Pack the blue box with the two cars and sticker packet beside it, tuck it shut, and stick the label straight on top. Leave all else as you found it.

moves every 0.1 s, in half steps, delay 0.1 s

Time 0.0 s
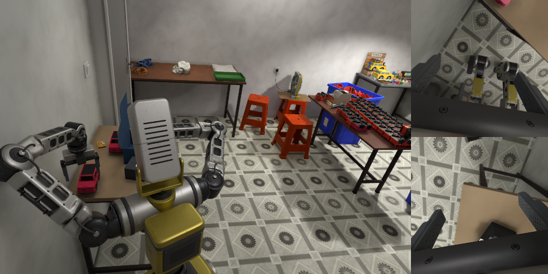C530 R462693490500600500416500445110e527648519 L387683465500600500583500555110e377615395

hold
R498502504497506500500 L511492501
R496506511494518499500 L527478504e499502506
R494508518493526498500 L549460509e496506514
R491510520492530496500 L566446511e498506523
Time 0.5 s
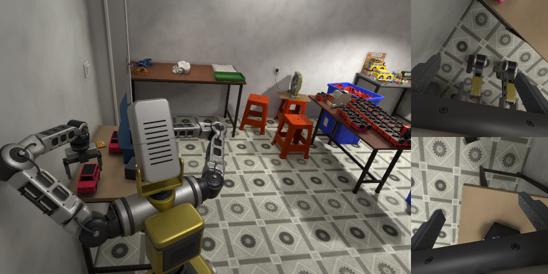C530 R461694492500600497411499455110e527649520 L393678466500600500583500555110e376616396

R491510520490532498500 L575438513e513494528
R492510519492532499500 L578436513e530478527
R492510519492530499500 L569444511e536472522
R491508518492528499500 L550458508
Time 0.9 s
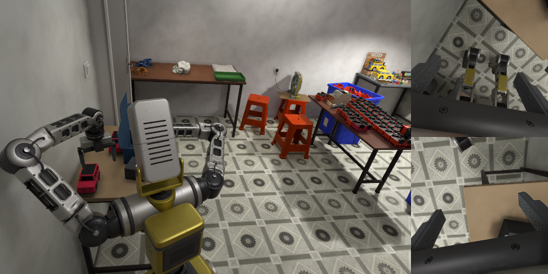C530 R459696496500599490403498477110e528651520 L408665468500600500583500555110e382612401

R493506511494518499500 L529476504
R497502505499508498500 L513490503
R500500500
R499500498500500500500
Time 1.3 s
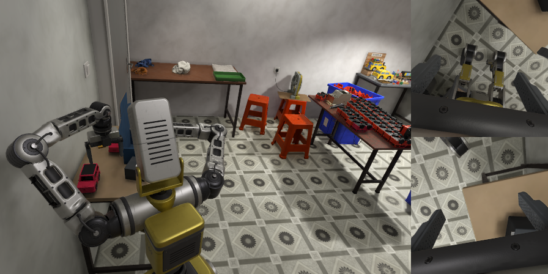C530 R458697498500599487401498486110e528652520 L412662469500600500583500555110e384611403

hold
R496494508498502501500 L500488500
R491484520497508500500 L500470500
R484472537496516498500 L502444499
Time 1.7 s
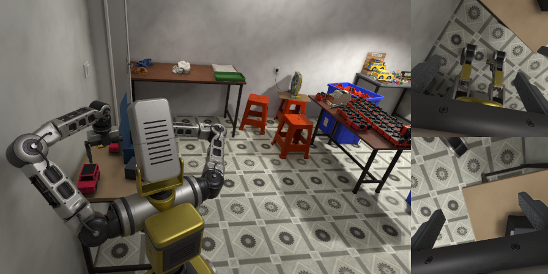C530 R457695500500599486401498488110e528652520 L412659469500600500583500555110e384610403

R478462552494522499500 L502420499e526482500
R474456560493524498500 L500408500e533480502
R474454563493526498500 L498406501e533482509
R476460553494522499500 L498422501e529486513
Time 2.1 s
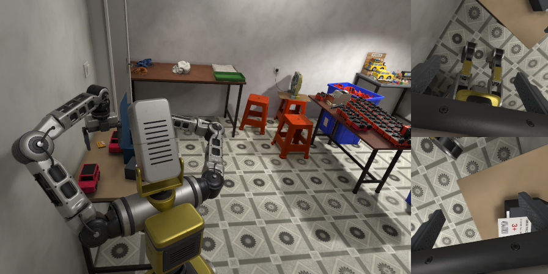C530 R452686512498598481400499506110e523649520 L412641469500600500583500555110e390607403

R483472540496516498500 L500442500
R491484523497510500500 L500466500
hold
R498498501 L500498500
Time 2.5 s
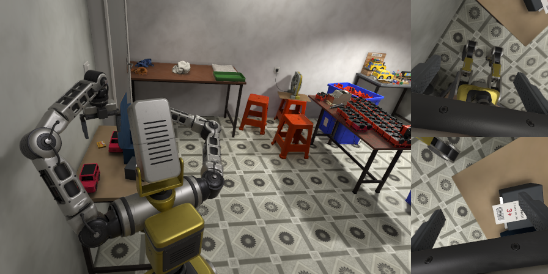C530 R450682517497598479401500514110e520647519 L412632469500600500584500555110e393605405

hold
L500500500
B501500505
B505500519
B510500536
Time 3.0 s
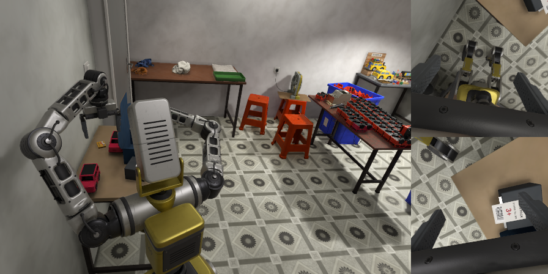C530 R448682517497598479401500513110e517647521 L412632469500600500583500556110e393605404

B514501551
R497500500 L497502500 B517501561
R497500500 L497500497 B518501566
B518501564
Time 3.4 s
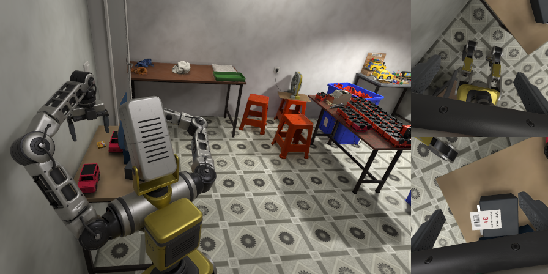C530 R427682516500598479400500497110e493647531 L399632462500600500573500568110e391605394

B515501556
R502500499 B511500542
L503500500 B506500525
hold
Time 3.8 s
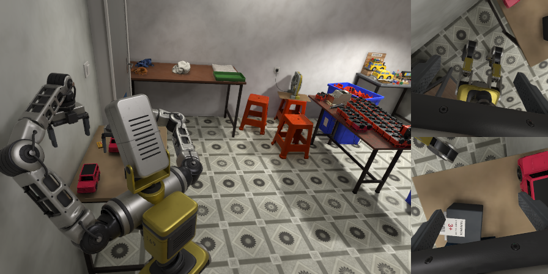C530 R408682511504598479402500482110e473647535 L387632453500600500562500579110e390605386

R504500502 L503500503
hold
hold
hold
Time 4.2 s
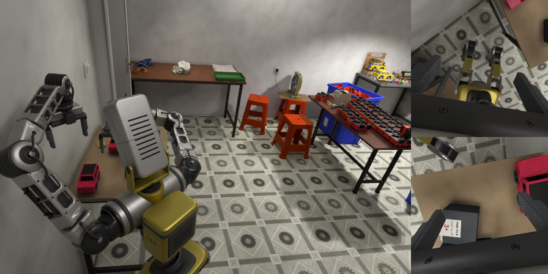C530 R408682511504598479402500482110e474647535 L388632453500600500562500579110e390605386

hold
hold
R479510499
R454522501500500500476
R427536503
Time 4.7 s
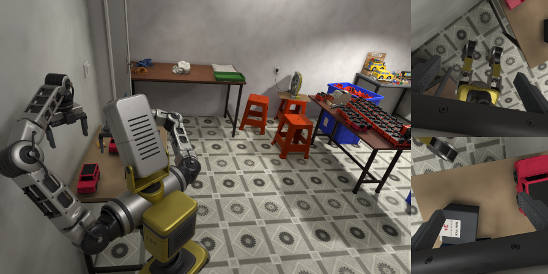C530 R405683511504598479402500482110e470648534 L388632453500600500562500579110e390605386

R410544504
R402548503
R401548506
R407554507
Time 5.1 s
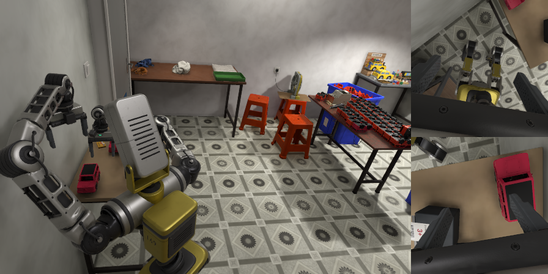C530 R386693512504598479402500481086e452653524 L388632453500600500562500579110e390605386

R414558506
R439556504
R467550501
R487532503
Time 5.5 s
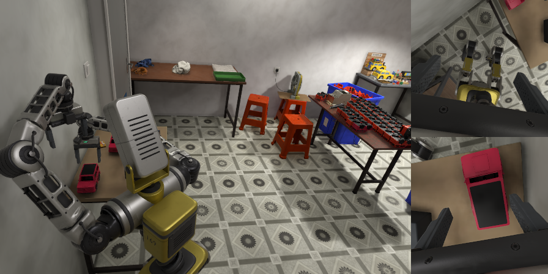C530 R371704512504598479402500481086e439659513 L387632453500600500562500579110e390605386

hold
hold
hold
R500518500
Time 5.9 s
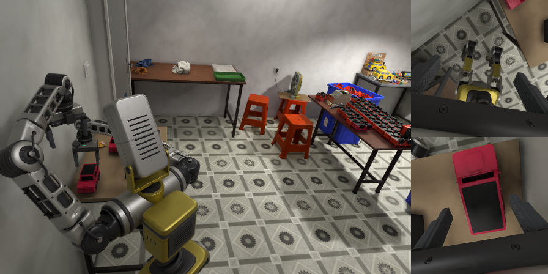C530 R370707513504598479402500481086e438660512 L388632453500600500562500579110e390605386

R498538501500502500500
R498546501
R500540500
R499536498
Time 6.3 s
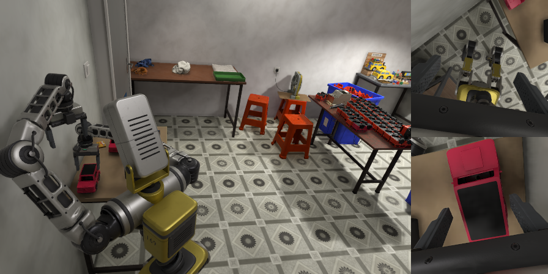C530 R369715513504598479402500482086e439664513 L388632453500600500562500579110e390605386

R499532498
R499518498
hold
R501500502
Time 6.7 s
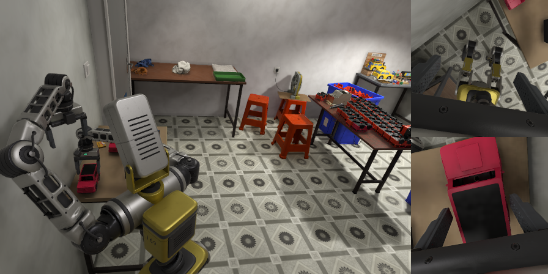C530 R369719513504598479402500482086e439666513 L388632453500600500562500579110e390605386

R500500500500500500495
R500500500
R500500500500500500495
hold
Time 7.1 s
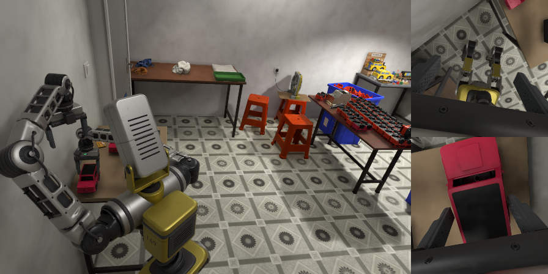C530 R369719513504598479402500482076e439666513 L388632453500600500562500579110e390605386

R500500500500500500495
hold
R500500500500500500495
hold
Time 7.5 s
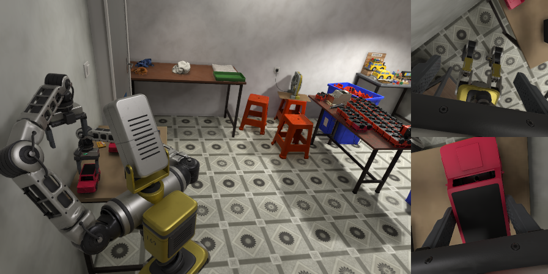C530 R369719513504598479402500482069e439666513 L388632453500600500562500579110e390605386

R500500500500500500495
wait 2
R502480499
R507458499500502500500
R524436498500512500500
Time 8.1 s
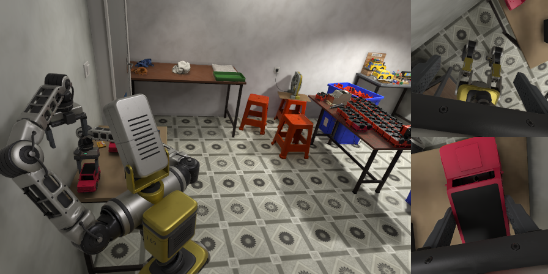C530 R370715513504598479402500483069e439664514 L387632453500600500562500579110e390605386

R546426496500522500500
R566428495497528500500
R577436493497534500500e586462564
R582446490497536500500e590464556
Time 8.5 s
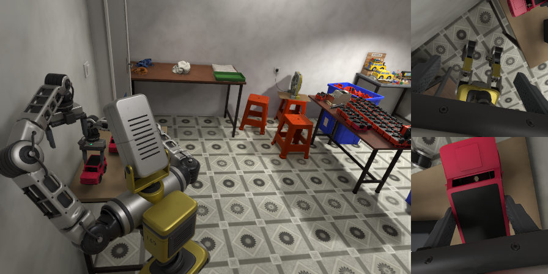C530 R382701512499598479400499503069e455656527 L388632453500600500562500579110e390605386

R585454487497536500500
R587460486499536498500
R586462489500538500500
R585468503500538500500
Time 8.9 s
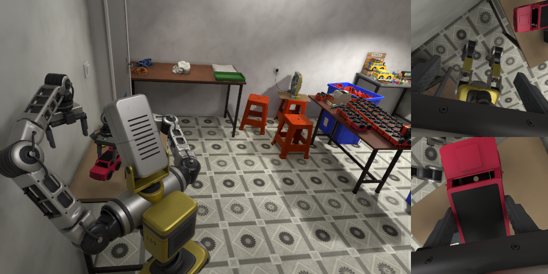C530 R401692509492598480404499530069e474651536 L388632453500600500562500579110e390605386

R583472520500536500500
R580478543502536499500
R576480561502536499500
R572482575502538499500
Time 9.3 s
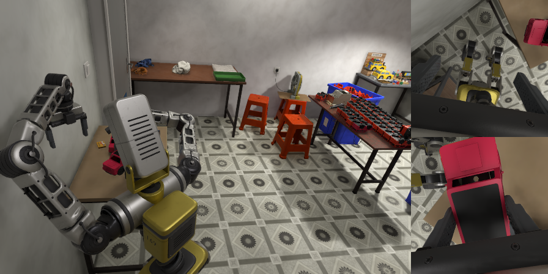C530 R418687517487598483416498554069e494651540 L388632453500600500562500579110e390605386

R567482582502538499500e578506501
R559484584500536497500e567504497
R551486585499536498500
R543490587499536498500
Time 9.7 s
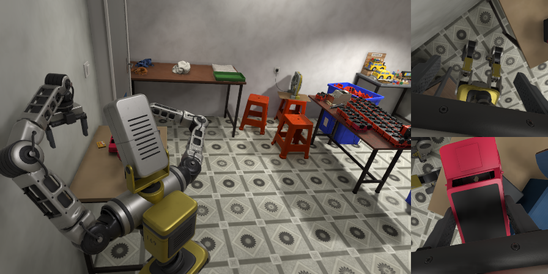C530 R431683535484598487434499575069e508652540 L388632453500600500562500579110e390605386

R534492589502536499500
R521496589502536499500
R510498588500536500500
R497502588500536500500
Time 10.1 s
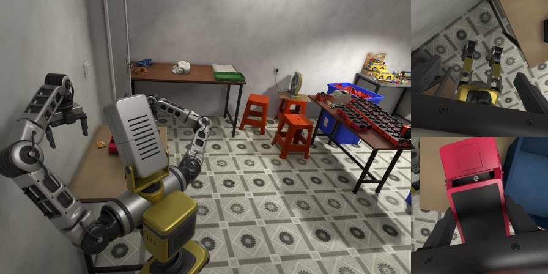C530 R436682554482598491457500590069e511654540 L388632453500600500562500579110e390605386

R484506588500536500500
R469510588500536500500
R458512584500534500500e439486501
R456512567501528502500
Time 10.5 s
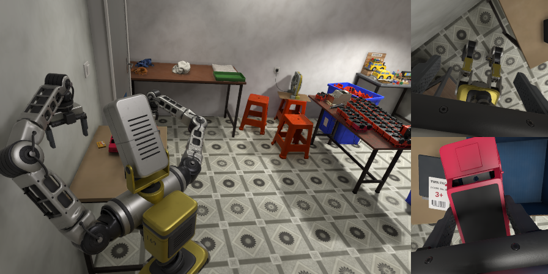C530 R431684573480598495482501598069e501652540 L388632453500600500562500579110e390605386

R464508545501520502500
R479506522503510500500
hold
hold
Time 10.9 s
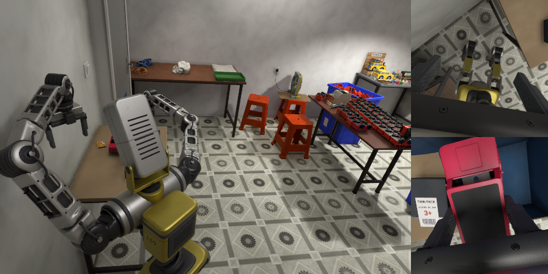C530 R426686579480598498491500600069e494651540 L388632453500600500562500579110e390605386

hold
R498524501
R497550503500498500500
R500574503
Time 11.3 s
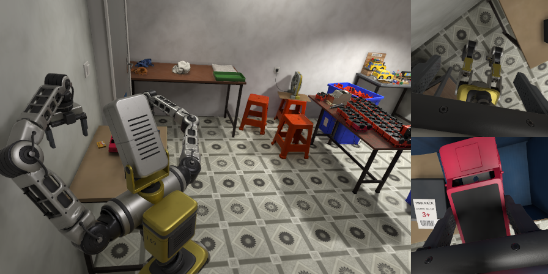C530 R426691579480598498490500600069e495653541 L388632453500600500562500579110e390605386

R500586500
R500592500
R500586500
R500568500
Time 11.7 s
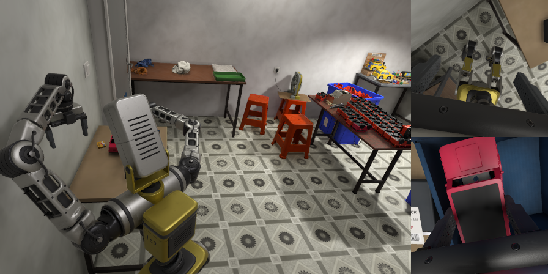C530 R426710579480598498490500600069e498661542 L388632453500600500562500579110e390605386

R500548500
R500534500
R500526500
R502516499
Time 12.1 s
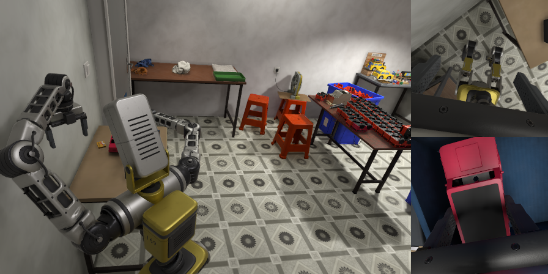C530 R426718579480598498490500600069e498664542 L388632453500600500562500579110e390605386

R500504500500500500510
R500502500500500500508
hold
hold
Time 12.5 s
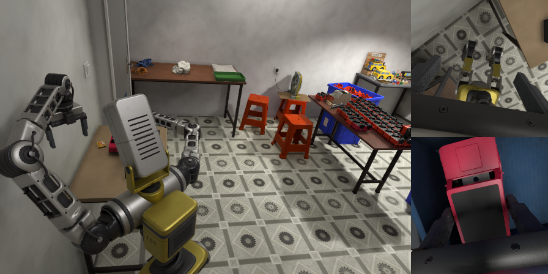C530 R426719579479598498490500600077e498664542 L388632453500600500562500579110e390605386

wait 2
R500478500
R503454500
R514430507
R532422510e516468497
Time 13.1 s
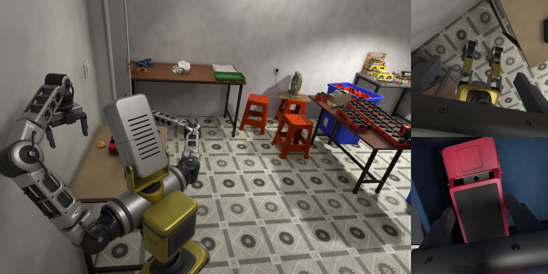C530 R426713579479598498490500599077e499662542 L388632453500600500562500579110e390605386

R553434485
R572456452
R577472429
R573478419
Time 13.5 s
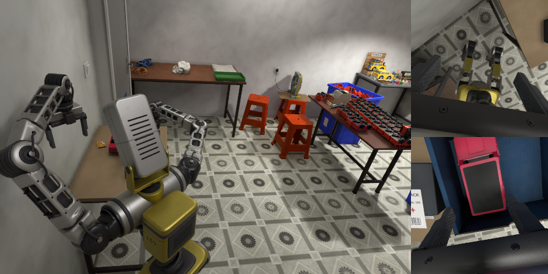C530 R438700574479598499490499600077e515659540 L388632453500600500562500579110e390605386

R571480413
R570482412
R570484412
R570488412
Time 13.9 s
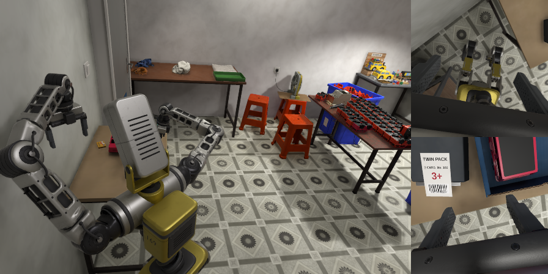C530 R454696556479598499490499600077e533664533 L388632453500600500562500579110e390605386

R571488413
R572488415
R574490416
R572492420e553542451
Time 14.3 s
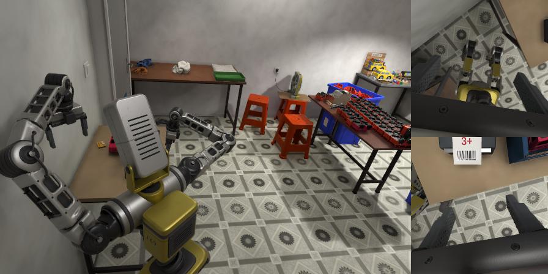C530 R469693538479598499490499600077e547670524 L388632453500600500562500579110e390605386

R559496433
R542498453
R524498475
hold
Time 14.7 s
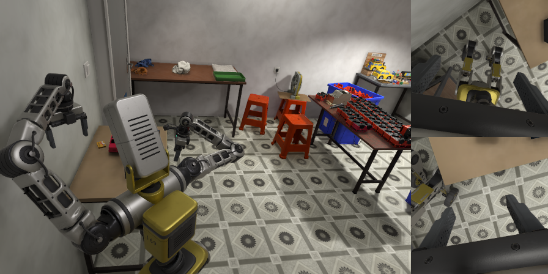C530 R480692525479598499490499600077e553676517 L388632453500600500562500579110e390605386

hold
hold
R500498500 L500496500
R500488500e498490501 L500488500e500488500
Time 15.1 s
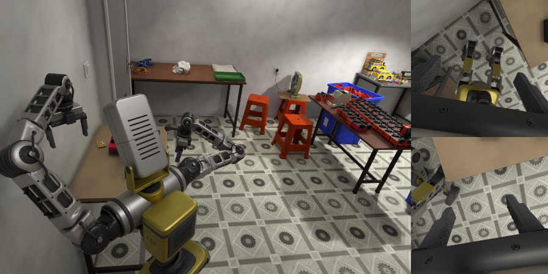C530 R481692525479598498490499600077e553676517 L388632453500600500561500579110e390605387

R500476500e500474500 L500476500e500474500
R500462500e500462500 L500462500e500462500
R500452500e497456503 L500452500e501458502
R498446501e495454507 L500446500e504456505
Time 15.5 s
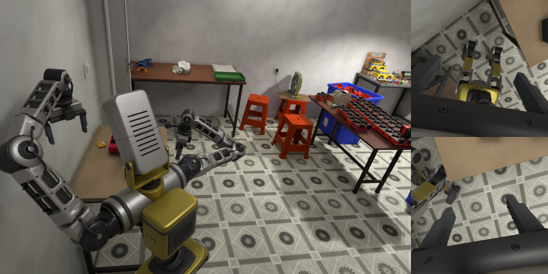C530 R481686525479598498490500600077e553669517 L388625453500600500562500579110e390598387

R500452500e497456503 L500452500e503458503
R500462500e502460499 L500462500e499460498
R499464498e502460499 L500464500e499460498
R499460498e500460500 L500460500e500460500
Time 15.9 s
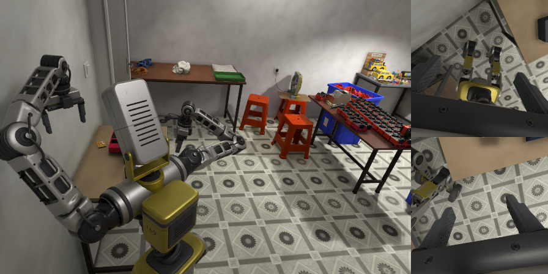C530 R481676525479598498490500600077e552660518 L388616453500600500562500579110e391589387

R500458500e500460500 L500458500e500460500
R500458500e500460500 L500460500e500460500
R500460500e500460500 L500462500e500460500
R500462500e502462499 L500462500e499460498
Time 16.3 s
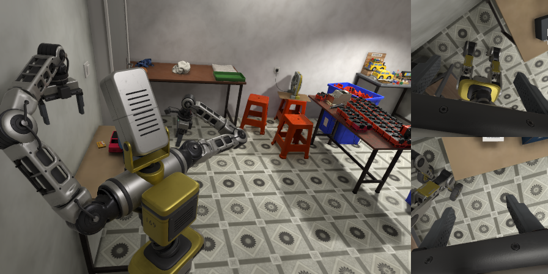C530 R480667525479598498490500600077e552651518 L388607453500600500561500579110e391580387

R500462500e502460499 L500460500e500458500
R500460500e502460499 L500460500e500458500
R500462500e502460499 L500462500e499460498
R500468500e503462495 L500468500e497460497
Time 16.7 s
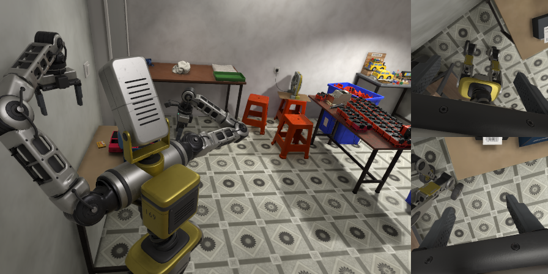C530 R480658525479598498490500600077e552642518 L388598453500600500562500579110e391572387

R500480500e505472493 L500480500e496470495
L500492500
hold
hold
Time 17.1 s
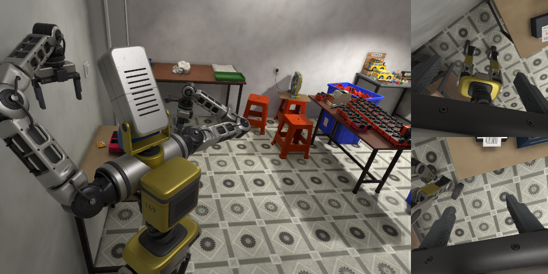C530 R480655525479598498490500600077e553639517 L388595453500600500561500579110e390568386

hold
hold
hold
B499500504
B499500511
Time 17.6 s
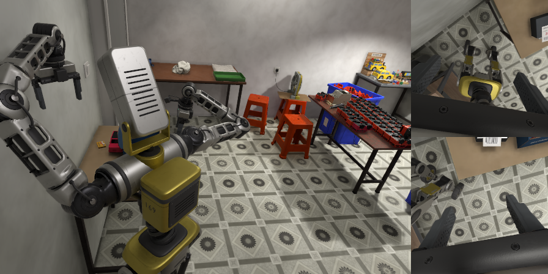C530 R480655525479598498490500599077e553639517 L388595453500600500561500579110e390568386

B498500518
B497500525
B496500531
B496500538
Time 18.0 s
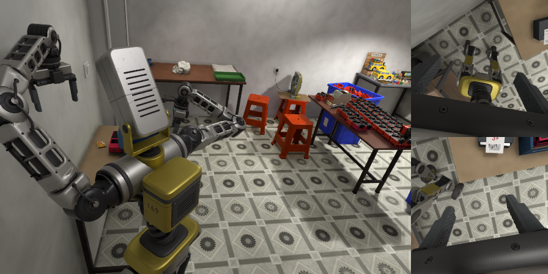C530 R473655525479598497483500599077e546639522 L386595446500600500556500583110e394568380

B495500544
R497500500 L499500498 B495500550
B494499555
B493499560
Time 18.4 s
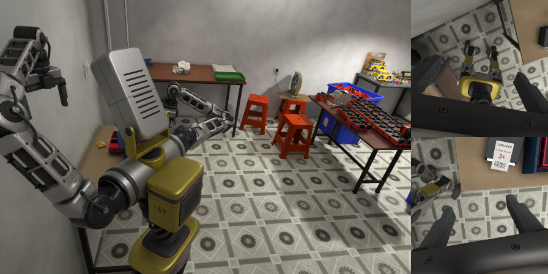C530 R459655522480598494469500595077e532638530 L384595431500600500543500590110e402568367

B493500565
B493500569
B492499573
R500500500500498500500 B491499577
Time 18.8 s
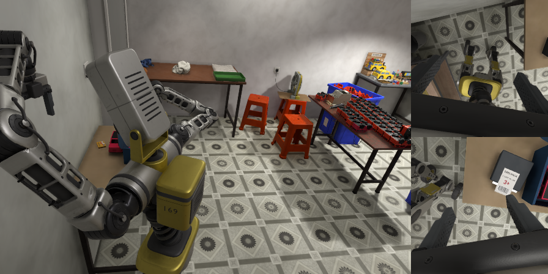C530 R440655515482598490450500587077e510638538 L386595411500600500524500597110e416568352

B491500580
B491500582
R499498498 B491499583
B491499584
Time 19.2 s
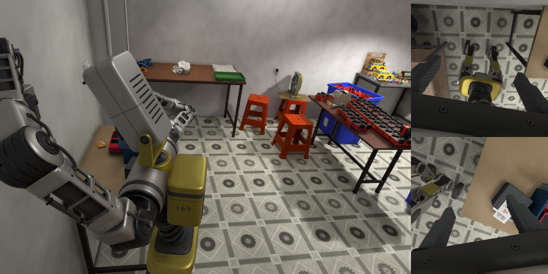C530 R421655502485598486430500571077e482638541 L393595388500600500499500600110e437568338

B490499585
R500500500 B490499586
L500500497 B491499586
B491499584
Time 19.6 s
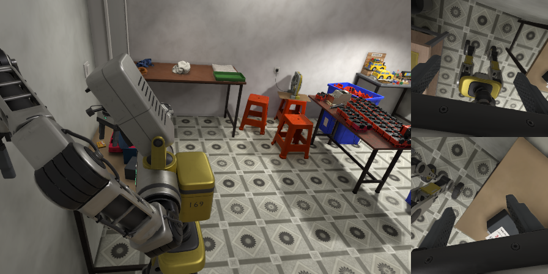C530 R404655484489598482414500551077e454638538 L407595367500600500474500596110e461568329

L500500500 B491500582
B491500580
B491499578
B492499574
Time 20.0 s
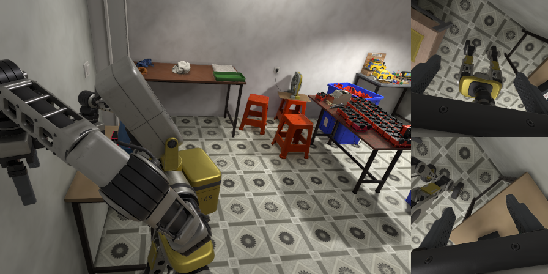C530 R393655463494598480404500529077e428638527 L424595350500600500451500587110e486568326

B492499570
B493500566
B493500562
B494500557
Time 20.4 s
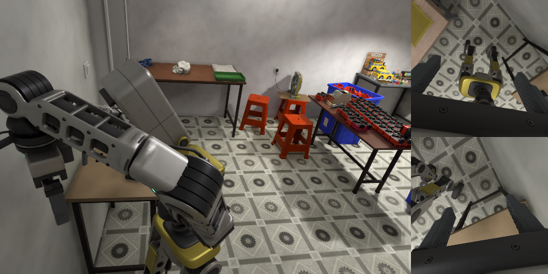C530 R388655445498598479400500509077e410638514 L441595340500600500435500576110e506568329

L498500501 B494500552
B495500546
B496500540
R500500503 B496499533
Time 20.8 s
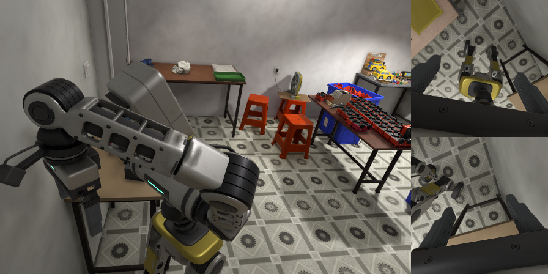C530 R387655431501598479400500495077e398638503 L454595335500600500425500566110e520568333

B497499527
L498500501 B498500520
R500500500500502500500 B499500513
L499500498 B499500506
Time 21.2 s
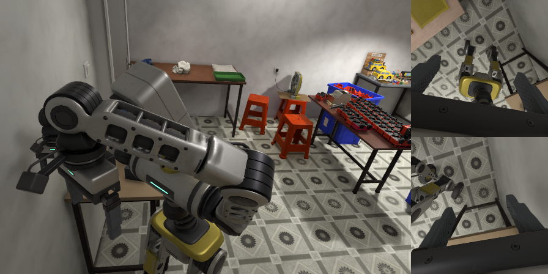C530 R387655425502598479401500489077e394638498 L460595333500600500421500561110e526568336

B498500502
B496500502
B491500504
B487500507
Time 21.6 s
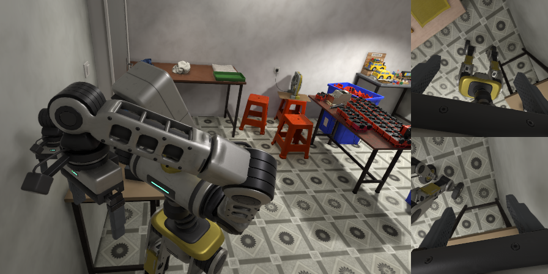C530 R387655426502598480401500489077e394638499 L461595334500600500420500560110e528568338

B482500509
B478500511
B474500512
B470500514
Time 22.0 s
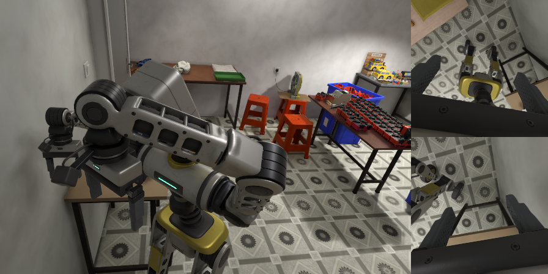C530 R393655430503598480401500485077e397638503 L469595340500600500418500558110e536568346

B466499517
B463499519
B459499520
B456499521
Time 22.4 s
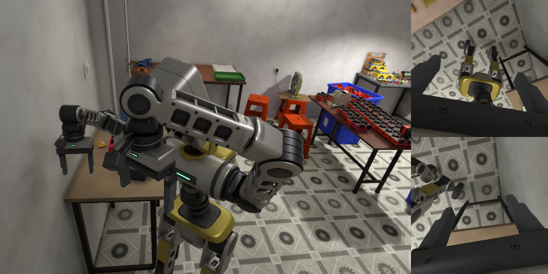C530 R402655437504598480402500480077e402638510 L483595352500600500415500553110e549568361

B452499523
B449499525
B445499527
B443499529
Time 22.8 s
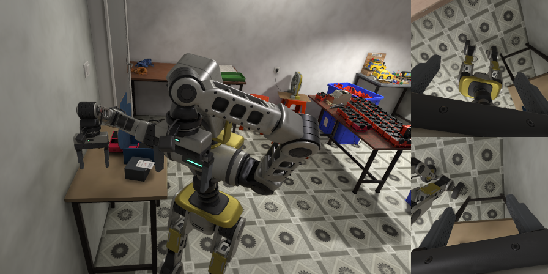C530 R413655448505598480404500473077e408638520 L500595369500600500412500547110e565568383

B440498530
R500500500 B437498531
B435498531
B433498533
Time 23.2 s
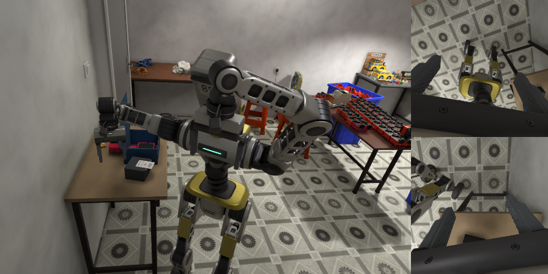C530 R426655462507598481407500464077e415638534 L520595392500600500408500539110e584568412

B431498534
L500500500 B429498535
B428498535
B426497536
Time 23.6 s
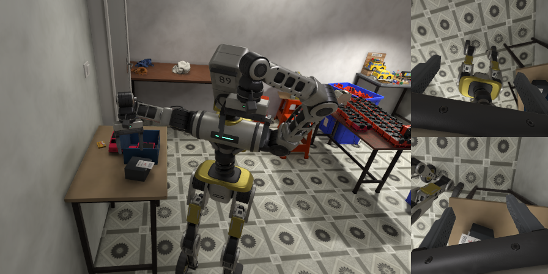C530 R440655480509598482411500455077e420638550 L541595419500600500404500529110e601568446

B425497537
B424497537
B424498537
B424498537
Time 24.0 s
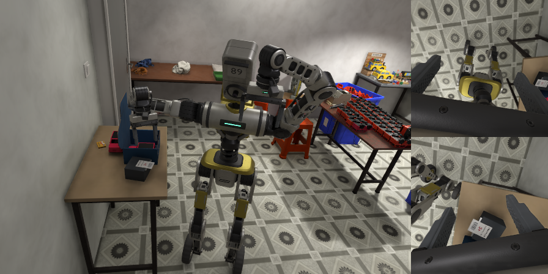C530 R451655500511598483416500445077e425638568 L558595451500600500402500518110e616568485

B424498538
B423497538
B424497537
B424497537
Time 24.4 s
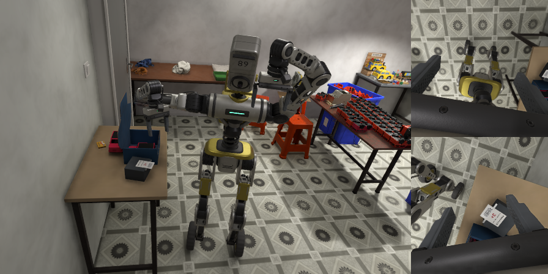C530 R461655522513598484423500436077e427638586 L573595486500600500400500507110e627568525

B425498537
B426498536
B428498535
B430497535
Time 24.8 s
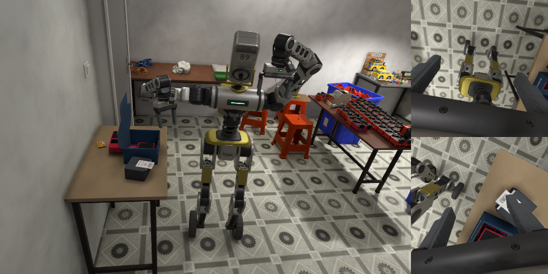C530 R468655544515598485431500428077e427638604 L584595520500600500400500496110e632568565

B431497534
B433498533
B435499532
B438498531
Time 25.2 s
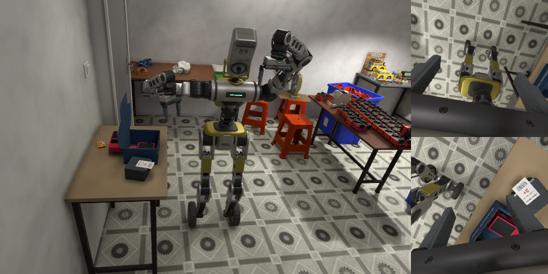C530 R472655565516598487438500421077e426638620 L589595552500600500401500486110e634568602

B440498529
B443499527
B446499526
B449499525
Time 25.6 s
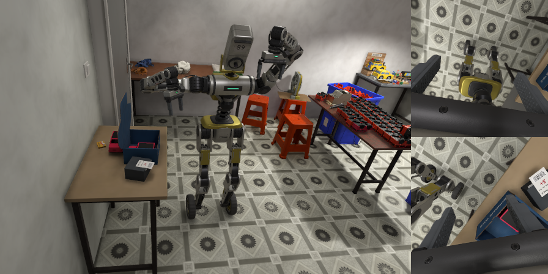C530 R474655583517598488445500417077e423638634 L592595580500600500403500478110e632568633

B452499524
B456499522
B459499520
B463499518
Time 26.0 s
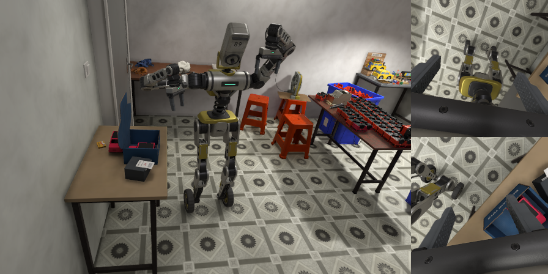C530 R475655596518598489451500413077e420638644 L592595602500600500404500471110e629568658

L499500498 B467500516
B471500514
R500500500 B475500513
B479499511
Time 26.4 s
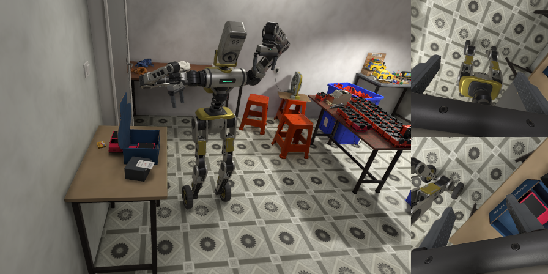C530 R475655606518598490455500411077e418638651 L592595616500600500406500467110e626568674

B483500508
B487500506
B491500504
hold
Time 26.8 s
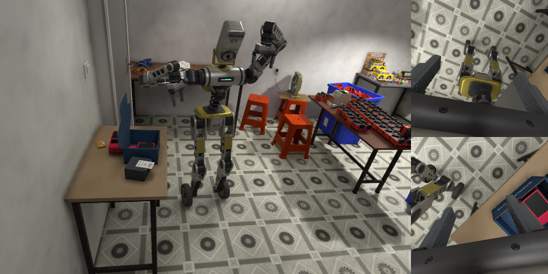C530 R474655610518598491456500410077e417638655 L591595623500600500406500465110e624568681

B500500498
B505500492
B509500484
B515500474
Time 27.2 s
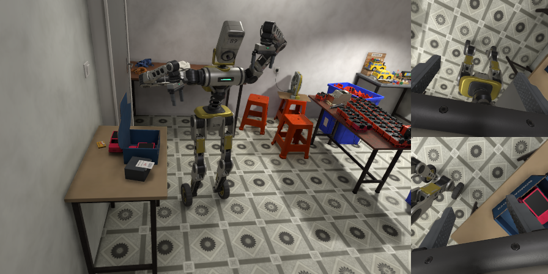C530 R473655610518598490454500411077e416638656 L590595620500600500406500467110e624568677

B519499465
R499502498 B524499458
L497500497 B528499451
B532499444
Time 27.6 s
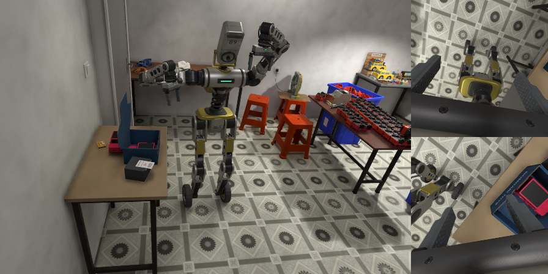C530 R465655609517598488444500417077e415639662 L583594605500600500402500479110e623568657

R499500498 B535498438
B538497432
R498500501 B541497427
B543497423
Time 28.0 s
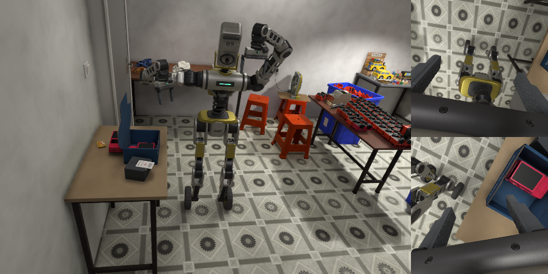C530 R453655610514598485428500430077e414639671 L567594582500600500400500499110e617568625

B545497421
B546497419
L497500500 B547496417
B547496416
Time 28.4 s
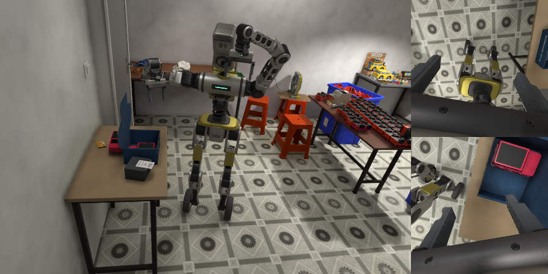C530 R439655614510598482414500449077e416639683 L543595559500600500403500523110e602568589

B546496417
B545497419
L501500502 B544497422
B543497425
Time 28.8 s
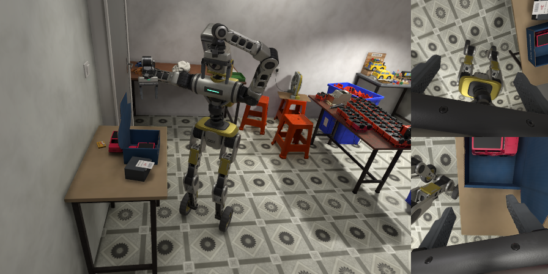C530 R425655621505598480404500472077e420639694 L513595543500600500411500546110e578568558

B541497429
B538498433
B534498439
B530498446
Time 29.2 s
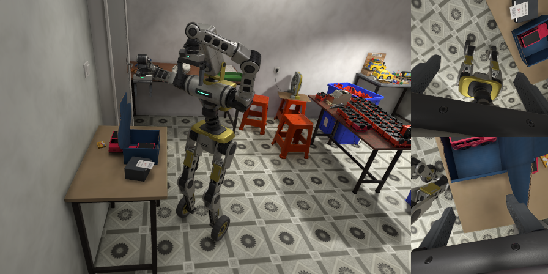C530 R416655629501598479400500492077e425639701 L486595535500600500422500563110e552568536

R500500500 B526499453
B522499460
L503500500 B518500468
B514500476
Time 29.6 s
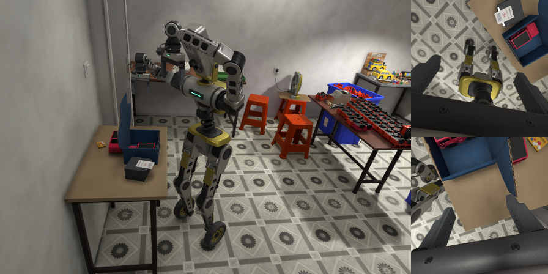C530 R411655635499598479400500504077e429639706 L469595533500600500431500572110e535568526

B509500485
R500500497 L503500500
L503500500
hold
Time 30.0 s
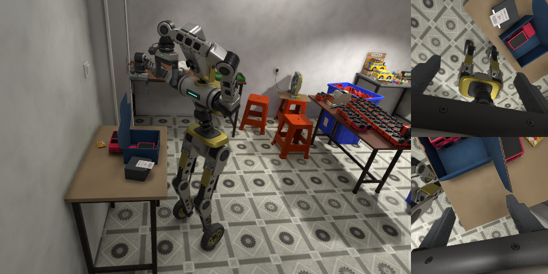C530 R410655636498598479400500507077e430638706 L466595533500600500432500574110e532568524

hold
hold
R479508507498500501500
R457518517495500504500
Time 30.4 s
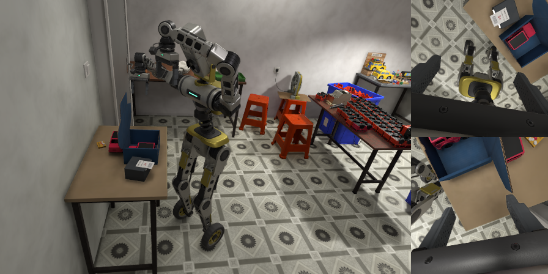C530 R408655636498598479400499507077e430639707 L466595533500600500432500574110e532568524

R433526529495500507500
R415528539499498508500
R406526546506494511500
R405522545512490511509e485494491
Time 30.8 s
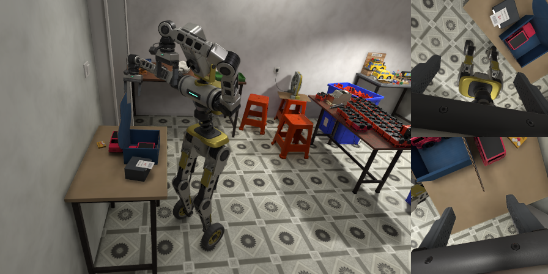C530 R392661644493597479400494505077e433639708 L466595533500600500432500574110e532568524

R410528517516488507500
R418540485518488503500
R429554457514490499500
R442560439507496496500
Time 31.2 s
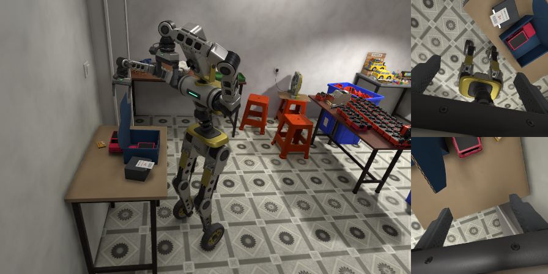C530 R374669643493599489400492496086e423634702 L466595533500600500432500574110e532568524

R453566430503500495500
R462568425501500494500
R472568422499500493500
R482568419501500492500
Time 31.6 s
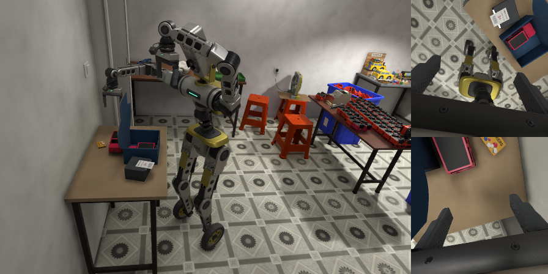C530 R366684628498600491400498495086e411629690 L466595533500600500432500574110e532568524

R505568418504498489500
R525566420507494486500
R546564433510492487500e467498434
R558560447511490488500
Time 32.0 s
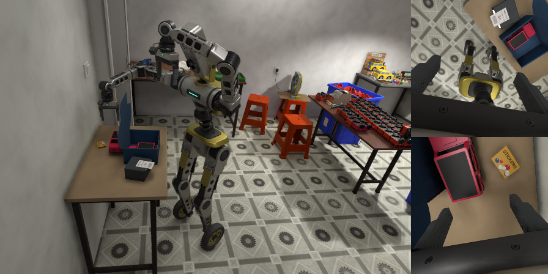C530 R370698612508600496401507492086e402629675 L466595533500600500432500574110e532568524

R549552468509492492500
R530544486506496495500
R512528495
hold
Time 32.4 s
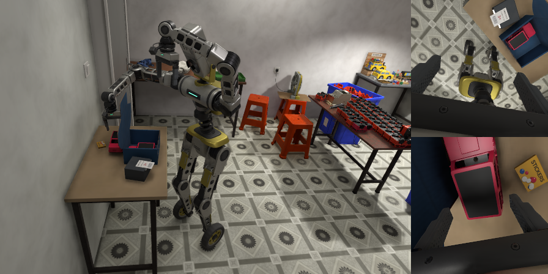C530 R377708608512599502401512488086e399630669 L466595533500600500432500574110e532568524

hold
hold
hold
R505510491
R509520482
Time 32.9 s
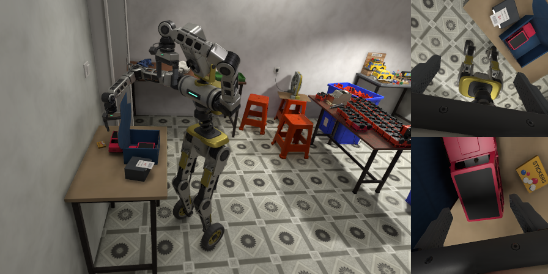C530 R378708607512599501401512488086e399631668 L466595533500600500432500574110e532568524

R507528484
R504532489
R501532494
R500532497
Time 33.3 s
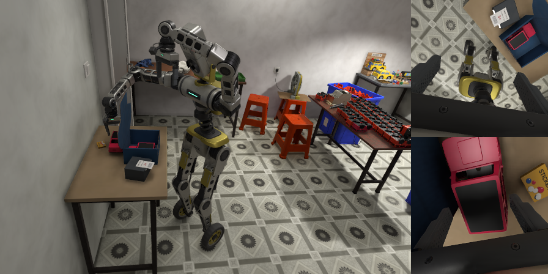C530 R379715604512599502401512488086e398633665 L466595533500600500432500574110e532568524

R500530500
R501526502
R500514500
hold
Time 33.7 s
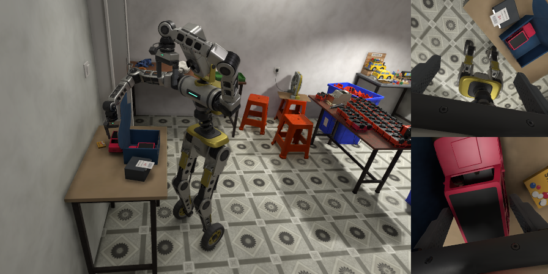C530 R379720604512599502401512488086e398635664 L466595533500600500432500574110e532568524

R500500500
R500500500500498500495
hold
R500500500500500500500
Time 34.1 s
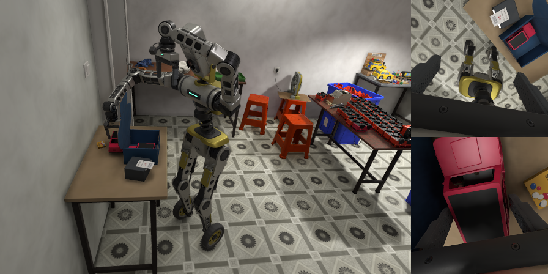C530 R379720604512599502402512488081e398635663 L466595533500600500432500574110e532568524

R500500500500500500495
hold
R500500500500500500495
hold
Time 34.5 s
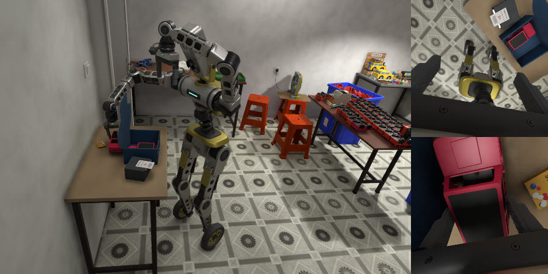C530 R379720604512599502402512488071e398635664 L466595533500600500432500574110e532568524

R500500500500500500495
hold
R500500500500500500495
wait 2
R498478501
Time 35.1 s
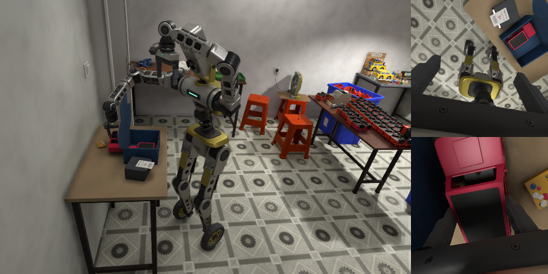C530 R379720604512599502402512488068e398635663 L466595533500600500432500574110e532568524

R493460511
R475454536501494502500
R456462567503488503500
R446476588504484505500
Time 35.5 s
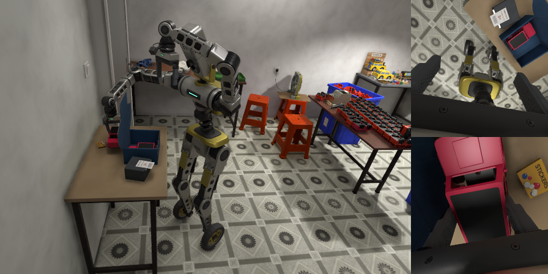C530 R374712612511599503402511483068e400632670 L466595533500600500432500574110e532568524

R448490597505482503500
R453498601505482503500
R460500603504482505500
R474498607501482504500
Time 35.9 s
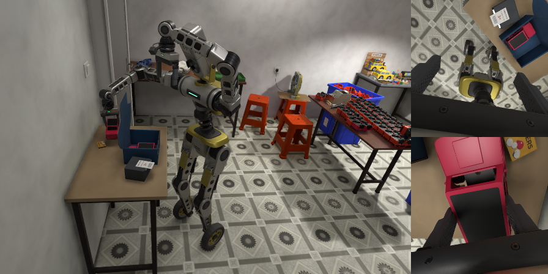C530 R363710633507599507405509471068e405632681 L466595533500600500432500574110e532568524

R489496610500482503500
R513488604498482501500
R535480596497480503500
R559472581494482499500
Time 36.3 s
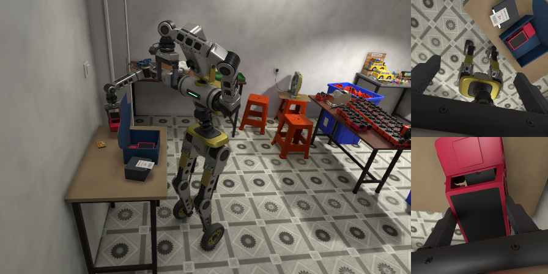C530 R365708655504600507410506458068e416633696 L466595533500600500432500574110e532568524

R576466567493482495500e590514571
R588460547494482492500e589522561
R597458529492480491500e585516550
R601454510495478488500e570508535
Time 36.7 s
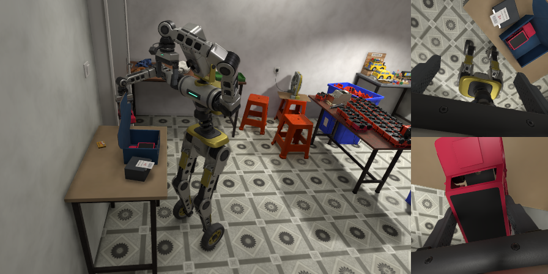C530 R383700667507600502417507445068e436636710 L466595533500600500432500574110e532568524

R603450493496476485500e556506524
R598448474494472484500e537506514
R594450459496470483500e514500504
R586452447498468481500e489488496
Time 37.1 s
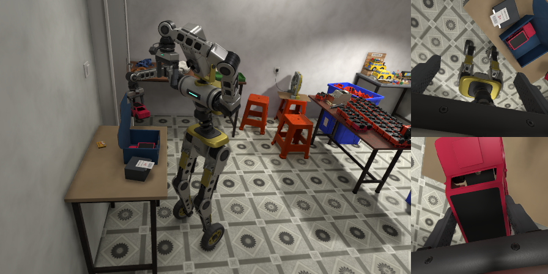C530 R404689663517599501430513429068e445637714 L466595533500600500432500574110e532568524

R580454437498466481500e466478487
R570458424499464483500e444482479
R561464416500464487500e421492461
R547472409501464492500
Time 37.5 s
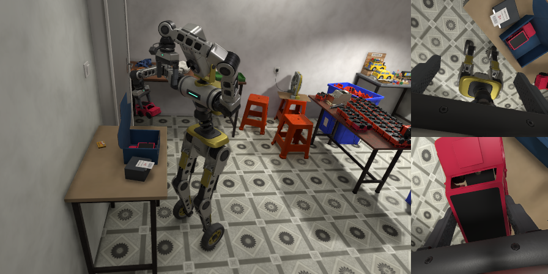C530 R419681648526596507453519414068e435634709 L466595533500600500432500574110e532568524

R538482407499462496500
R525492404499462498500
R511500403498464504500
R498508403496466511500
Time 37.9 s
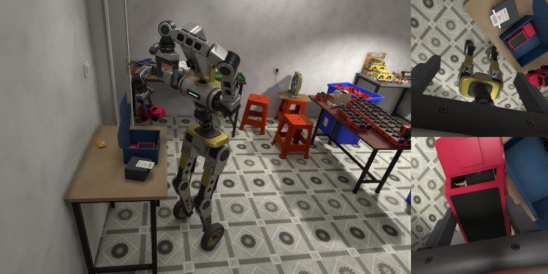C530 R425678628524596514478519404068e413630692 L466595533500600500432500574110e532568524

R488516404494466515500e429486398
R479522408494468518500e443488399
R473526416494470521500e458492411
R473526432494476518500e473494429
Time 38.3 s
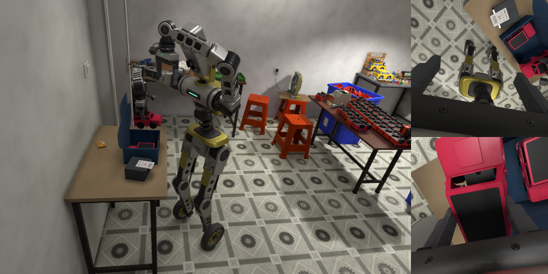C530 R421683608507599514500515401068e400628671 L466595533500600500432500574110e532568524

R475522448494482515500e482502450
R486512473495490509500e494502474
R495504491 Le500500500
R500500500500500500500
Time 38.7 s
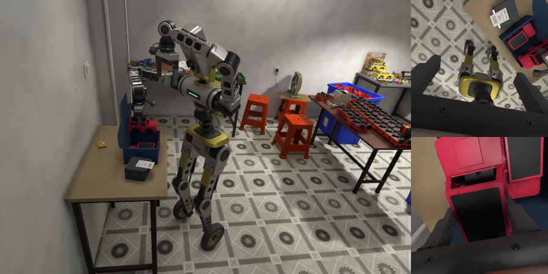C530 R418686601499599512508512401068e398628664 L466595533500600500432500574110e532569524

hold
R501504502
R500518500
R498538501
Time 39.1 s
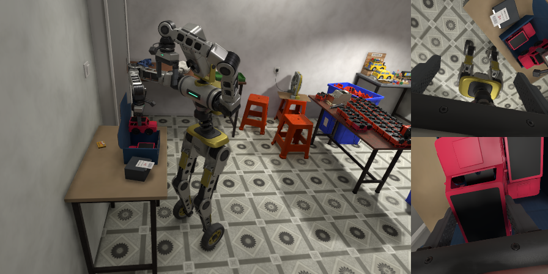C530 R418688601499599512507512401068e398628664 L466595533500600500432500574110e532568524

R498556501
R501570502
R501576502
R501576502
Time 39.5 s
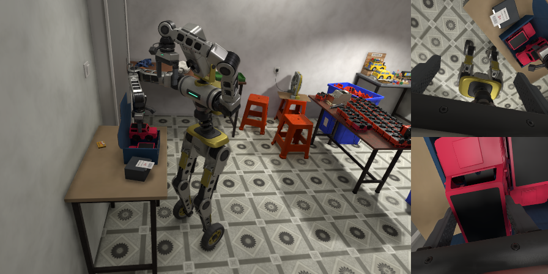C530 R418702602499599512507512401068e397633663 L466595533500600500432500574110e532568524

R500572500
R500564500
R500548500
R500532500
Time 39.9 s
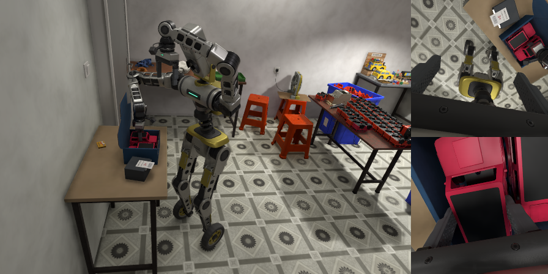C530 R418716602499599512507512401068e397639661 L466595533500600500432500574110e532568524

R500522500
R500520500
R500512500
R500504500500500500510
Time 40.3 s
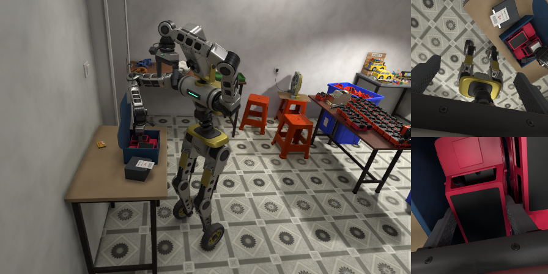C530 R418719602499599512507512401068e397641660 L466595533500600500432500574110e532568524

R498504501500500500509
hold
hold
hold
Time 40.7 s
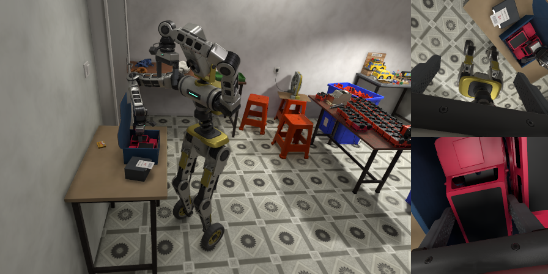C530 R418719602499599511508511401077e397641660 L466595533500600500432500574110e532568524

hold
R500482503
R501458504
R501432517499500498500
R504418533495496497500
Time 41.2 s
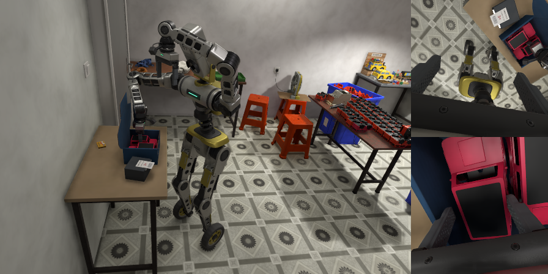C530 R418711603499599511508511401077e398638664 L466595533500600500432500574110e532568524

R505414553492494494500
R505418566492492494500
R501422574491492492500
R498428579491490492507
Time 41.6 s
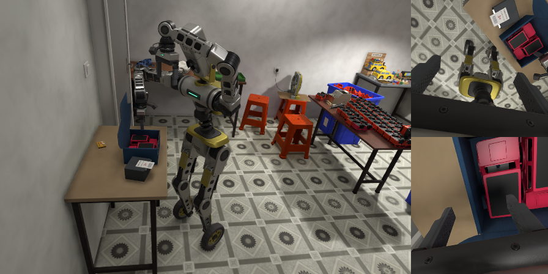C530 R419694616504600505513504401077e407632685 L466595533500600500432500574110e532568524

R492434584491490492500
R486440587491488492500
R476452590492486494500e602518580
R462464593493484495500
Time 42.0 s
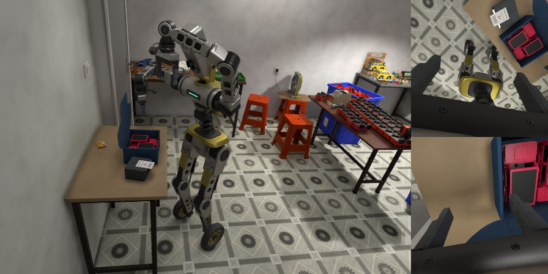C530 R415681635508600498522496403084e428633706 L466595533500600500432500574110e532568524

R450482590495484497500
R437498588497484500500
R425514579500484500500e530508514
R417524569500484500500e504504502
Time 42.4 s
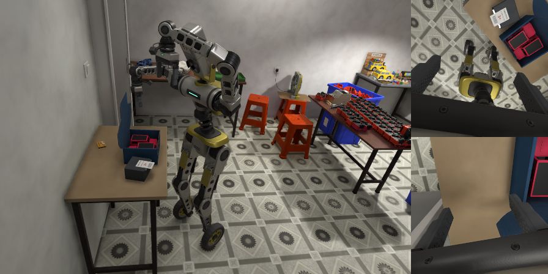C530 R403679653510599495533492406084e441636712 L466595533500600500432500574110e532568524

R406528546501488502500e471494487
R403528520503492500500e446486475
R412524474502496499500e426488460
R425520434500500500500
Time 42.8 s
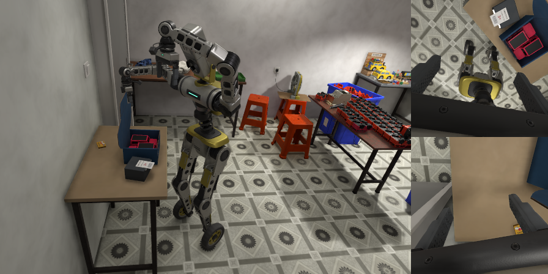C530 R384685657512599496540491409084e431634708 L466595533500600500432500574110e532568524

R437528414501502502500
R446538409503500503500
R451548408502498506500
R453554412501496507500
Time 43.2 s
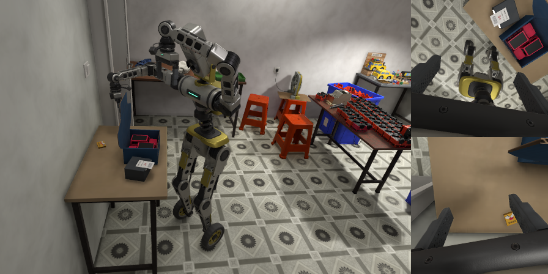C530 R372692639511599497540493409084e415632694 L466595533500600500432500574110e532568524

R454560416501494507500
R454564419502494509500
R455568420502494509500e449504415
R455572423502492509500e457508413
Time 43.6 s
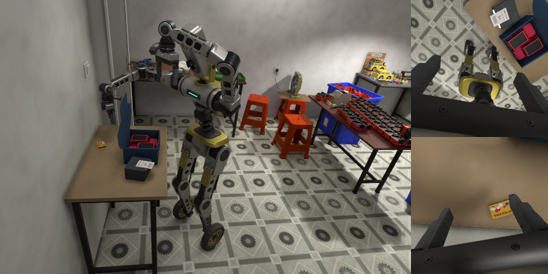C530 R363705622506600499544496411084e403633677 L466595533500600500432500574110e532568524

R456576427502492509500e464522408
R464578437504492507500
R475568453501496507500
R484554471499498506500
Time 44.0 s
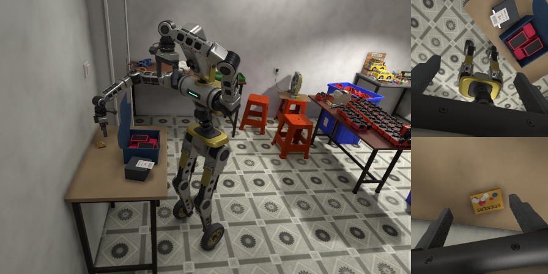C530 R355720609501600501549500413084e397638660 L466595533500600500432500574110e532568524

R493530488500498503500
hold
hold
hold
R497518497500498500500
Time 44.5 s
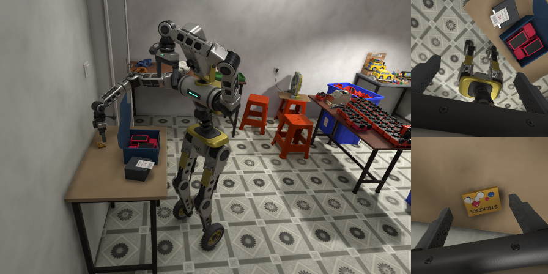C530 R354724608500600500550500413084e397640658 L466595533500600500432500574110e532568524

R496536495
R496544495498498501500
R496538498498498501500
R500534500
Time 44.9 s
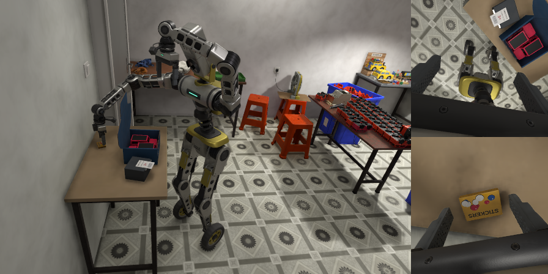C530 R353731607500600500551500414084e397644654 L466595533500600500432500574110e532568524

R502530499
R500520500
hold
hold
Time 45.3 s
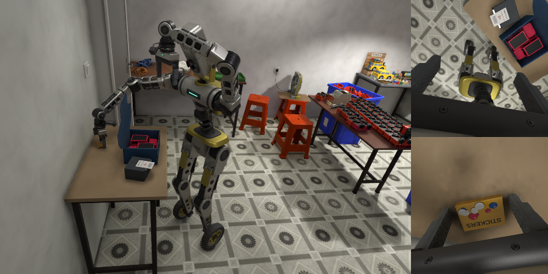C530 R353737607500600500551500414084e397646653 L466595533500600500432500574110e532568524

R500498500500500500497
hold
R500500500500500500497
hold
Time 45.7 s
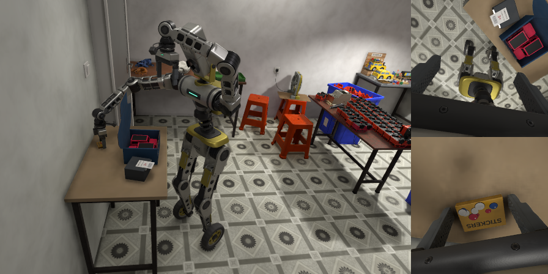C530 R353736607500600500551500414078e397646653 L466595533500600500432500574110e532568524

R500500500500500500497
hold
R500500500500500500497
hold
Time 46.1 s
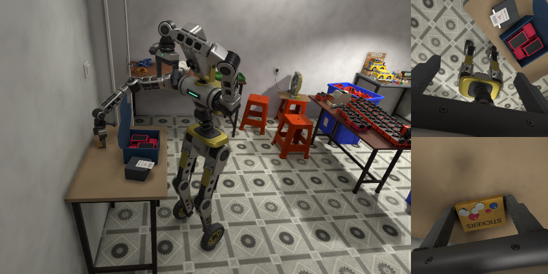C530 R353736607500600500551500414072e397646653 L466595533500600500432500574110e532568524

R500500500500500500497
hold
R500500500500500500497
hold
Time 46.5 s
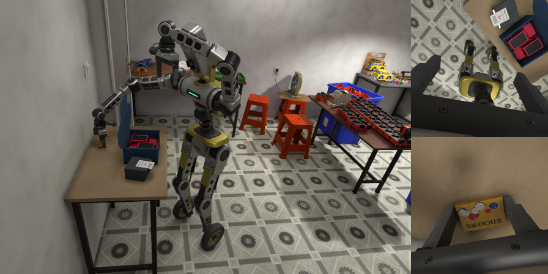C530 R353736607500600500551500414066e397646653 L466595533500600500432500574110e532568524

R500500500500500500497
hold
R500500500500500500497
hold
R500500500500500500497
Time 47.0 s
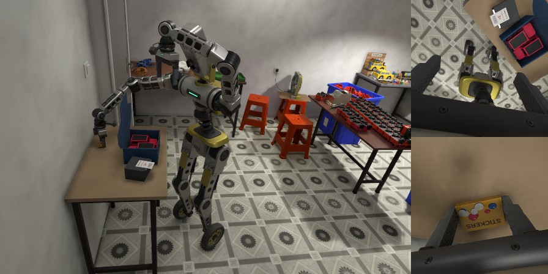C530 R353736607500600500551500414064e397646653 L466595533500600500432500574110e532568524

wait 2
R501478502
R505456509
R514436533500502497500
R523428559502504496500
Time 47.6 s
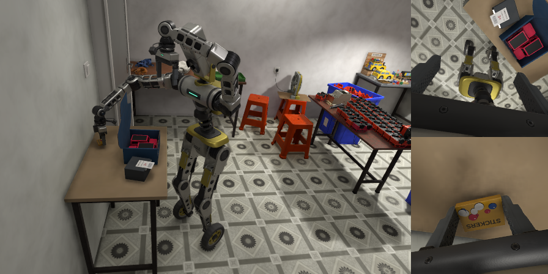C530 R355728610500600500551500414064e397642659 L466595533500600500432500574110e532568524

R529428577501506494500
R534434583501506494500
R537440589499506493500
R538444590499506493500
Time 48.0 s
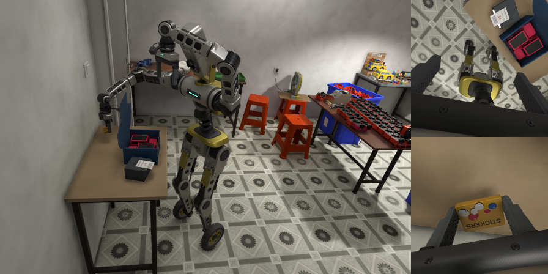C530 R362714627504600500547498412064e404635679 L466595533500600500432500574110e532568524

R539446592499508493500
R539446592501508494500
R541446591499506496500
R542446589499506496500
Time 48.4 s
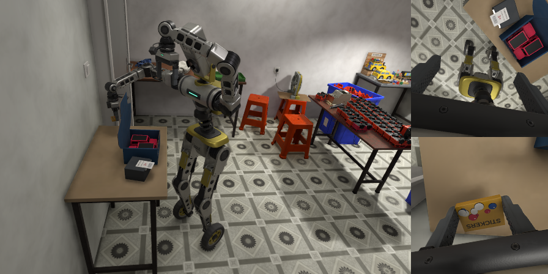C530 R370702647507600499542496410064e417632696 L466595533500600500432500574110e532568524

R544444585500508497500e575504560
R549442576502508499500e577514553
R567444541502508499500
R585450500502508496500
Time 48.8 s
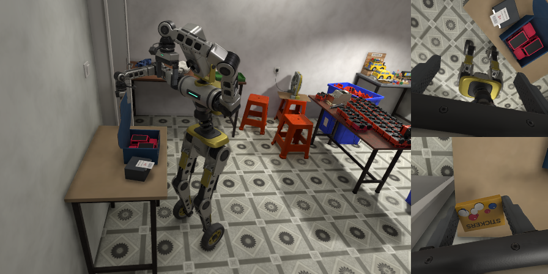C530 R381690662508600498537495407064e433633709 L466595533500600500432500574110e532568524

R598462471502508493500
R601472456502506490500
R599484444504504489500
R593494434504502489500e484502493
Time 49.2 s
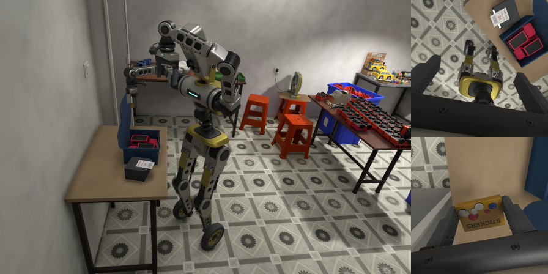C530 R402683654513599500533496406064e439633711 L466595533500600500432500574110e532568524

R583504421502498493500
R570516412500496497500
R556528405500492500500
R541536399498490504500
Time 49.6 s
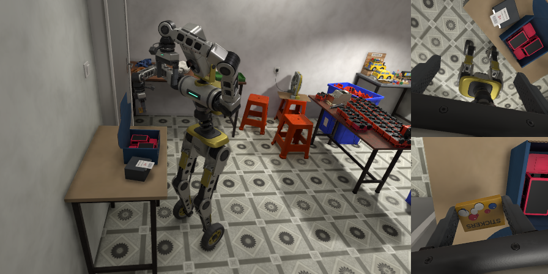C530 R418686636515599502535496407064e427632705 L466595533500600500432500574110e532568524

R526544396498486507500
R516548396496486511500
R507550396496484514500e410504387
R500550399496484514500e426506385
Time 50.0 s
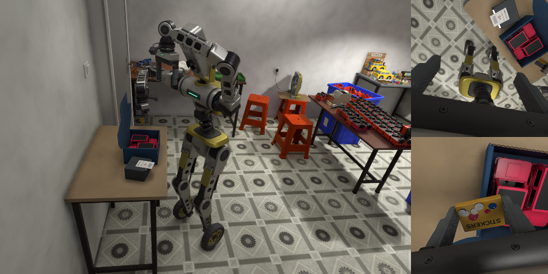C530 R422696615507600502545498411064e407632685 L466595533500600500432500574110e532568524

R497542417497488513500
R496532441498490510500
R497518468
hold
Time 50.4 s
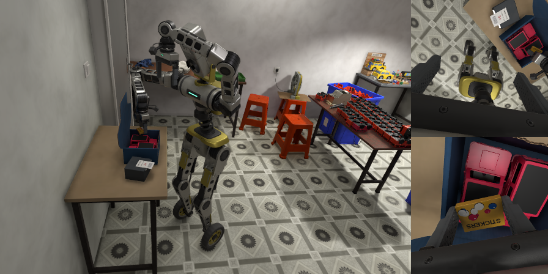C530 R421702602500600501552501414064e399634669 L466595533500600500432500574110e532568524

hold
R500500500
R500504500
R498522501
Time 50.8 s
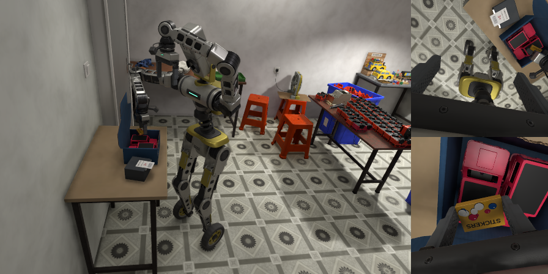C530 R421703602500600500552500414064e399634669 L466595533500600500432500574110e532568524

R498538504
R500542503
R501536502
R500530500
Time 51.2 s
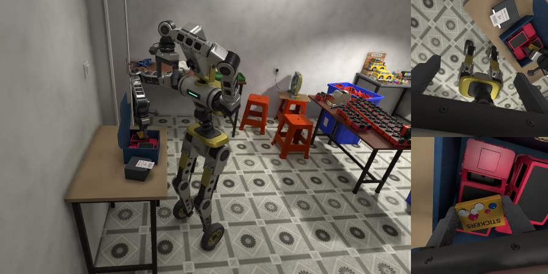C530 R421711602500600500552500414064e399637668 L466595533500600500432500574110e532568524

R500524500
R500514500
R500504500498500501516
hold
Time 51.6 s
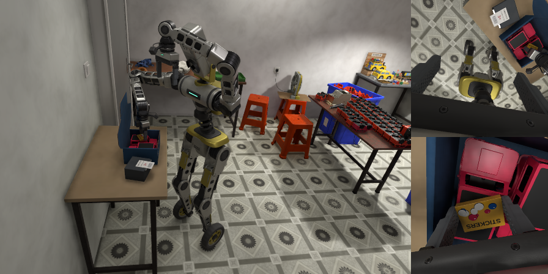C530 R421714602500600500552500414068e399638668 L466595533500600500432500574110e532568524

R500502500500500500500
hold
hold
hold
R500476500 L494516489503490503500
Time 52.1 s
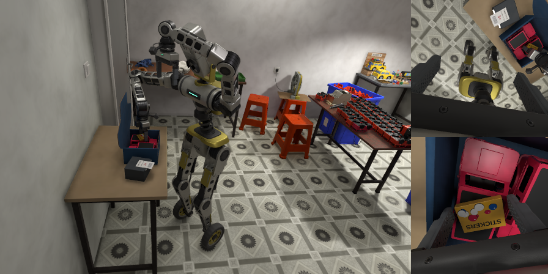C530 R421714602500600500552500414080e399639668 L466595533500600500432500574110e532568524

R502454496500502500500 L485536476502482506500
R519448476502512499500 L480550462504474507500
R535454458502524496500 L473556455506468508500
R533458449499532493500e484486446 L467554441508466506500e495520475
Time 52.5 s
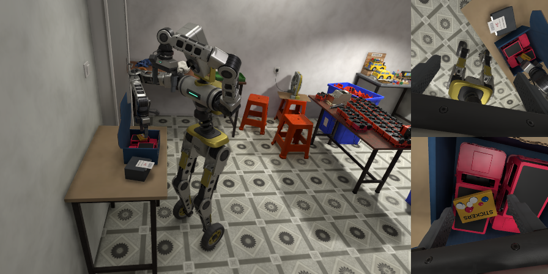C530 R425704598501600500544500410080e398636663 L462604526495600503420494560110e533571519

R519456451494534492500 L465546433508466504500e485518479
R499434467489534493500 L471532443507472502500
R487412485485534494500 L480520457504480502500
R492418496488528495500 L491508476501488502500
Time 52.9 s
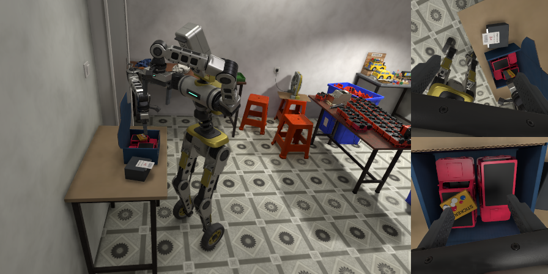C530 R426690590505600492520492402080e397631662 L456612514492599507410490542110e530575515

R503440500492520496500 L496502493
R506468501496512498500
hold
hold
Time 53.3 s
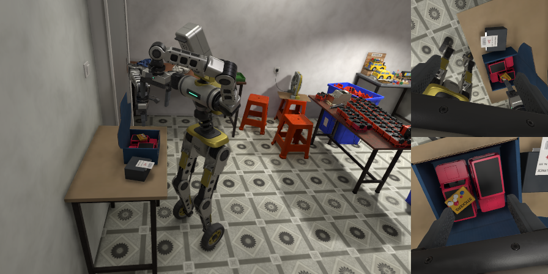C530 R426682590506599488509487401080e398628665 L455612513492599506409490540110e530575514

hold
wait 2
B495500492
B488500479
L501498504 B480501463
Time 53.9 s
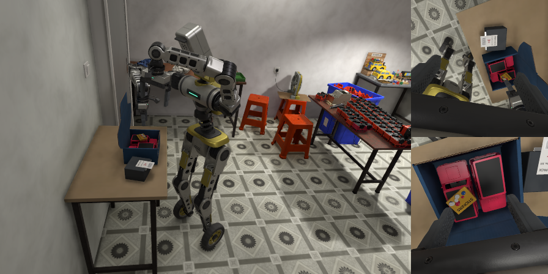C530 R427682594506599488507488401080e401629669 L454612515492599507410490543110e529575516

R502498506 B473501450
B468502439
B464502432
L498500501500502500500 B462503428
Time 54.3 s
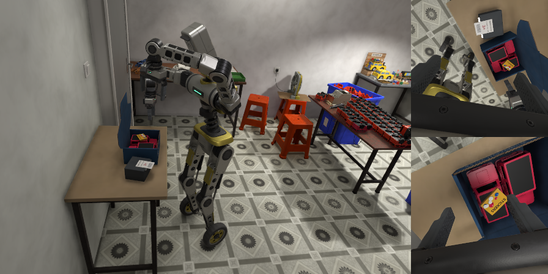C530 R436682618503599487490488401080e423629696 L449612536493599508419490557110e522575523

B461502428
B463502431
L502500499 B467502437
B472502447
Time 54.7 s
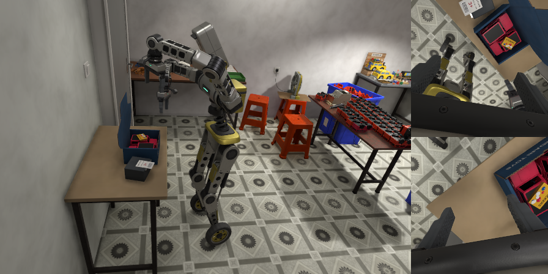C530 R452682644501599486470487406080e456629723 L448612562495599509433490574110e516575533

B479501460
B487501475
L497502497 B495500489
R497502497 L498502494500498500500
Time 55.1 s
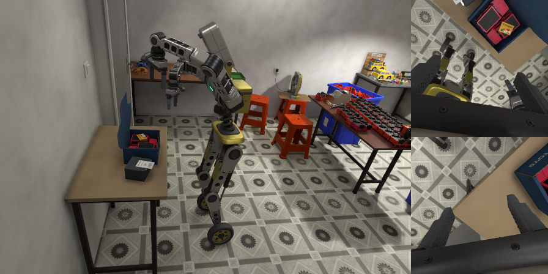C530 R460682653499599486462487409080e470629732 L449612571496599509440490579110e515575538

hold
hold
hold
L500500500
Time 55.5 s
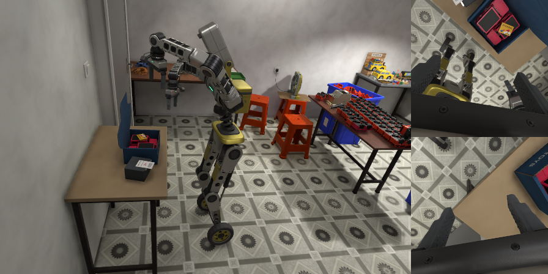C530 R460682653499599487462487408080e470629732 L448612571496599509439490578110e515575537

R500510500e500510500 L500510500e500510500
R500528500e500528500 L500528500e500528500
R500542500e500542500 L500542500e500542500
R500548500e500546500 L499548498e499546498
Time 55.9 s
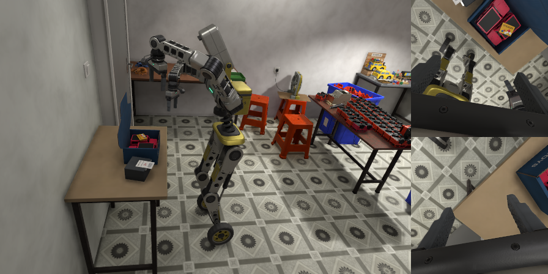C530 R460688653500599487462488408080e470634732 L449618571496599509439490578110e515580537

R500546500e500544500 L500548500e500544497
R500538500e500540500 L500538500e500540500
R500522500e500528500 L500522500e500528503
hold
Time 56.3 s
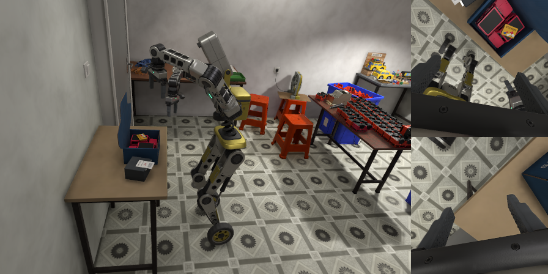C530 R460696653500599487462488408080e470642732 L448626571496599509439490578110e515588537

hold
R500502500
L500502500
hold
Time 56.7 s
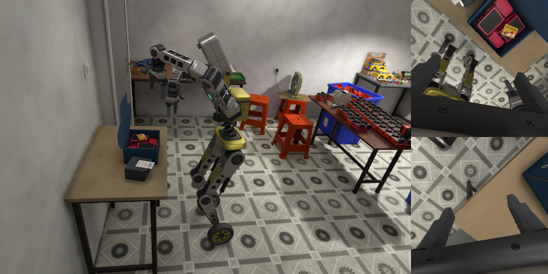C530 R460696653500599487462487408080e470642732 L448626571496599509439490578110e515588537

R490494498499506498500 L492508494500494500500
R475484495496514498500 L478520482503486500500
R456474490493524498500 L459534469507476502500
R440466487490530498500 L447548458510468502500
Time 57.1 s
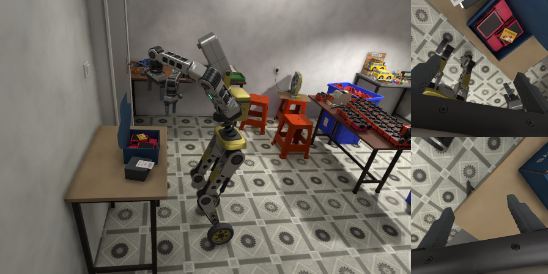C530 R455693652499599484453485413080e469642731 L444629567494599511431488572110e513591536

R430458485489532496460 L438556450510464502460
R423454485489532496460 L431558448510464502460
R418452485490534498463 L431558448508464504460
R414452483490534498500e481484477 L433558449507464502460
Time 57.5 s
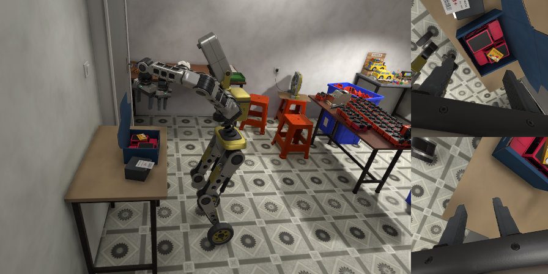C530 R439683649497597477433481428035e466639728 L430642556489598516415482550065e506599533

R415454482490534498500e479480471 L438554453507464502463e461550493
R416456483490534498500 L442548457508464504500e464552491
R421458482490532500500 L446544459508464504500
R426460483490532500500 L448540465508464504500
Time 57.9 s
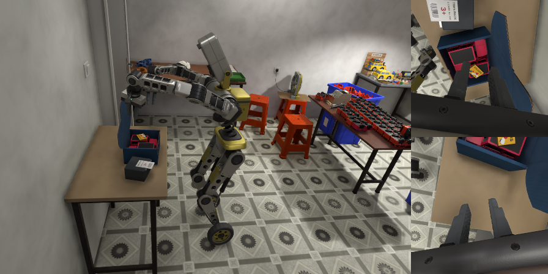C530 R421673645492595471417478449028e462636721 L417652546483597518405479524028e498609532

R430464485492534499500 L452540470508464504500
R432468486492534499500 L453542471508464504500
R433474485490534500500 L458544477507470502500
R436480485490534500500 L467542488506476501500
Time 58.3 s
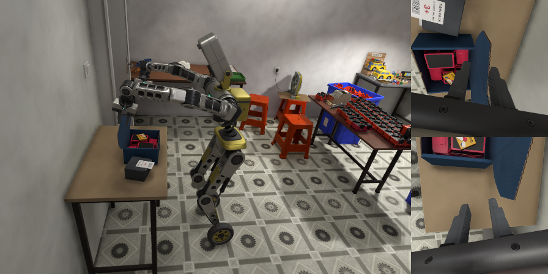C530 R406666641486593467407476473028e458633714 L407662540477595519403477498028e492617535

R445488483492530499500 L478532495504486502500
R455502483494524499500 L490516498501494502500
R471510487496516501500
R488506495
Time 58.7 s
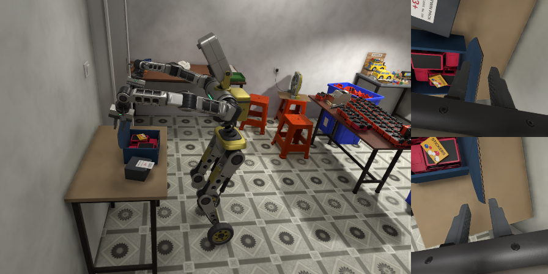C530 R396666638480592466403476491028e455633708 L405666540475595519403476491028e490620536

hold
R500500500
hold
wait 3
Le498514491
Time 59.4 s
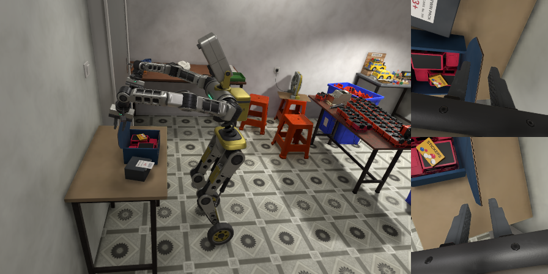C530 R396666638480592465403475492028e455633708 L405666540475595519403476491028e490620536

Le498522488
Le498522488
Le496520493
Le498520494
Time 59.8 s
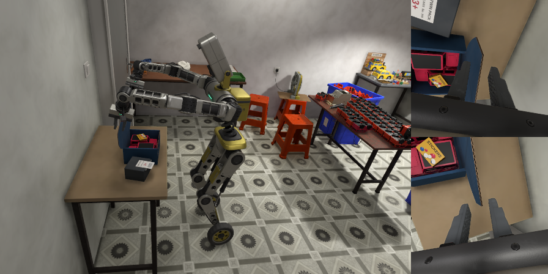C530 R396666638480592465403475492028e455633708 L405666540475595519403476492028e490624534

R500500500 Le498522494
Le496522495
hold
hold
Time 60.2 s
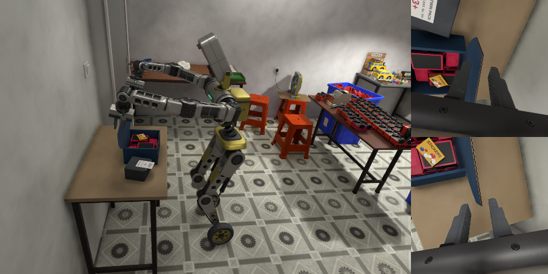C530 R396666638480592465403475492028e455633708 L405666540475595519403476491028e489628533

hold
R499512496 L495510504
R497526490 L491524508
R494538487 L488536510500502500500
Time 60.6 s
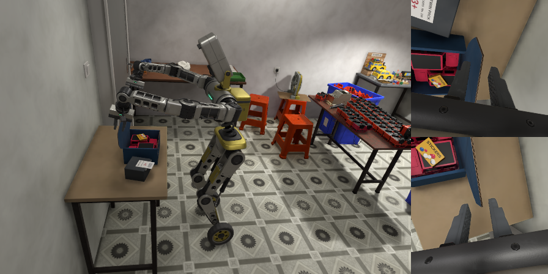C530 R396668637480592466403475492028e455634708 L404668541475595519403476491028e488629533

R491542486 L488542507
R491536486 L489536506
R495528488500500500496 L494528505498500501496
R501518494e500502500 L501518504
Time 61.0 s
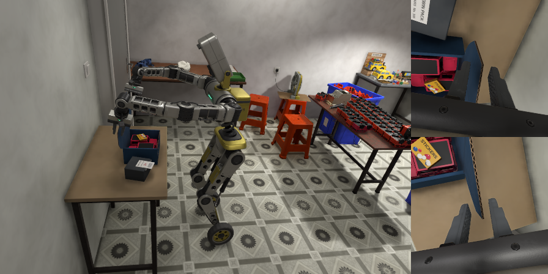C530 R394676634480592466403476492024e453638706 L402676542475595518403476492024e487633534

R509508498500502500496e502496506 L510510502500500500496
R517502502 L517504502
R523504502500500500496 L521504501500500500496
R524504501 L523502502
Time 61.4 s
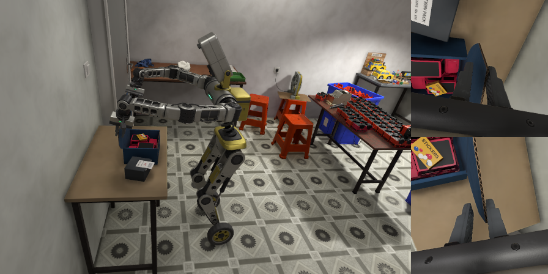C530 R397678634479592466403475492016e454637708 L405677542475595518403476493016e490633529

R524504501499500498496 L523502502500498500496
R523502502499504498500 L524502501503496500500e520510471
R523502502499508498497 L524502501503492500497e523508471
R521504501496516498500 L523504502504484499500
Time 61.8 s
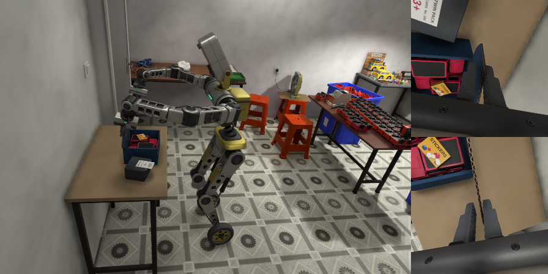C530 R402678635479592466403476495009e456638711 L410678543474595519404475489008e495634523

R521504501495524497497 L521504503506476498497
R523504499495530497500 L521504506507470496500
R523504497492534496497 L522504508510466497497
R523504494492536496500 L522504511509464498500
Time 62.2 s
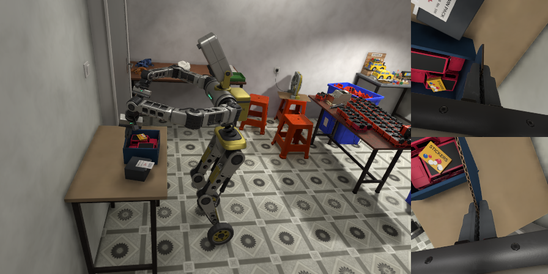C530 R407679634474590466404478517003e457638715 L414679544472594518408478468002e500634518

R522502492492538496500 L520504512509462498500
R521502491491538495506 L519502513510462497506
R521502488492538494500 L520502515509462495500
R519502485493538495500e498488494 L518502516509462498500
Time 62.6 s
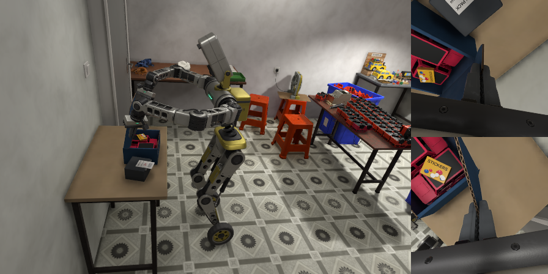C530 R411680633468589469412483544003e458637715 L418680547469594515420483442002e504633515

R520502483492538496500 L518502519509462498500
R519500482493538495500 L517502520509462498500
R518500480493538495500 L515502521507462496500
R518502480495538497500 L513502523509464498500
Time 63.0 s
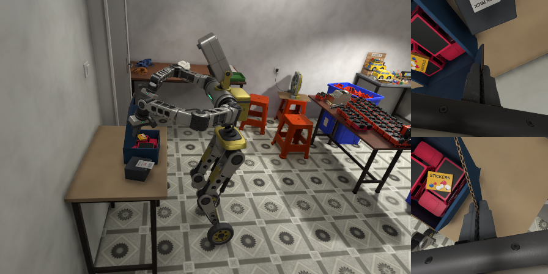C530 R415680629462589475428488568003e456636712 L422680550467594511440488421002e505632514

R516502479493536498500 L512502524507464499500
R515500477493536498500 L512500524507462499500e497486505
R514500476493538498500 L510500525507462499500e494486508
R511500475495538497500 L508500525507464499500e492488509
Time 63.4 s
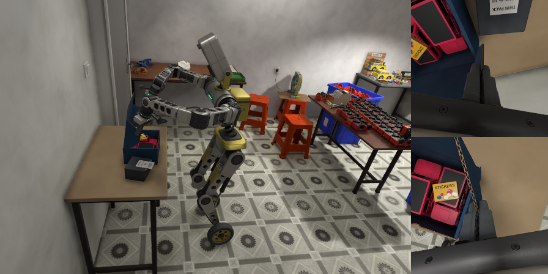C530 R419681625457589482449493586003e454634706 L424680555465594506464492407002e505630514

R510500474495538497500 L506500526507464499500
R508500475495536497500 L504500527507462499500
R508500475494536499500 L503500529507464499500
R505498475496534498500 L500500526504466499500
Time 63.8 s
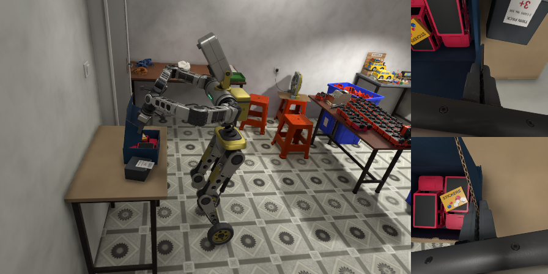C530 R420681619455589490475497597003e451633696 L425680561465594501491497400002e502628517

R502498477496530498500 L501498523504470499500
R502498483496524498500 L500500518504476499500
R503500487497518500500 L500500513503482500500
R508506494498510507500 L506506508501490507500
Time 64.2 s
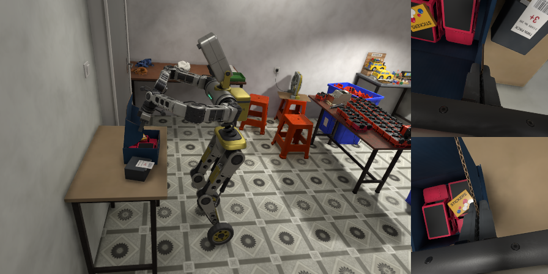C530 R421680615455589497493500600003e450633689 L425680565466594496510500400002e499626521

R516514500498502517500 L515516503500498516500
R523524502498500525500 L524524501498500525500
R528532503497500531500 L528532500497500531500
R530538501499500534500 L530538501498500533500
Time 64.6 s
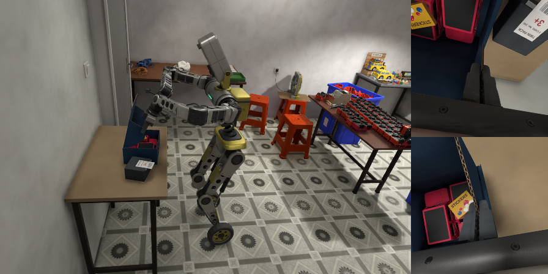C530 R425685615439579495494501600003e450635689 L429685566449586495511500401002e505629515

R530540501499500534500e495516475 L528542503498500533500
R527544501497500534500e495522468 L527544501497500534500e519534482
R524544501497500534500e495530463 L524544501498500533500
R518536500499500527500e497514458 L517538502499500527500
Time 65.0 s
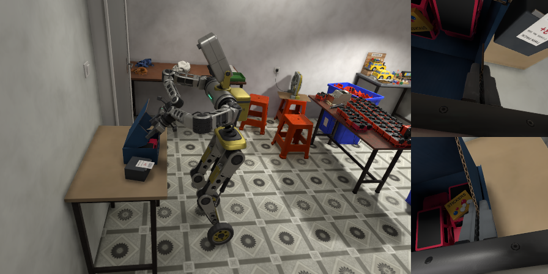C530 R431694616420559494494502600003e448640683 L435694566428569493510501401002e510637510

R513528500498500520500e500502462 L511528501498500520500
R506514501e501494479 L506516501498500510500
R503504500 L503506500
hold
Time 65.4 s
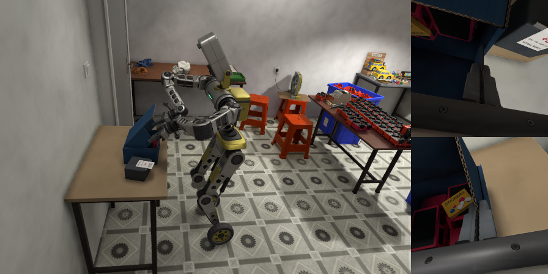C530 R432698616414551493494502600003e448640678 L436697566421561493510501401002e511641509

R502500499500500500500
hold
R500500500
L500502500502500499516
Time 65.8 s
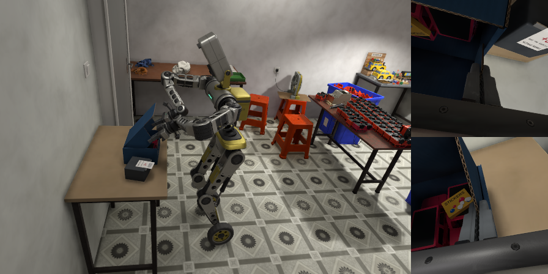C530 R432698616414551494494502600003e448640677 L436697566421561493510501401002e511642509

hold
L500500500
hold
L503496500
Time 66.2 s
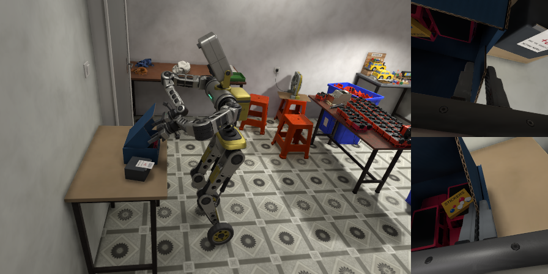C530 R432698616414551493493502600003e448640678 L437698566421561493510502401018e511642509

L520492502
L539486504
L551482502497502497500
L551480502495508494500
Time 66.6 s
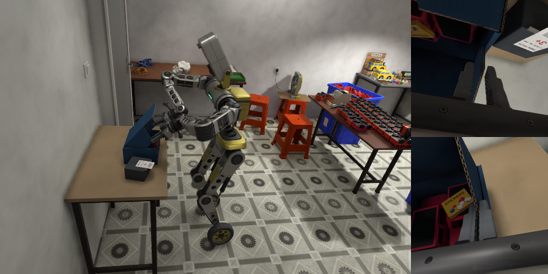C530 R432698616414551493493502600003e448640678 L444695567422562493509501400018e514641507

L530480499493516488500
L506482495489524480500
L492482494487530477500
L491480492488530479500e520458496
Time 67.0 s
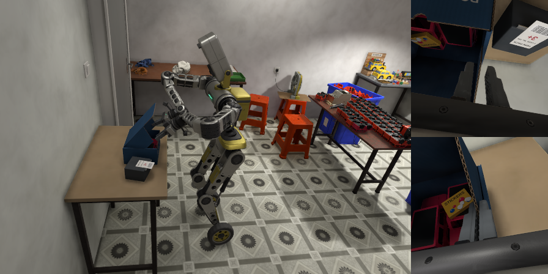C530 R432698616414551493493502600003e448640678 L447691566429571500493493400018e520635504

L491478492488530479500e514458501
L491474492486530480500
L491472492486532480500
L494468492486532480540
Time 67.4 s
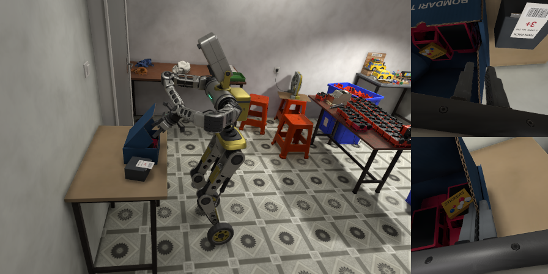C530 R432698616414551494493502600003e448640678 L445686564442581508469487406018e522627505

L496462493486532480540
L499458496486532483540
L500452497486532483516
L501446502487534485500
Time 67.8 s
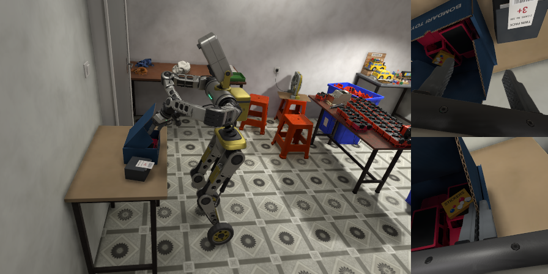C530 R432698616414551494494502600003e448640678 L445676563455589511446483417074e521622507

L501442507489536486500
L499440514487536487500
L495442522487534487500e470464533
L489448530487534487500
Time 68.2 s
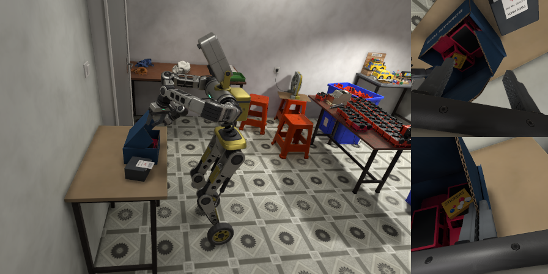C530 R432698616414551494494502600003e448640678 L444664566468594513425483436074e517616512

L482456535487534485500
L477462542487534485500
L473470546487534485500
L470476548487534487500
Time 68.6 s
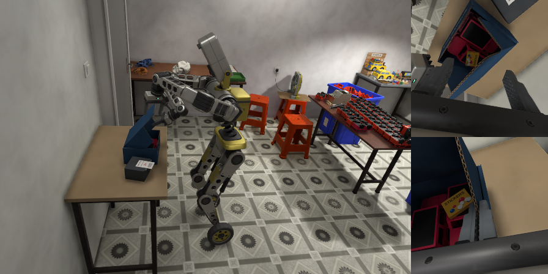C530 R432698616414551494494502600003e448640678 L440655575482598511410488458074e505610523

L465482549486532486500
L462486552487532485500
L459498554487532485500
L462512552487530485500
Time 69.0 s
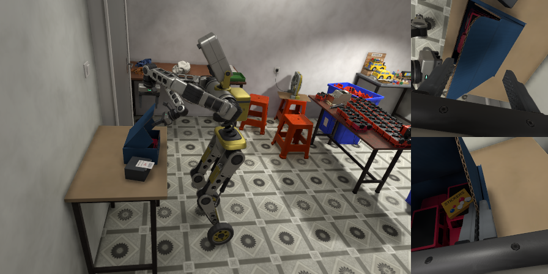C530 R432698616414551494494502600003e448640678 L432652586495600504402496482074e492609542

L475532536490520490500
L490550516496508498500
L507554502500502500500
L517550499
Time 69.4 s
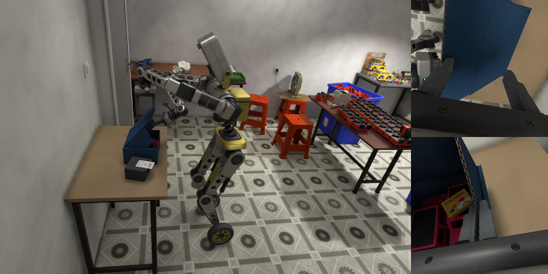C530 R432698616414551494494502600003e448640678 L429661591500600500400500492074e487614548

L521552501e505508475
L518556500
L510558500
L500558500
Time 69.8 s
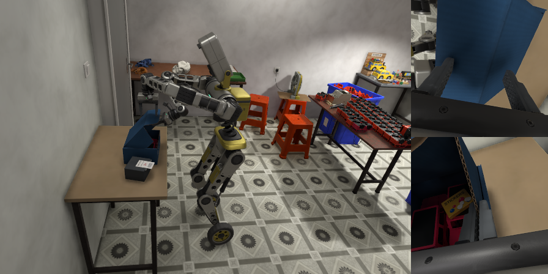C530 R433698616414551493493502600003e448640678 L433672591501600500400501492074e487616544

L492552499500500503500
L487540497500500503503
L493520498501500494500
L502500499502500483500
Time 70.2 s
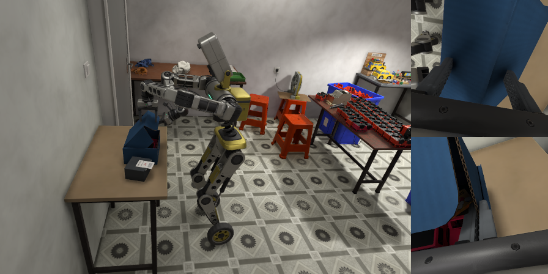C530 R433698616414551494493502600003e448640678 L432679591502600500400502492077e485620544

L506490501502500477500
L506486501501500476500
L506486501502500477500
L506488501502500480500
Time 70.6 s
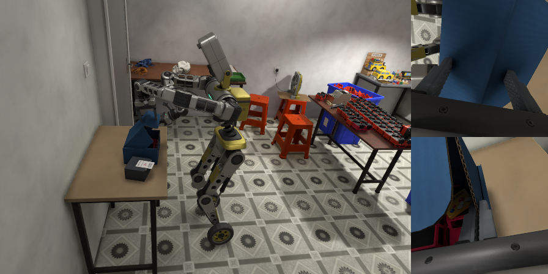C530 R432698616414551493493502600003e448640678 L433677591519598502402519492078e482622550

L504492499
hold
L503500500
hold
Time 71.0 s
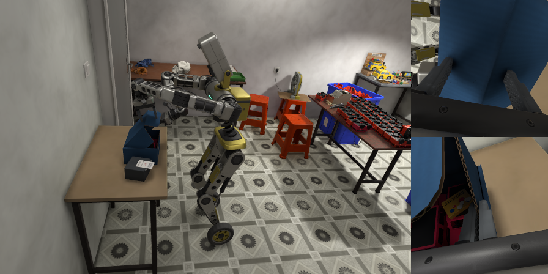C530 R433698616414551493493502600003e448640678 L433676591524597502403524492078e482623552

R499500498499500498519
hold
R500500500
hold
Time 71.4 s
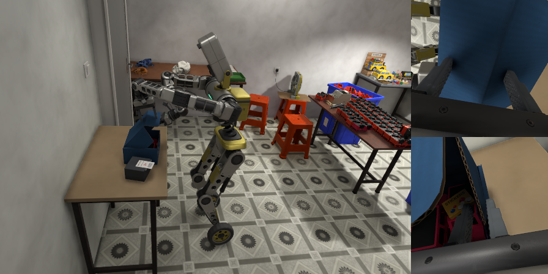C530 R432698616414551493493502600022e448640678 L433676591524597502403524492078e482623552

R503502500
R518508500e502496483
R538516502e504486463 L500500500
R549518506e506482454
R548518515e505490462
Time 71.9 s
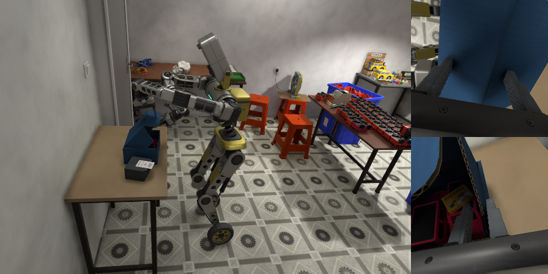C530 R438700616415551493493502600022e449638672 L433676591524597502403524492077e482623552

R530512537502502499500e500494500
R505500560e496486545
R483490576499498493500e501470592
R468486578499494483500e513462632 L500502500
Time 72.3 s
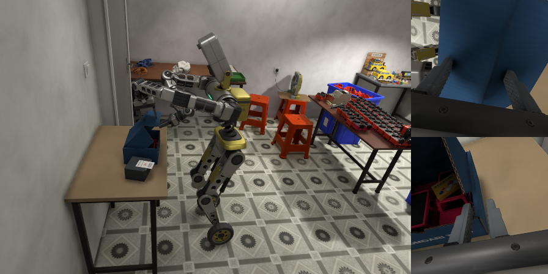C530 R442701626415552494494502600022e449634680 L433675591524597502403524492077e482623552

R455482565497492474500e529456658 L507510499498500507500
R445478550495490468500e549456651 L514520501499500514500
R439476532492488465500e558470634 L520526502498500520500
R434478518489488465478e552496607 L521528501498500520500
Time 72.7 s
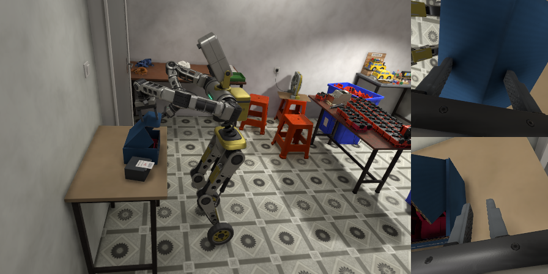C530 R432697639428568487488507599022e458626711 L435678591517599501402517492078e484622546

R428484500486486467500e535502565 L518530500498500520500
R422490484483486470500 L518530500499500521500
R417494462482486471500 L517528502500500518500
R417500446479486471500 L514524501500500516500
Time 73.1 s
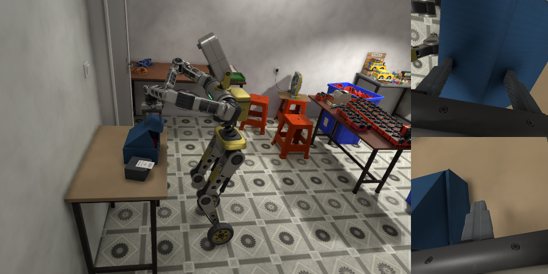C530 R416694638447581473482521596000e462627718 L440684592501600500400501492077e488620539

R420506431476488473500 L508514501
R425512424475488476500 L503506500500500503500
R437520423477488475500
R449528423476488473500
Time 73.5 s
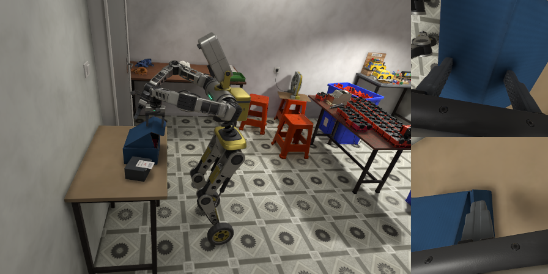C530 R399695623467583454480541589000e454634705 L441687592495600500400495492077e489620537

R463536424477486472500
R473542426480486472500
R488544438486490480500
R494538455491494489500
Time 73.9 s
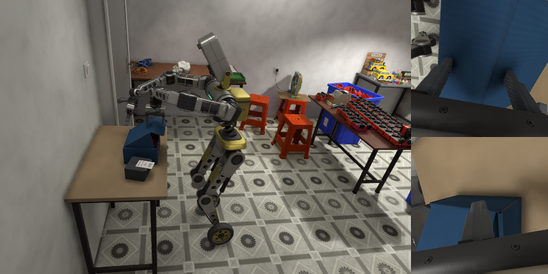C530 R391702608488579440482558579000e449648689 L441687592495600500400495492077e489620537

R498522478496498495500
R499510493
hold
hold
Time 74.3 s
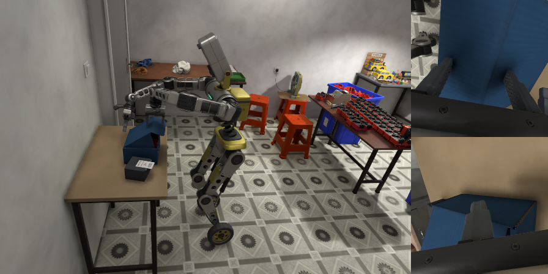C530 R391706603491578437483561578000e449651685 L441687592496600500400496492077e489620537

R502512490
R502524480 L499502498500500503500
R504532473 L493510498499500514500e506490495
R504528476 L485518497498500523504
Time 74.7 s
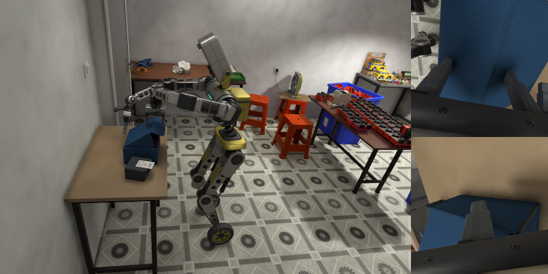C530 R391711600491578438483561578000e449654681 L441687592492600499401492492078e490620537

R511518485 L479522497498500520500
R516510494 L473524496500500513500
R513502500 L469524497498500504500
L468524495499500498500
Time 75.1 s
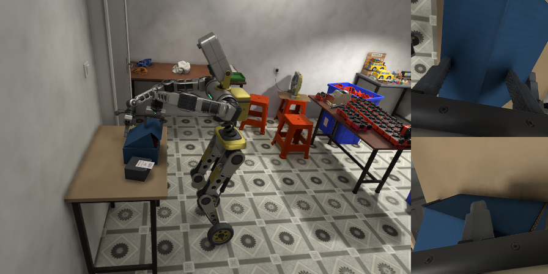C530 R394713598491578438483561578000e449654681 L436692591482598498402482492082e489621537

L472526497
L479528497500500503500
L490532498499500514500
L500534497498500523500
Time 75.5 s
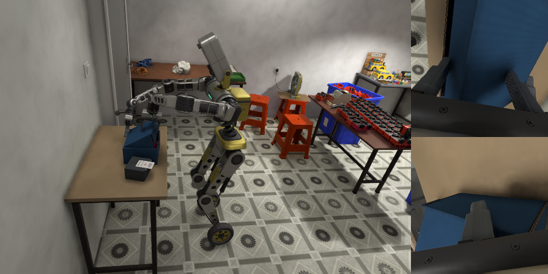C530 R394713598491578438483561578000e449654682 L432698591480598498402480492082e487624538

L504534499499500527500
L504530499498500525500
L503518500497500515500
L500508500499500506500
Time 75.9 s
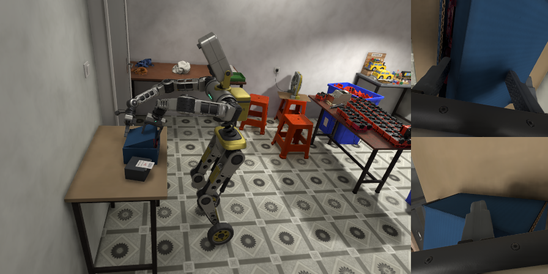C530 R394713598491578438483561578000e449654682 L433703591464593497407464492082e488624536

hold
hold
L502500499500500487500
L507500499501500473506
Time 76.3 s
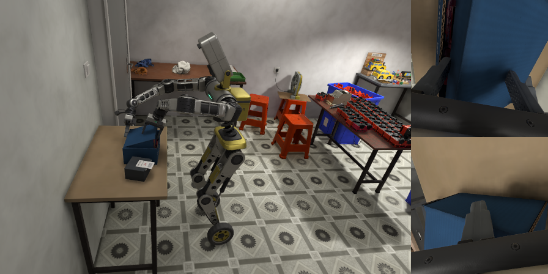C530 R394713598491578438483561578000e449654682 L433703591467594497406467492082e488624536

L518508500503500466500
L524514501503500469521
L525526502501500473500
L515528503502500480500e490516510
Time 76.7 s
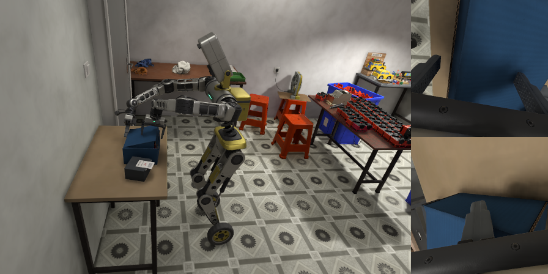C530 R394713598491578438483561578000e449654682 L437705591486599499401486492110e486627538

L514532501501500486500
L510530502501500492500
L508528501
L506522501
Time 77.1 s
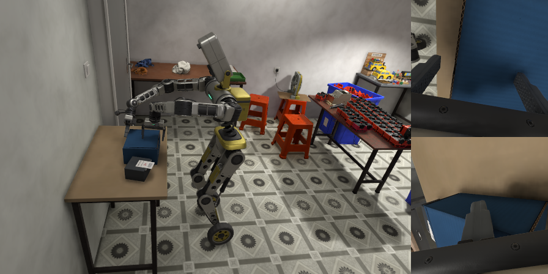C530 R394713598491578438483561578000e449654682 L438710591491600499401491492110e485630539

L506514501
L507512502501500494500
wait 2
L506490501
R498498501 L507468499502498493500
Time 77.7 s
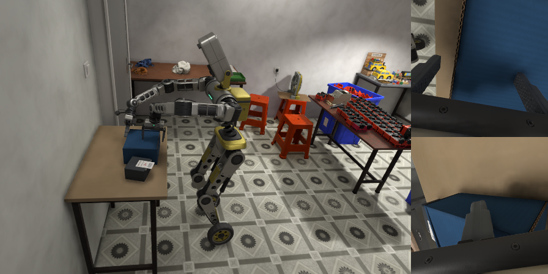C530 R394713598491578438483561578000e449654682 L438711591490600499401490492110e485630539

R496482511 L508454494512490495500
R494464521 L511458485522482498460
R495450525503500500500 L512472480527478501460
R499444524509500498500 L512484480530476501460
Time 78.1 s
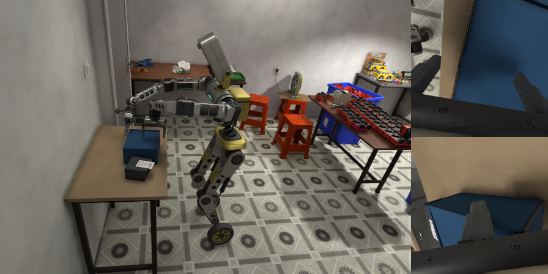C530 R393708601491578438483560578000e449650685 L440702589492599509402494482092e491628530

R513452513520500496500 L512492480530474501460
R526468497531502493500 L509494480530474501460
R536478481536502494500 L508496481530476501486
R541482477536504494500 L508498481530476501500
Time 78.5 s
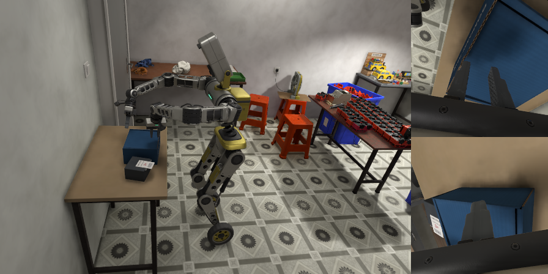C530 R397699602493587452485547587000e448640680 L442700585487595528407498463025e500632518

R547482472536504494500 L508498481530474501500
R555478466536502494500 L508496481530474501500
R562470459536502494500 L508498481530474501500e549514465
R565464459536502494500e527460413 L506498482528474503500e547516469
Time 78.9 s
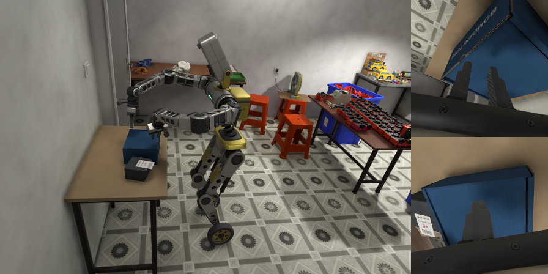C530 R407695596497597477489523597000e451632665 L443700580479587545416507446025e510637509

R556466467533502496500 L504496483528474503500
R541474477527502496500 L503496482528474503500
R522488489517502496500 L502496483528474503500
L501496486527474504500
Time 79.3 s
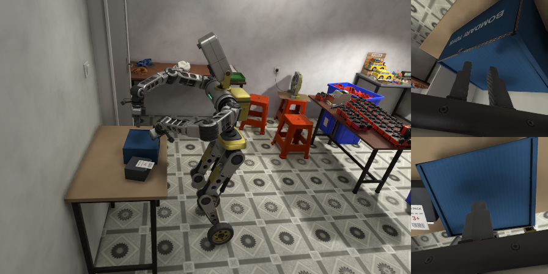C530 R418688590500600499491501600000e456627651 L444699577467575557428518434025e521642503

L501496486527474504500
L500494484527474504500
L499494486527472504500
L499494486527472504500
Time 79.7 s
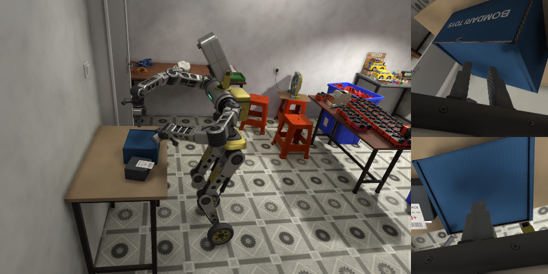C530 R418688590500600500491500600000e456627650 L445698573453562563441531425025e530645500

L500494487527472504500
L499494486527472504500
L499498486527472504500
L500498484527472504500
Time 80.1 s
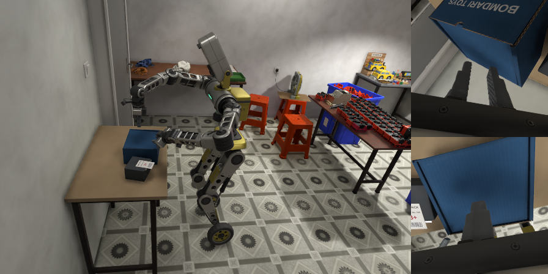C530 R418688590500600500491500600000e456627650 L444697570438548562456544422025e536648499

L502500483527474501500
L502502483527472501500
L503504482527472501500
L503504479525472502500
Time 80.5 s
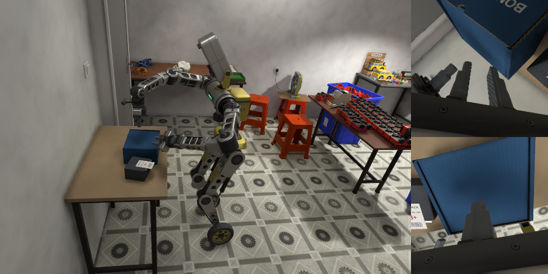C530 R418688590500600500491500600000e456627650 L445697567425535556471559425025e540649498

L507508476527474501500
L508512475527474501500
L510514474528474500500
L510514474528474500500
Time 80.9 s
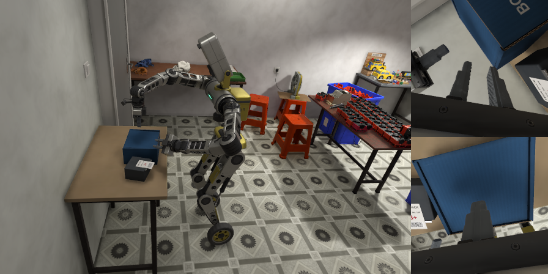C530 R418688590500600500491500600000e456627650 L446699562414524546485574434025e545653498

L511516473528474500500
L513518471528474500500
L513520469528474500500
L515522467528474500500
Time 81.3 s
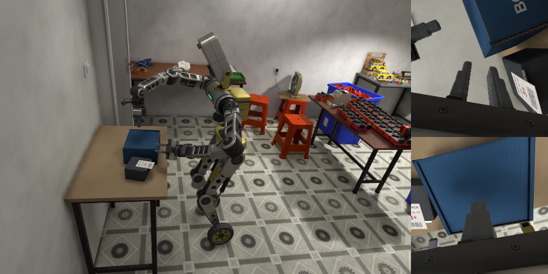C530 R418688590500600500491500600000e456627650 L449702556407515533496586450025e547656498

L515524467528474500500
L515524467528474500500
L515526465530476499500
L514528463530476499500
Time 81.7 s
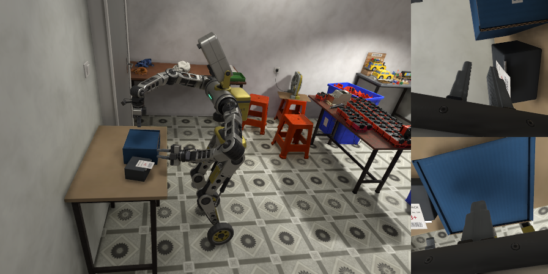C530 R418688590500600500491500600000e456627650 L452707548402510517504595470025e547659499

L511530463528476500500
L509532464528476500500
L502532467526478500500e481516505
L494528474521482501500
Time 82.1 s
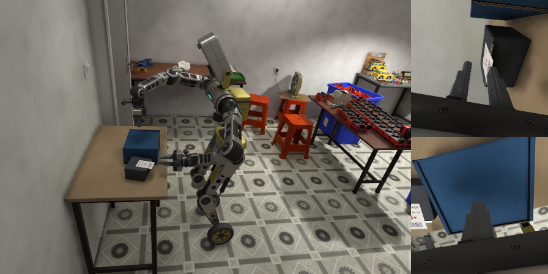C530 R418688590500600500491500600000e456627650 L454714540400508501508599492025e545663500

L492518484513490500500
hold
hold
hold
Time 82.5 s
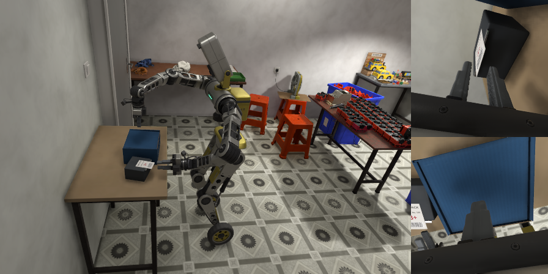C530 R418688590500600500491500600000e456627650 L453717538400508496508600501025e543664500

L486502501499500498500
L472502500
L466502499
L470504499
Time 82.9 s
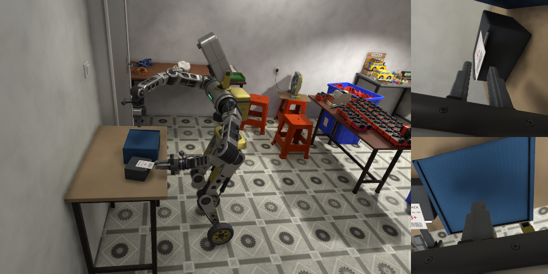C530 R418688590500600500491500600000e456627650 L448718538400509496509600500025e541665501

L473502499
L476502499
L484502500
hold
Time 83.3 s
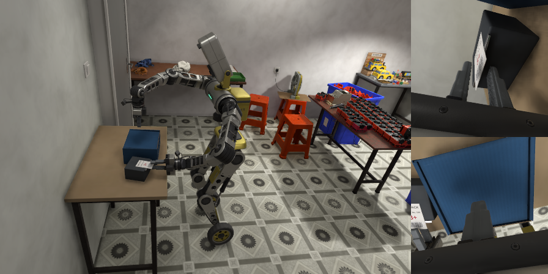C530 R418688590500600500491500600000e456627650 L443718538400509496509600500025e538666502

hold
L502500499500500500496
hold
L500500500500500500496
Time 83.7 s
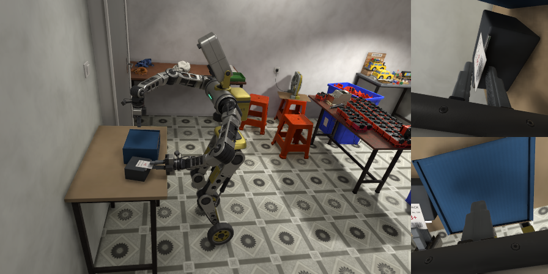C530 R418688590500600500491500600000e456627650 L444718537400509496509600500021e538666502

hold
L500500500500500500496
hold
L500500500500500500497
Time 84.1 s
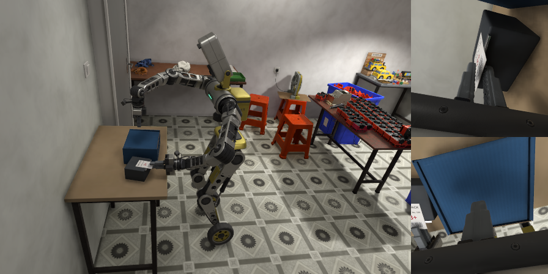C530 R418688590500600500491500600000e456627650 L443718537400509496509600500013e538666502

hold
L500500500500500500497
hold
L500500500500500500497
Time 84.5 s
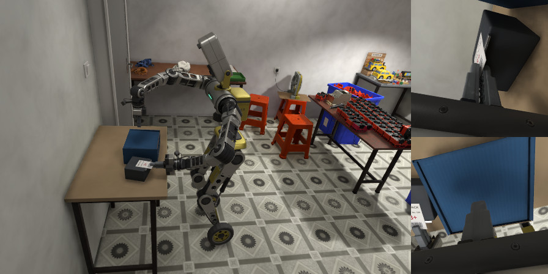C530 R418688590500600500491500600000e456627650 L443718537400509496509600500003e538666502

hold
hold
L509492498
L516480497
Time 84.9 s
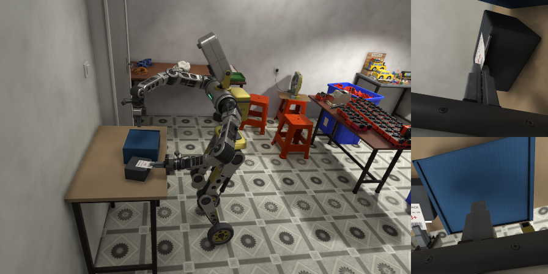C530 R418688590500600500491500600000e456627650 L444717537400509496509600500000e538666501

L517464502
L508452509500498500500
L496438529500496500500
L489430553500496500500e477488501
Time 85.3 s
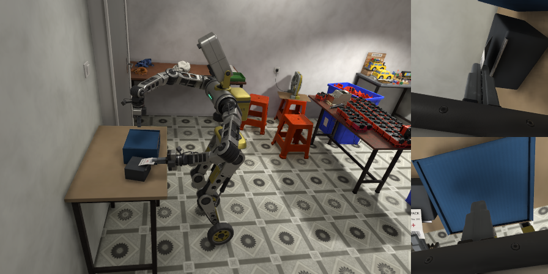C530 R418688590500600500491500600000e456627650 L446708540401509494509600500000e542662500

L484438575500494500500
R500500500 L479452587500492500500
L477468594500490500500
L473480597499490498500e395542552
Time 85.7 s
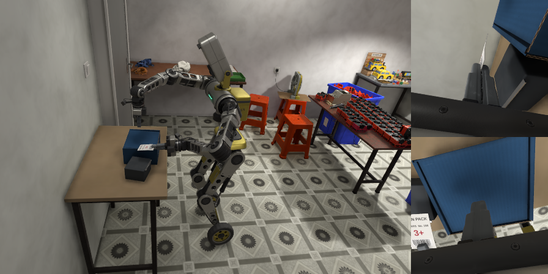C530 R418688590500600500491500600000e456627650 L442697557401509489509600501000e528666504

L473490600501490494500e392542568
L473496600500488490500e397542579
L476502600500488484500e404540591
L478504596500488482500e415532595
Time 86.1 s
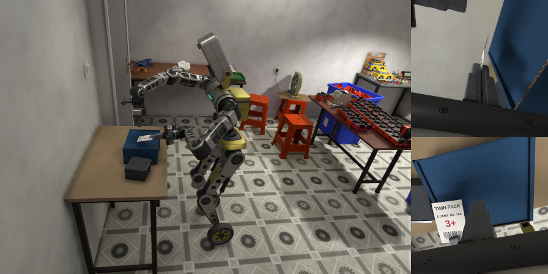C530 R418688590500600500491500600000e456627650 L436696579403516480516599501000e505675520

L483506576502488480500e436522583
L490506554502492483500e457512561
L496502527e480506532
L499500508500500497500
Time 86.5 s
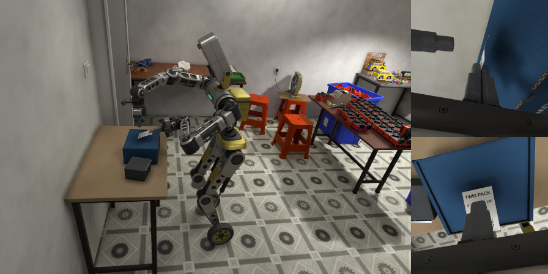C530 R418688590500600500491500600000e456627650 L434697591407527474527596503000e495678534

L500500500
hold
hold
hold
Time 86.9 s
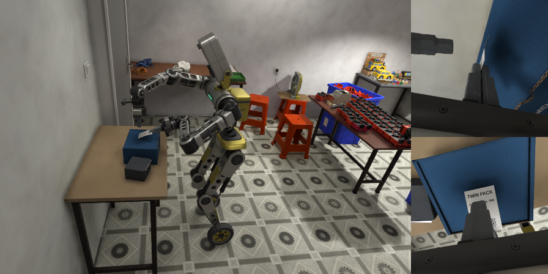C530 R418688590500600500491500600000e456627650 L434697591407528475528596503000e496678534

hold
L497500500
hold
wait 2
R500520500 L500514500
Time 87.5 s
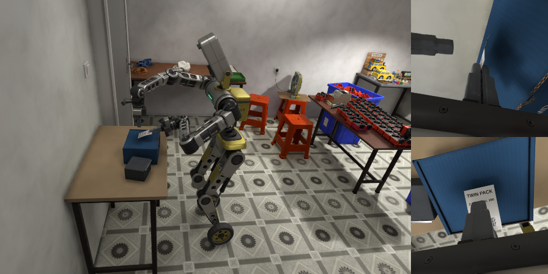C530 R418688590500600500491500600000e456627650 L433697591407528475528596503000e496678534

R500540500 L499530498501500502500
R502562499 L499536498
R502570499 L500534497
R502564499 L500528500500502500500
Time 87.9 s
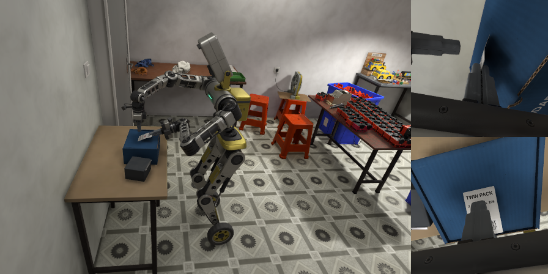C530 R418700590500600500491500600000e455633650 L433703591407527475527596504000e497681534

R500548500 L500524500
R500534500 L500514500
R500526500
R500522500
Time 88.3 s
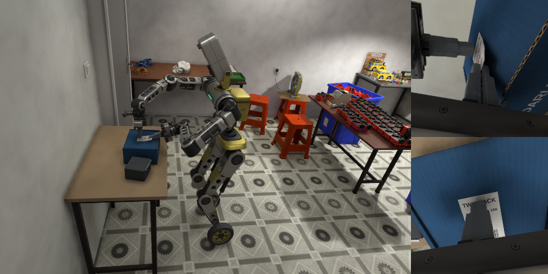C530 R418708589500600500491500600000e455638650 L433706591407527476527596504000e498682534

R500520500
R500516500
hold
hold
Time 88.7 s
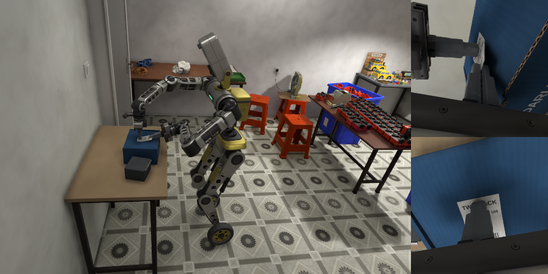C530 R418709589499600500491500600000e455638650 L433706591407527476527596503000e498682534

L502496499500500500510
L502492499500500500509
hold
L503498500
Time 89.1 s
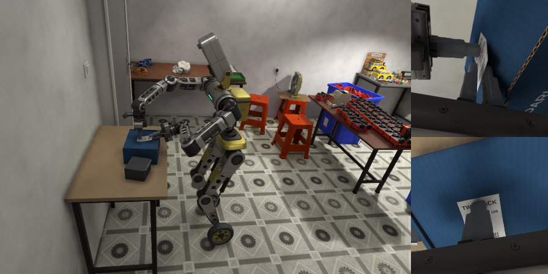C530 R418709589499600500492500600000e455638650 L433705591407527475527596503008e498682534

L513496503
R500514500 L524492507
R500500500 L532490507e498500504
R503488500 L535488508502500499531
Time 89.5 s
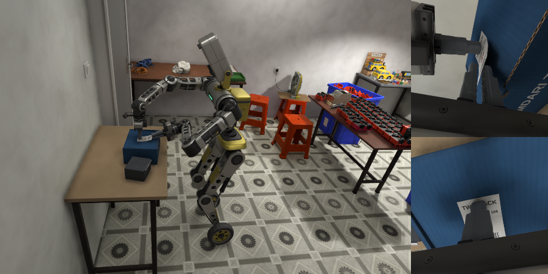C530 R418709589500600500491500600000e455638650 L438704592407527476527596503008e498682534

R523484502 L534480498
R541490503 L530474483
R538502502 L521474459
R525512502 L514476442
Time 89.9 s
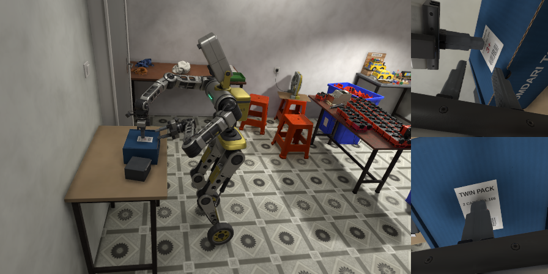C530 R425707590500600500491500600000e454634653 L444699588407527476527596504039e500681530

R514518501 L511476431e537466438
R506520501 L511474431e541462440
R500514500 L509474433e547462441
R500510500 L509478433e552462444
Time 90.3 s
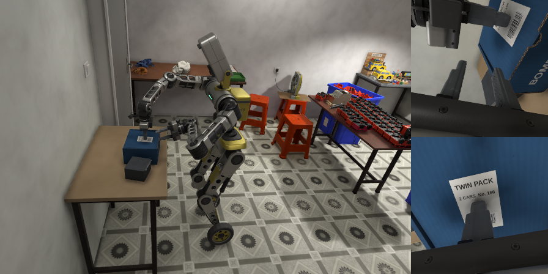C530 R426709590499600500491500600000e454634654 L447693574407527476527596504039e510673516

R500500500 L507482442
R504488502 L506486457
R523484502 L502490475
R538490502
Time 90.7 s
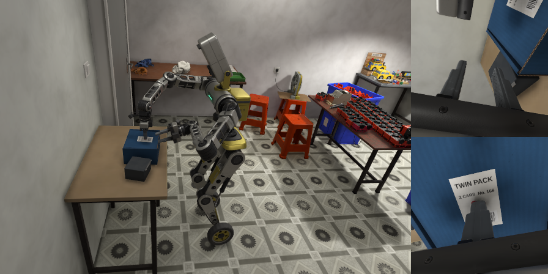C530 R428707590500600500491500600000e453633655 L448690564407527476527596504039e518667508

R535504502
R523512502
R511518501
R504520499
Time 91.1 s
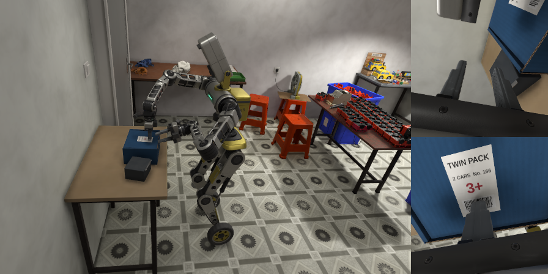C530 R434709591500600500491500600000e453632656 L448690564407527476527596504039e518667508

R500514500
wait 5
L497502500
hold
hold
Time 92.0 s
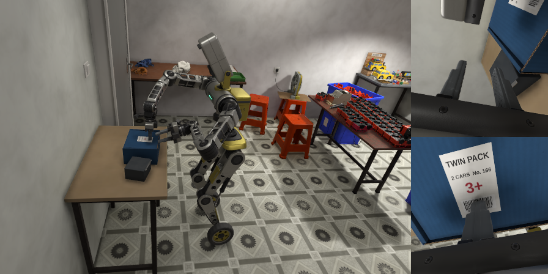C530 R434710591499600500491500600000e453632656 L448690564407527476527596504039e518667508

hold
R500492500
R501468502499500498540
R501444507499500498540
R502432519500500500540
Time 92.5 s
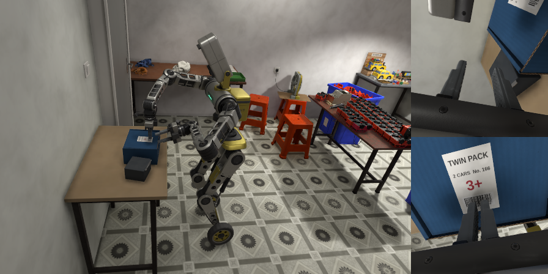C530 R434703591500600500491500600037e453628658 L448690564407527476527596504039e518667508

R506430545500500500513e501446546
R509430565
R511432576
R513436575
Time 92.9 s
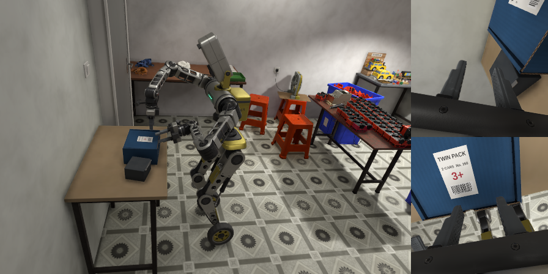C530 R436688603500600499492501600050e454617672 L448690564407527476527596504039e518667508

R510448562
R506462545
R503480523
hold
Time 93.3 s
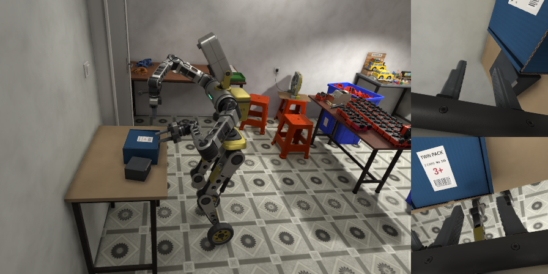C530 R437680613500600499491501600050e456612682 L448690564407527476527596504039e518667508

hold
hold
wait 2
R499502498
hold
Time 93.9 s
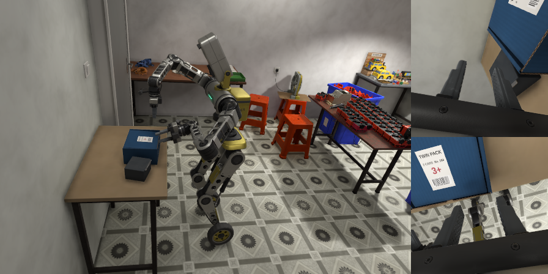C530 R437680613500600500491500600050e456612682 L448690564407527476527596504039e518667508

hold
hold
hold
hold
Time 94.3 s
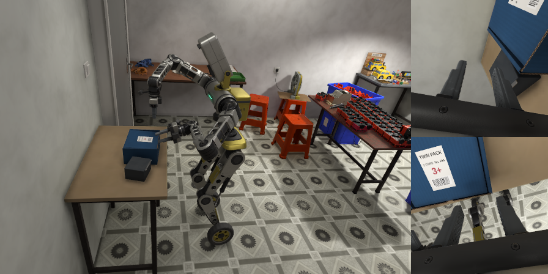C530 R437680613500600500491500600050e456612682 L448690564407527476527596504039e518667508

hold
hold
hold
hold
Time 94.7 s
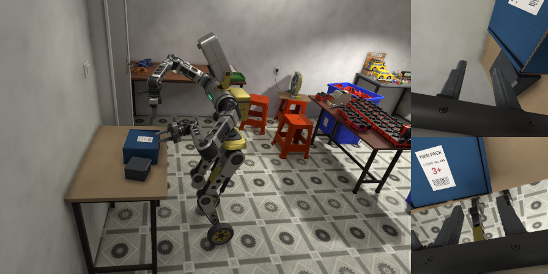C530 R437680613500600500491500600050e456612682 L448690564407527476527596504039e518667508

done
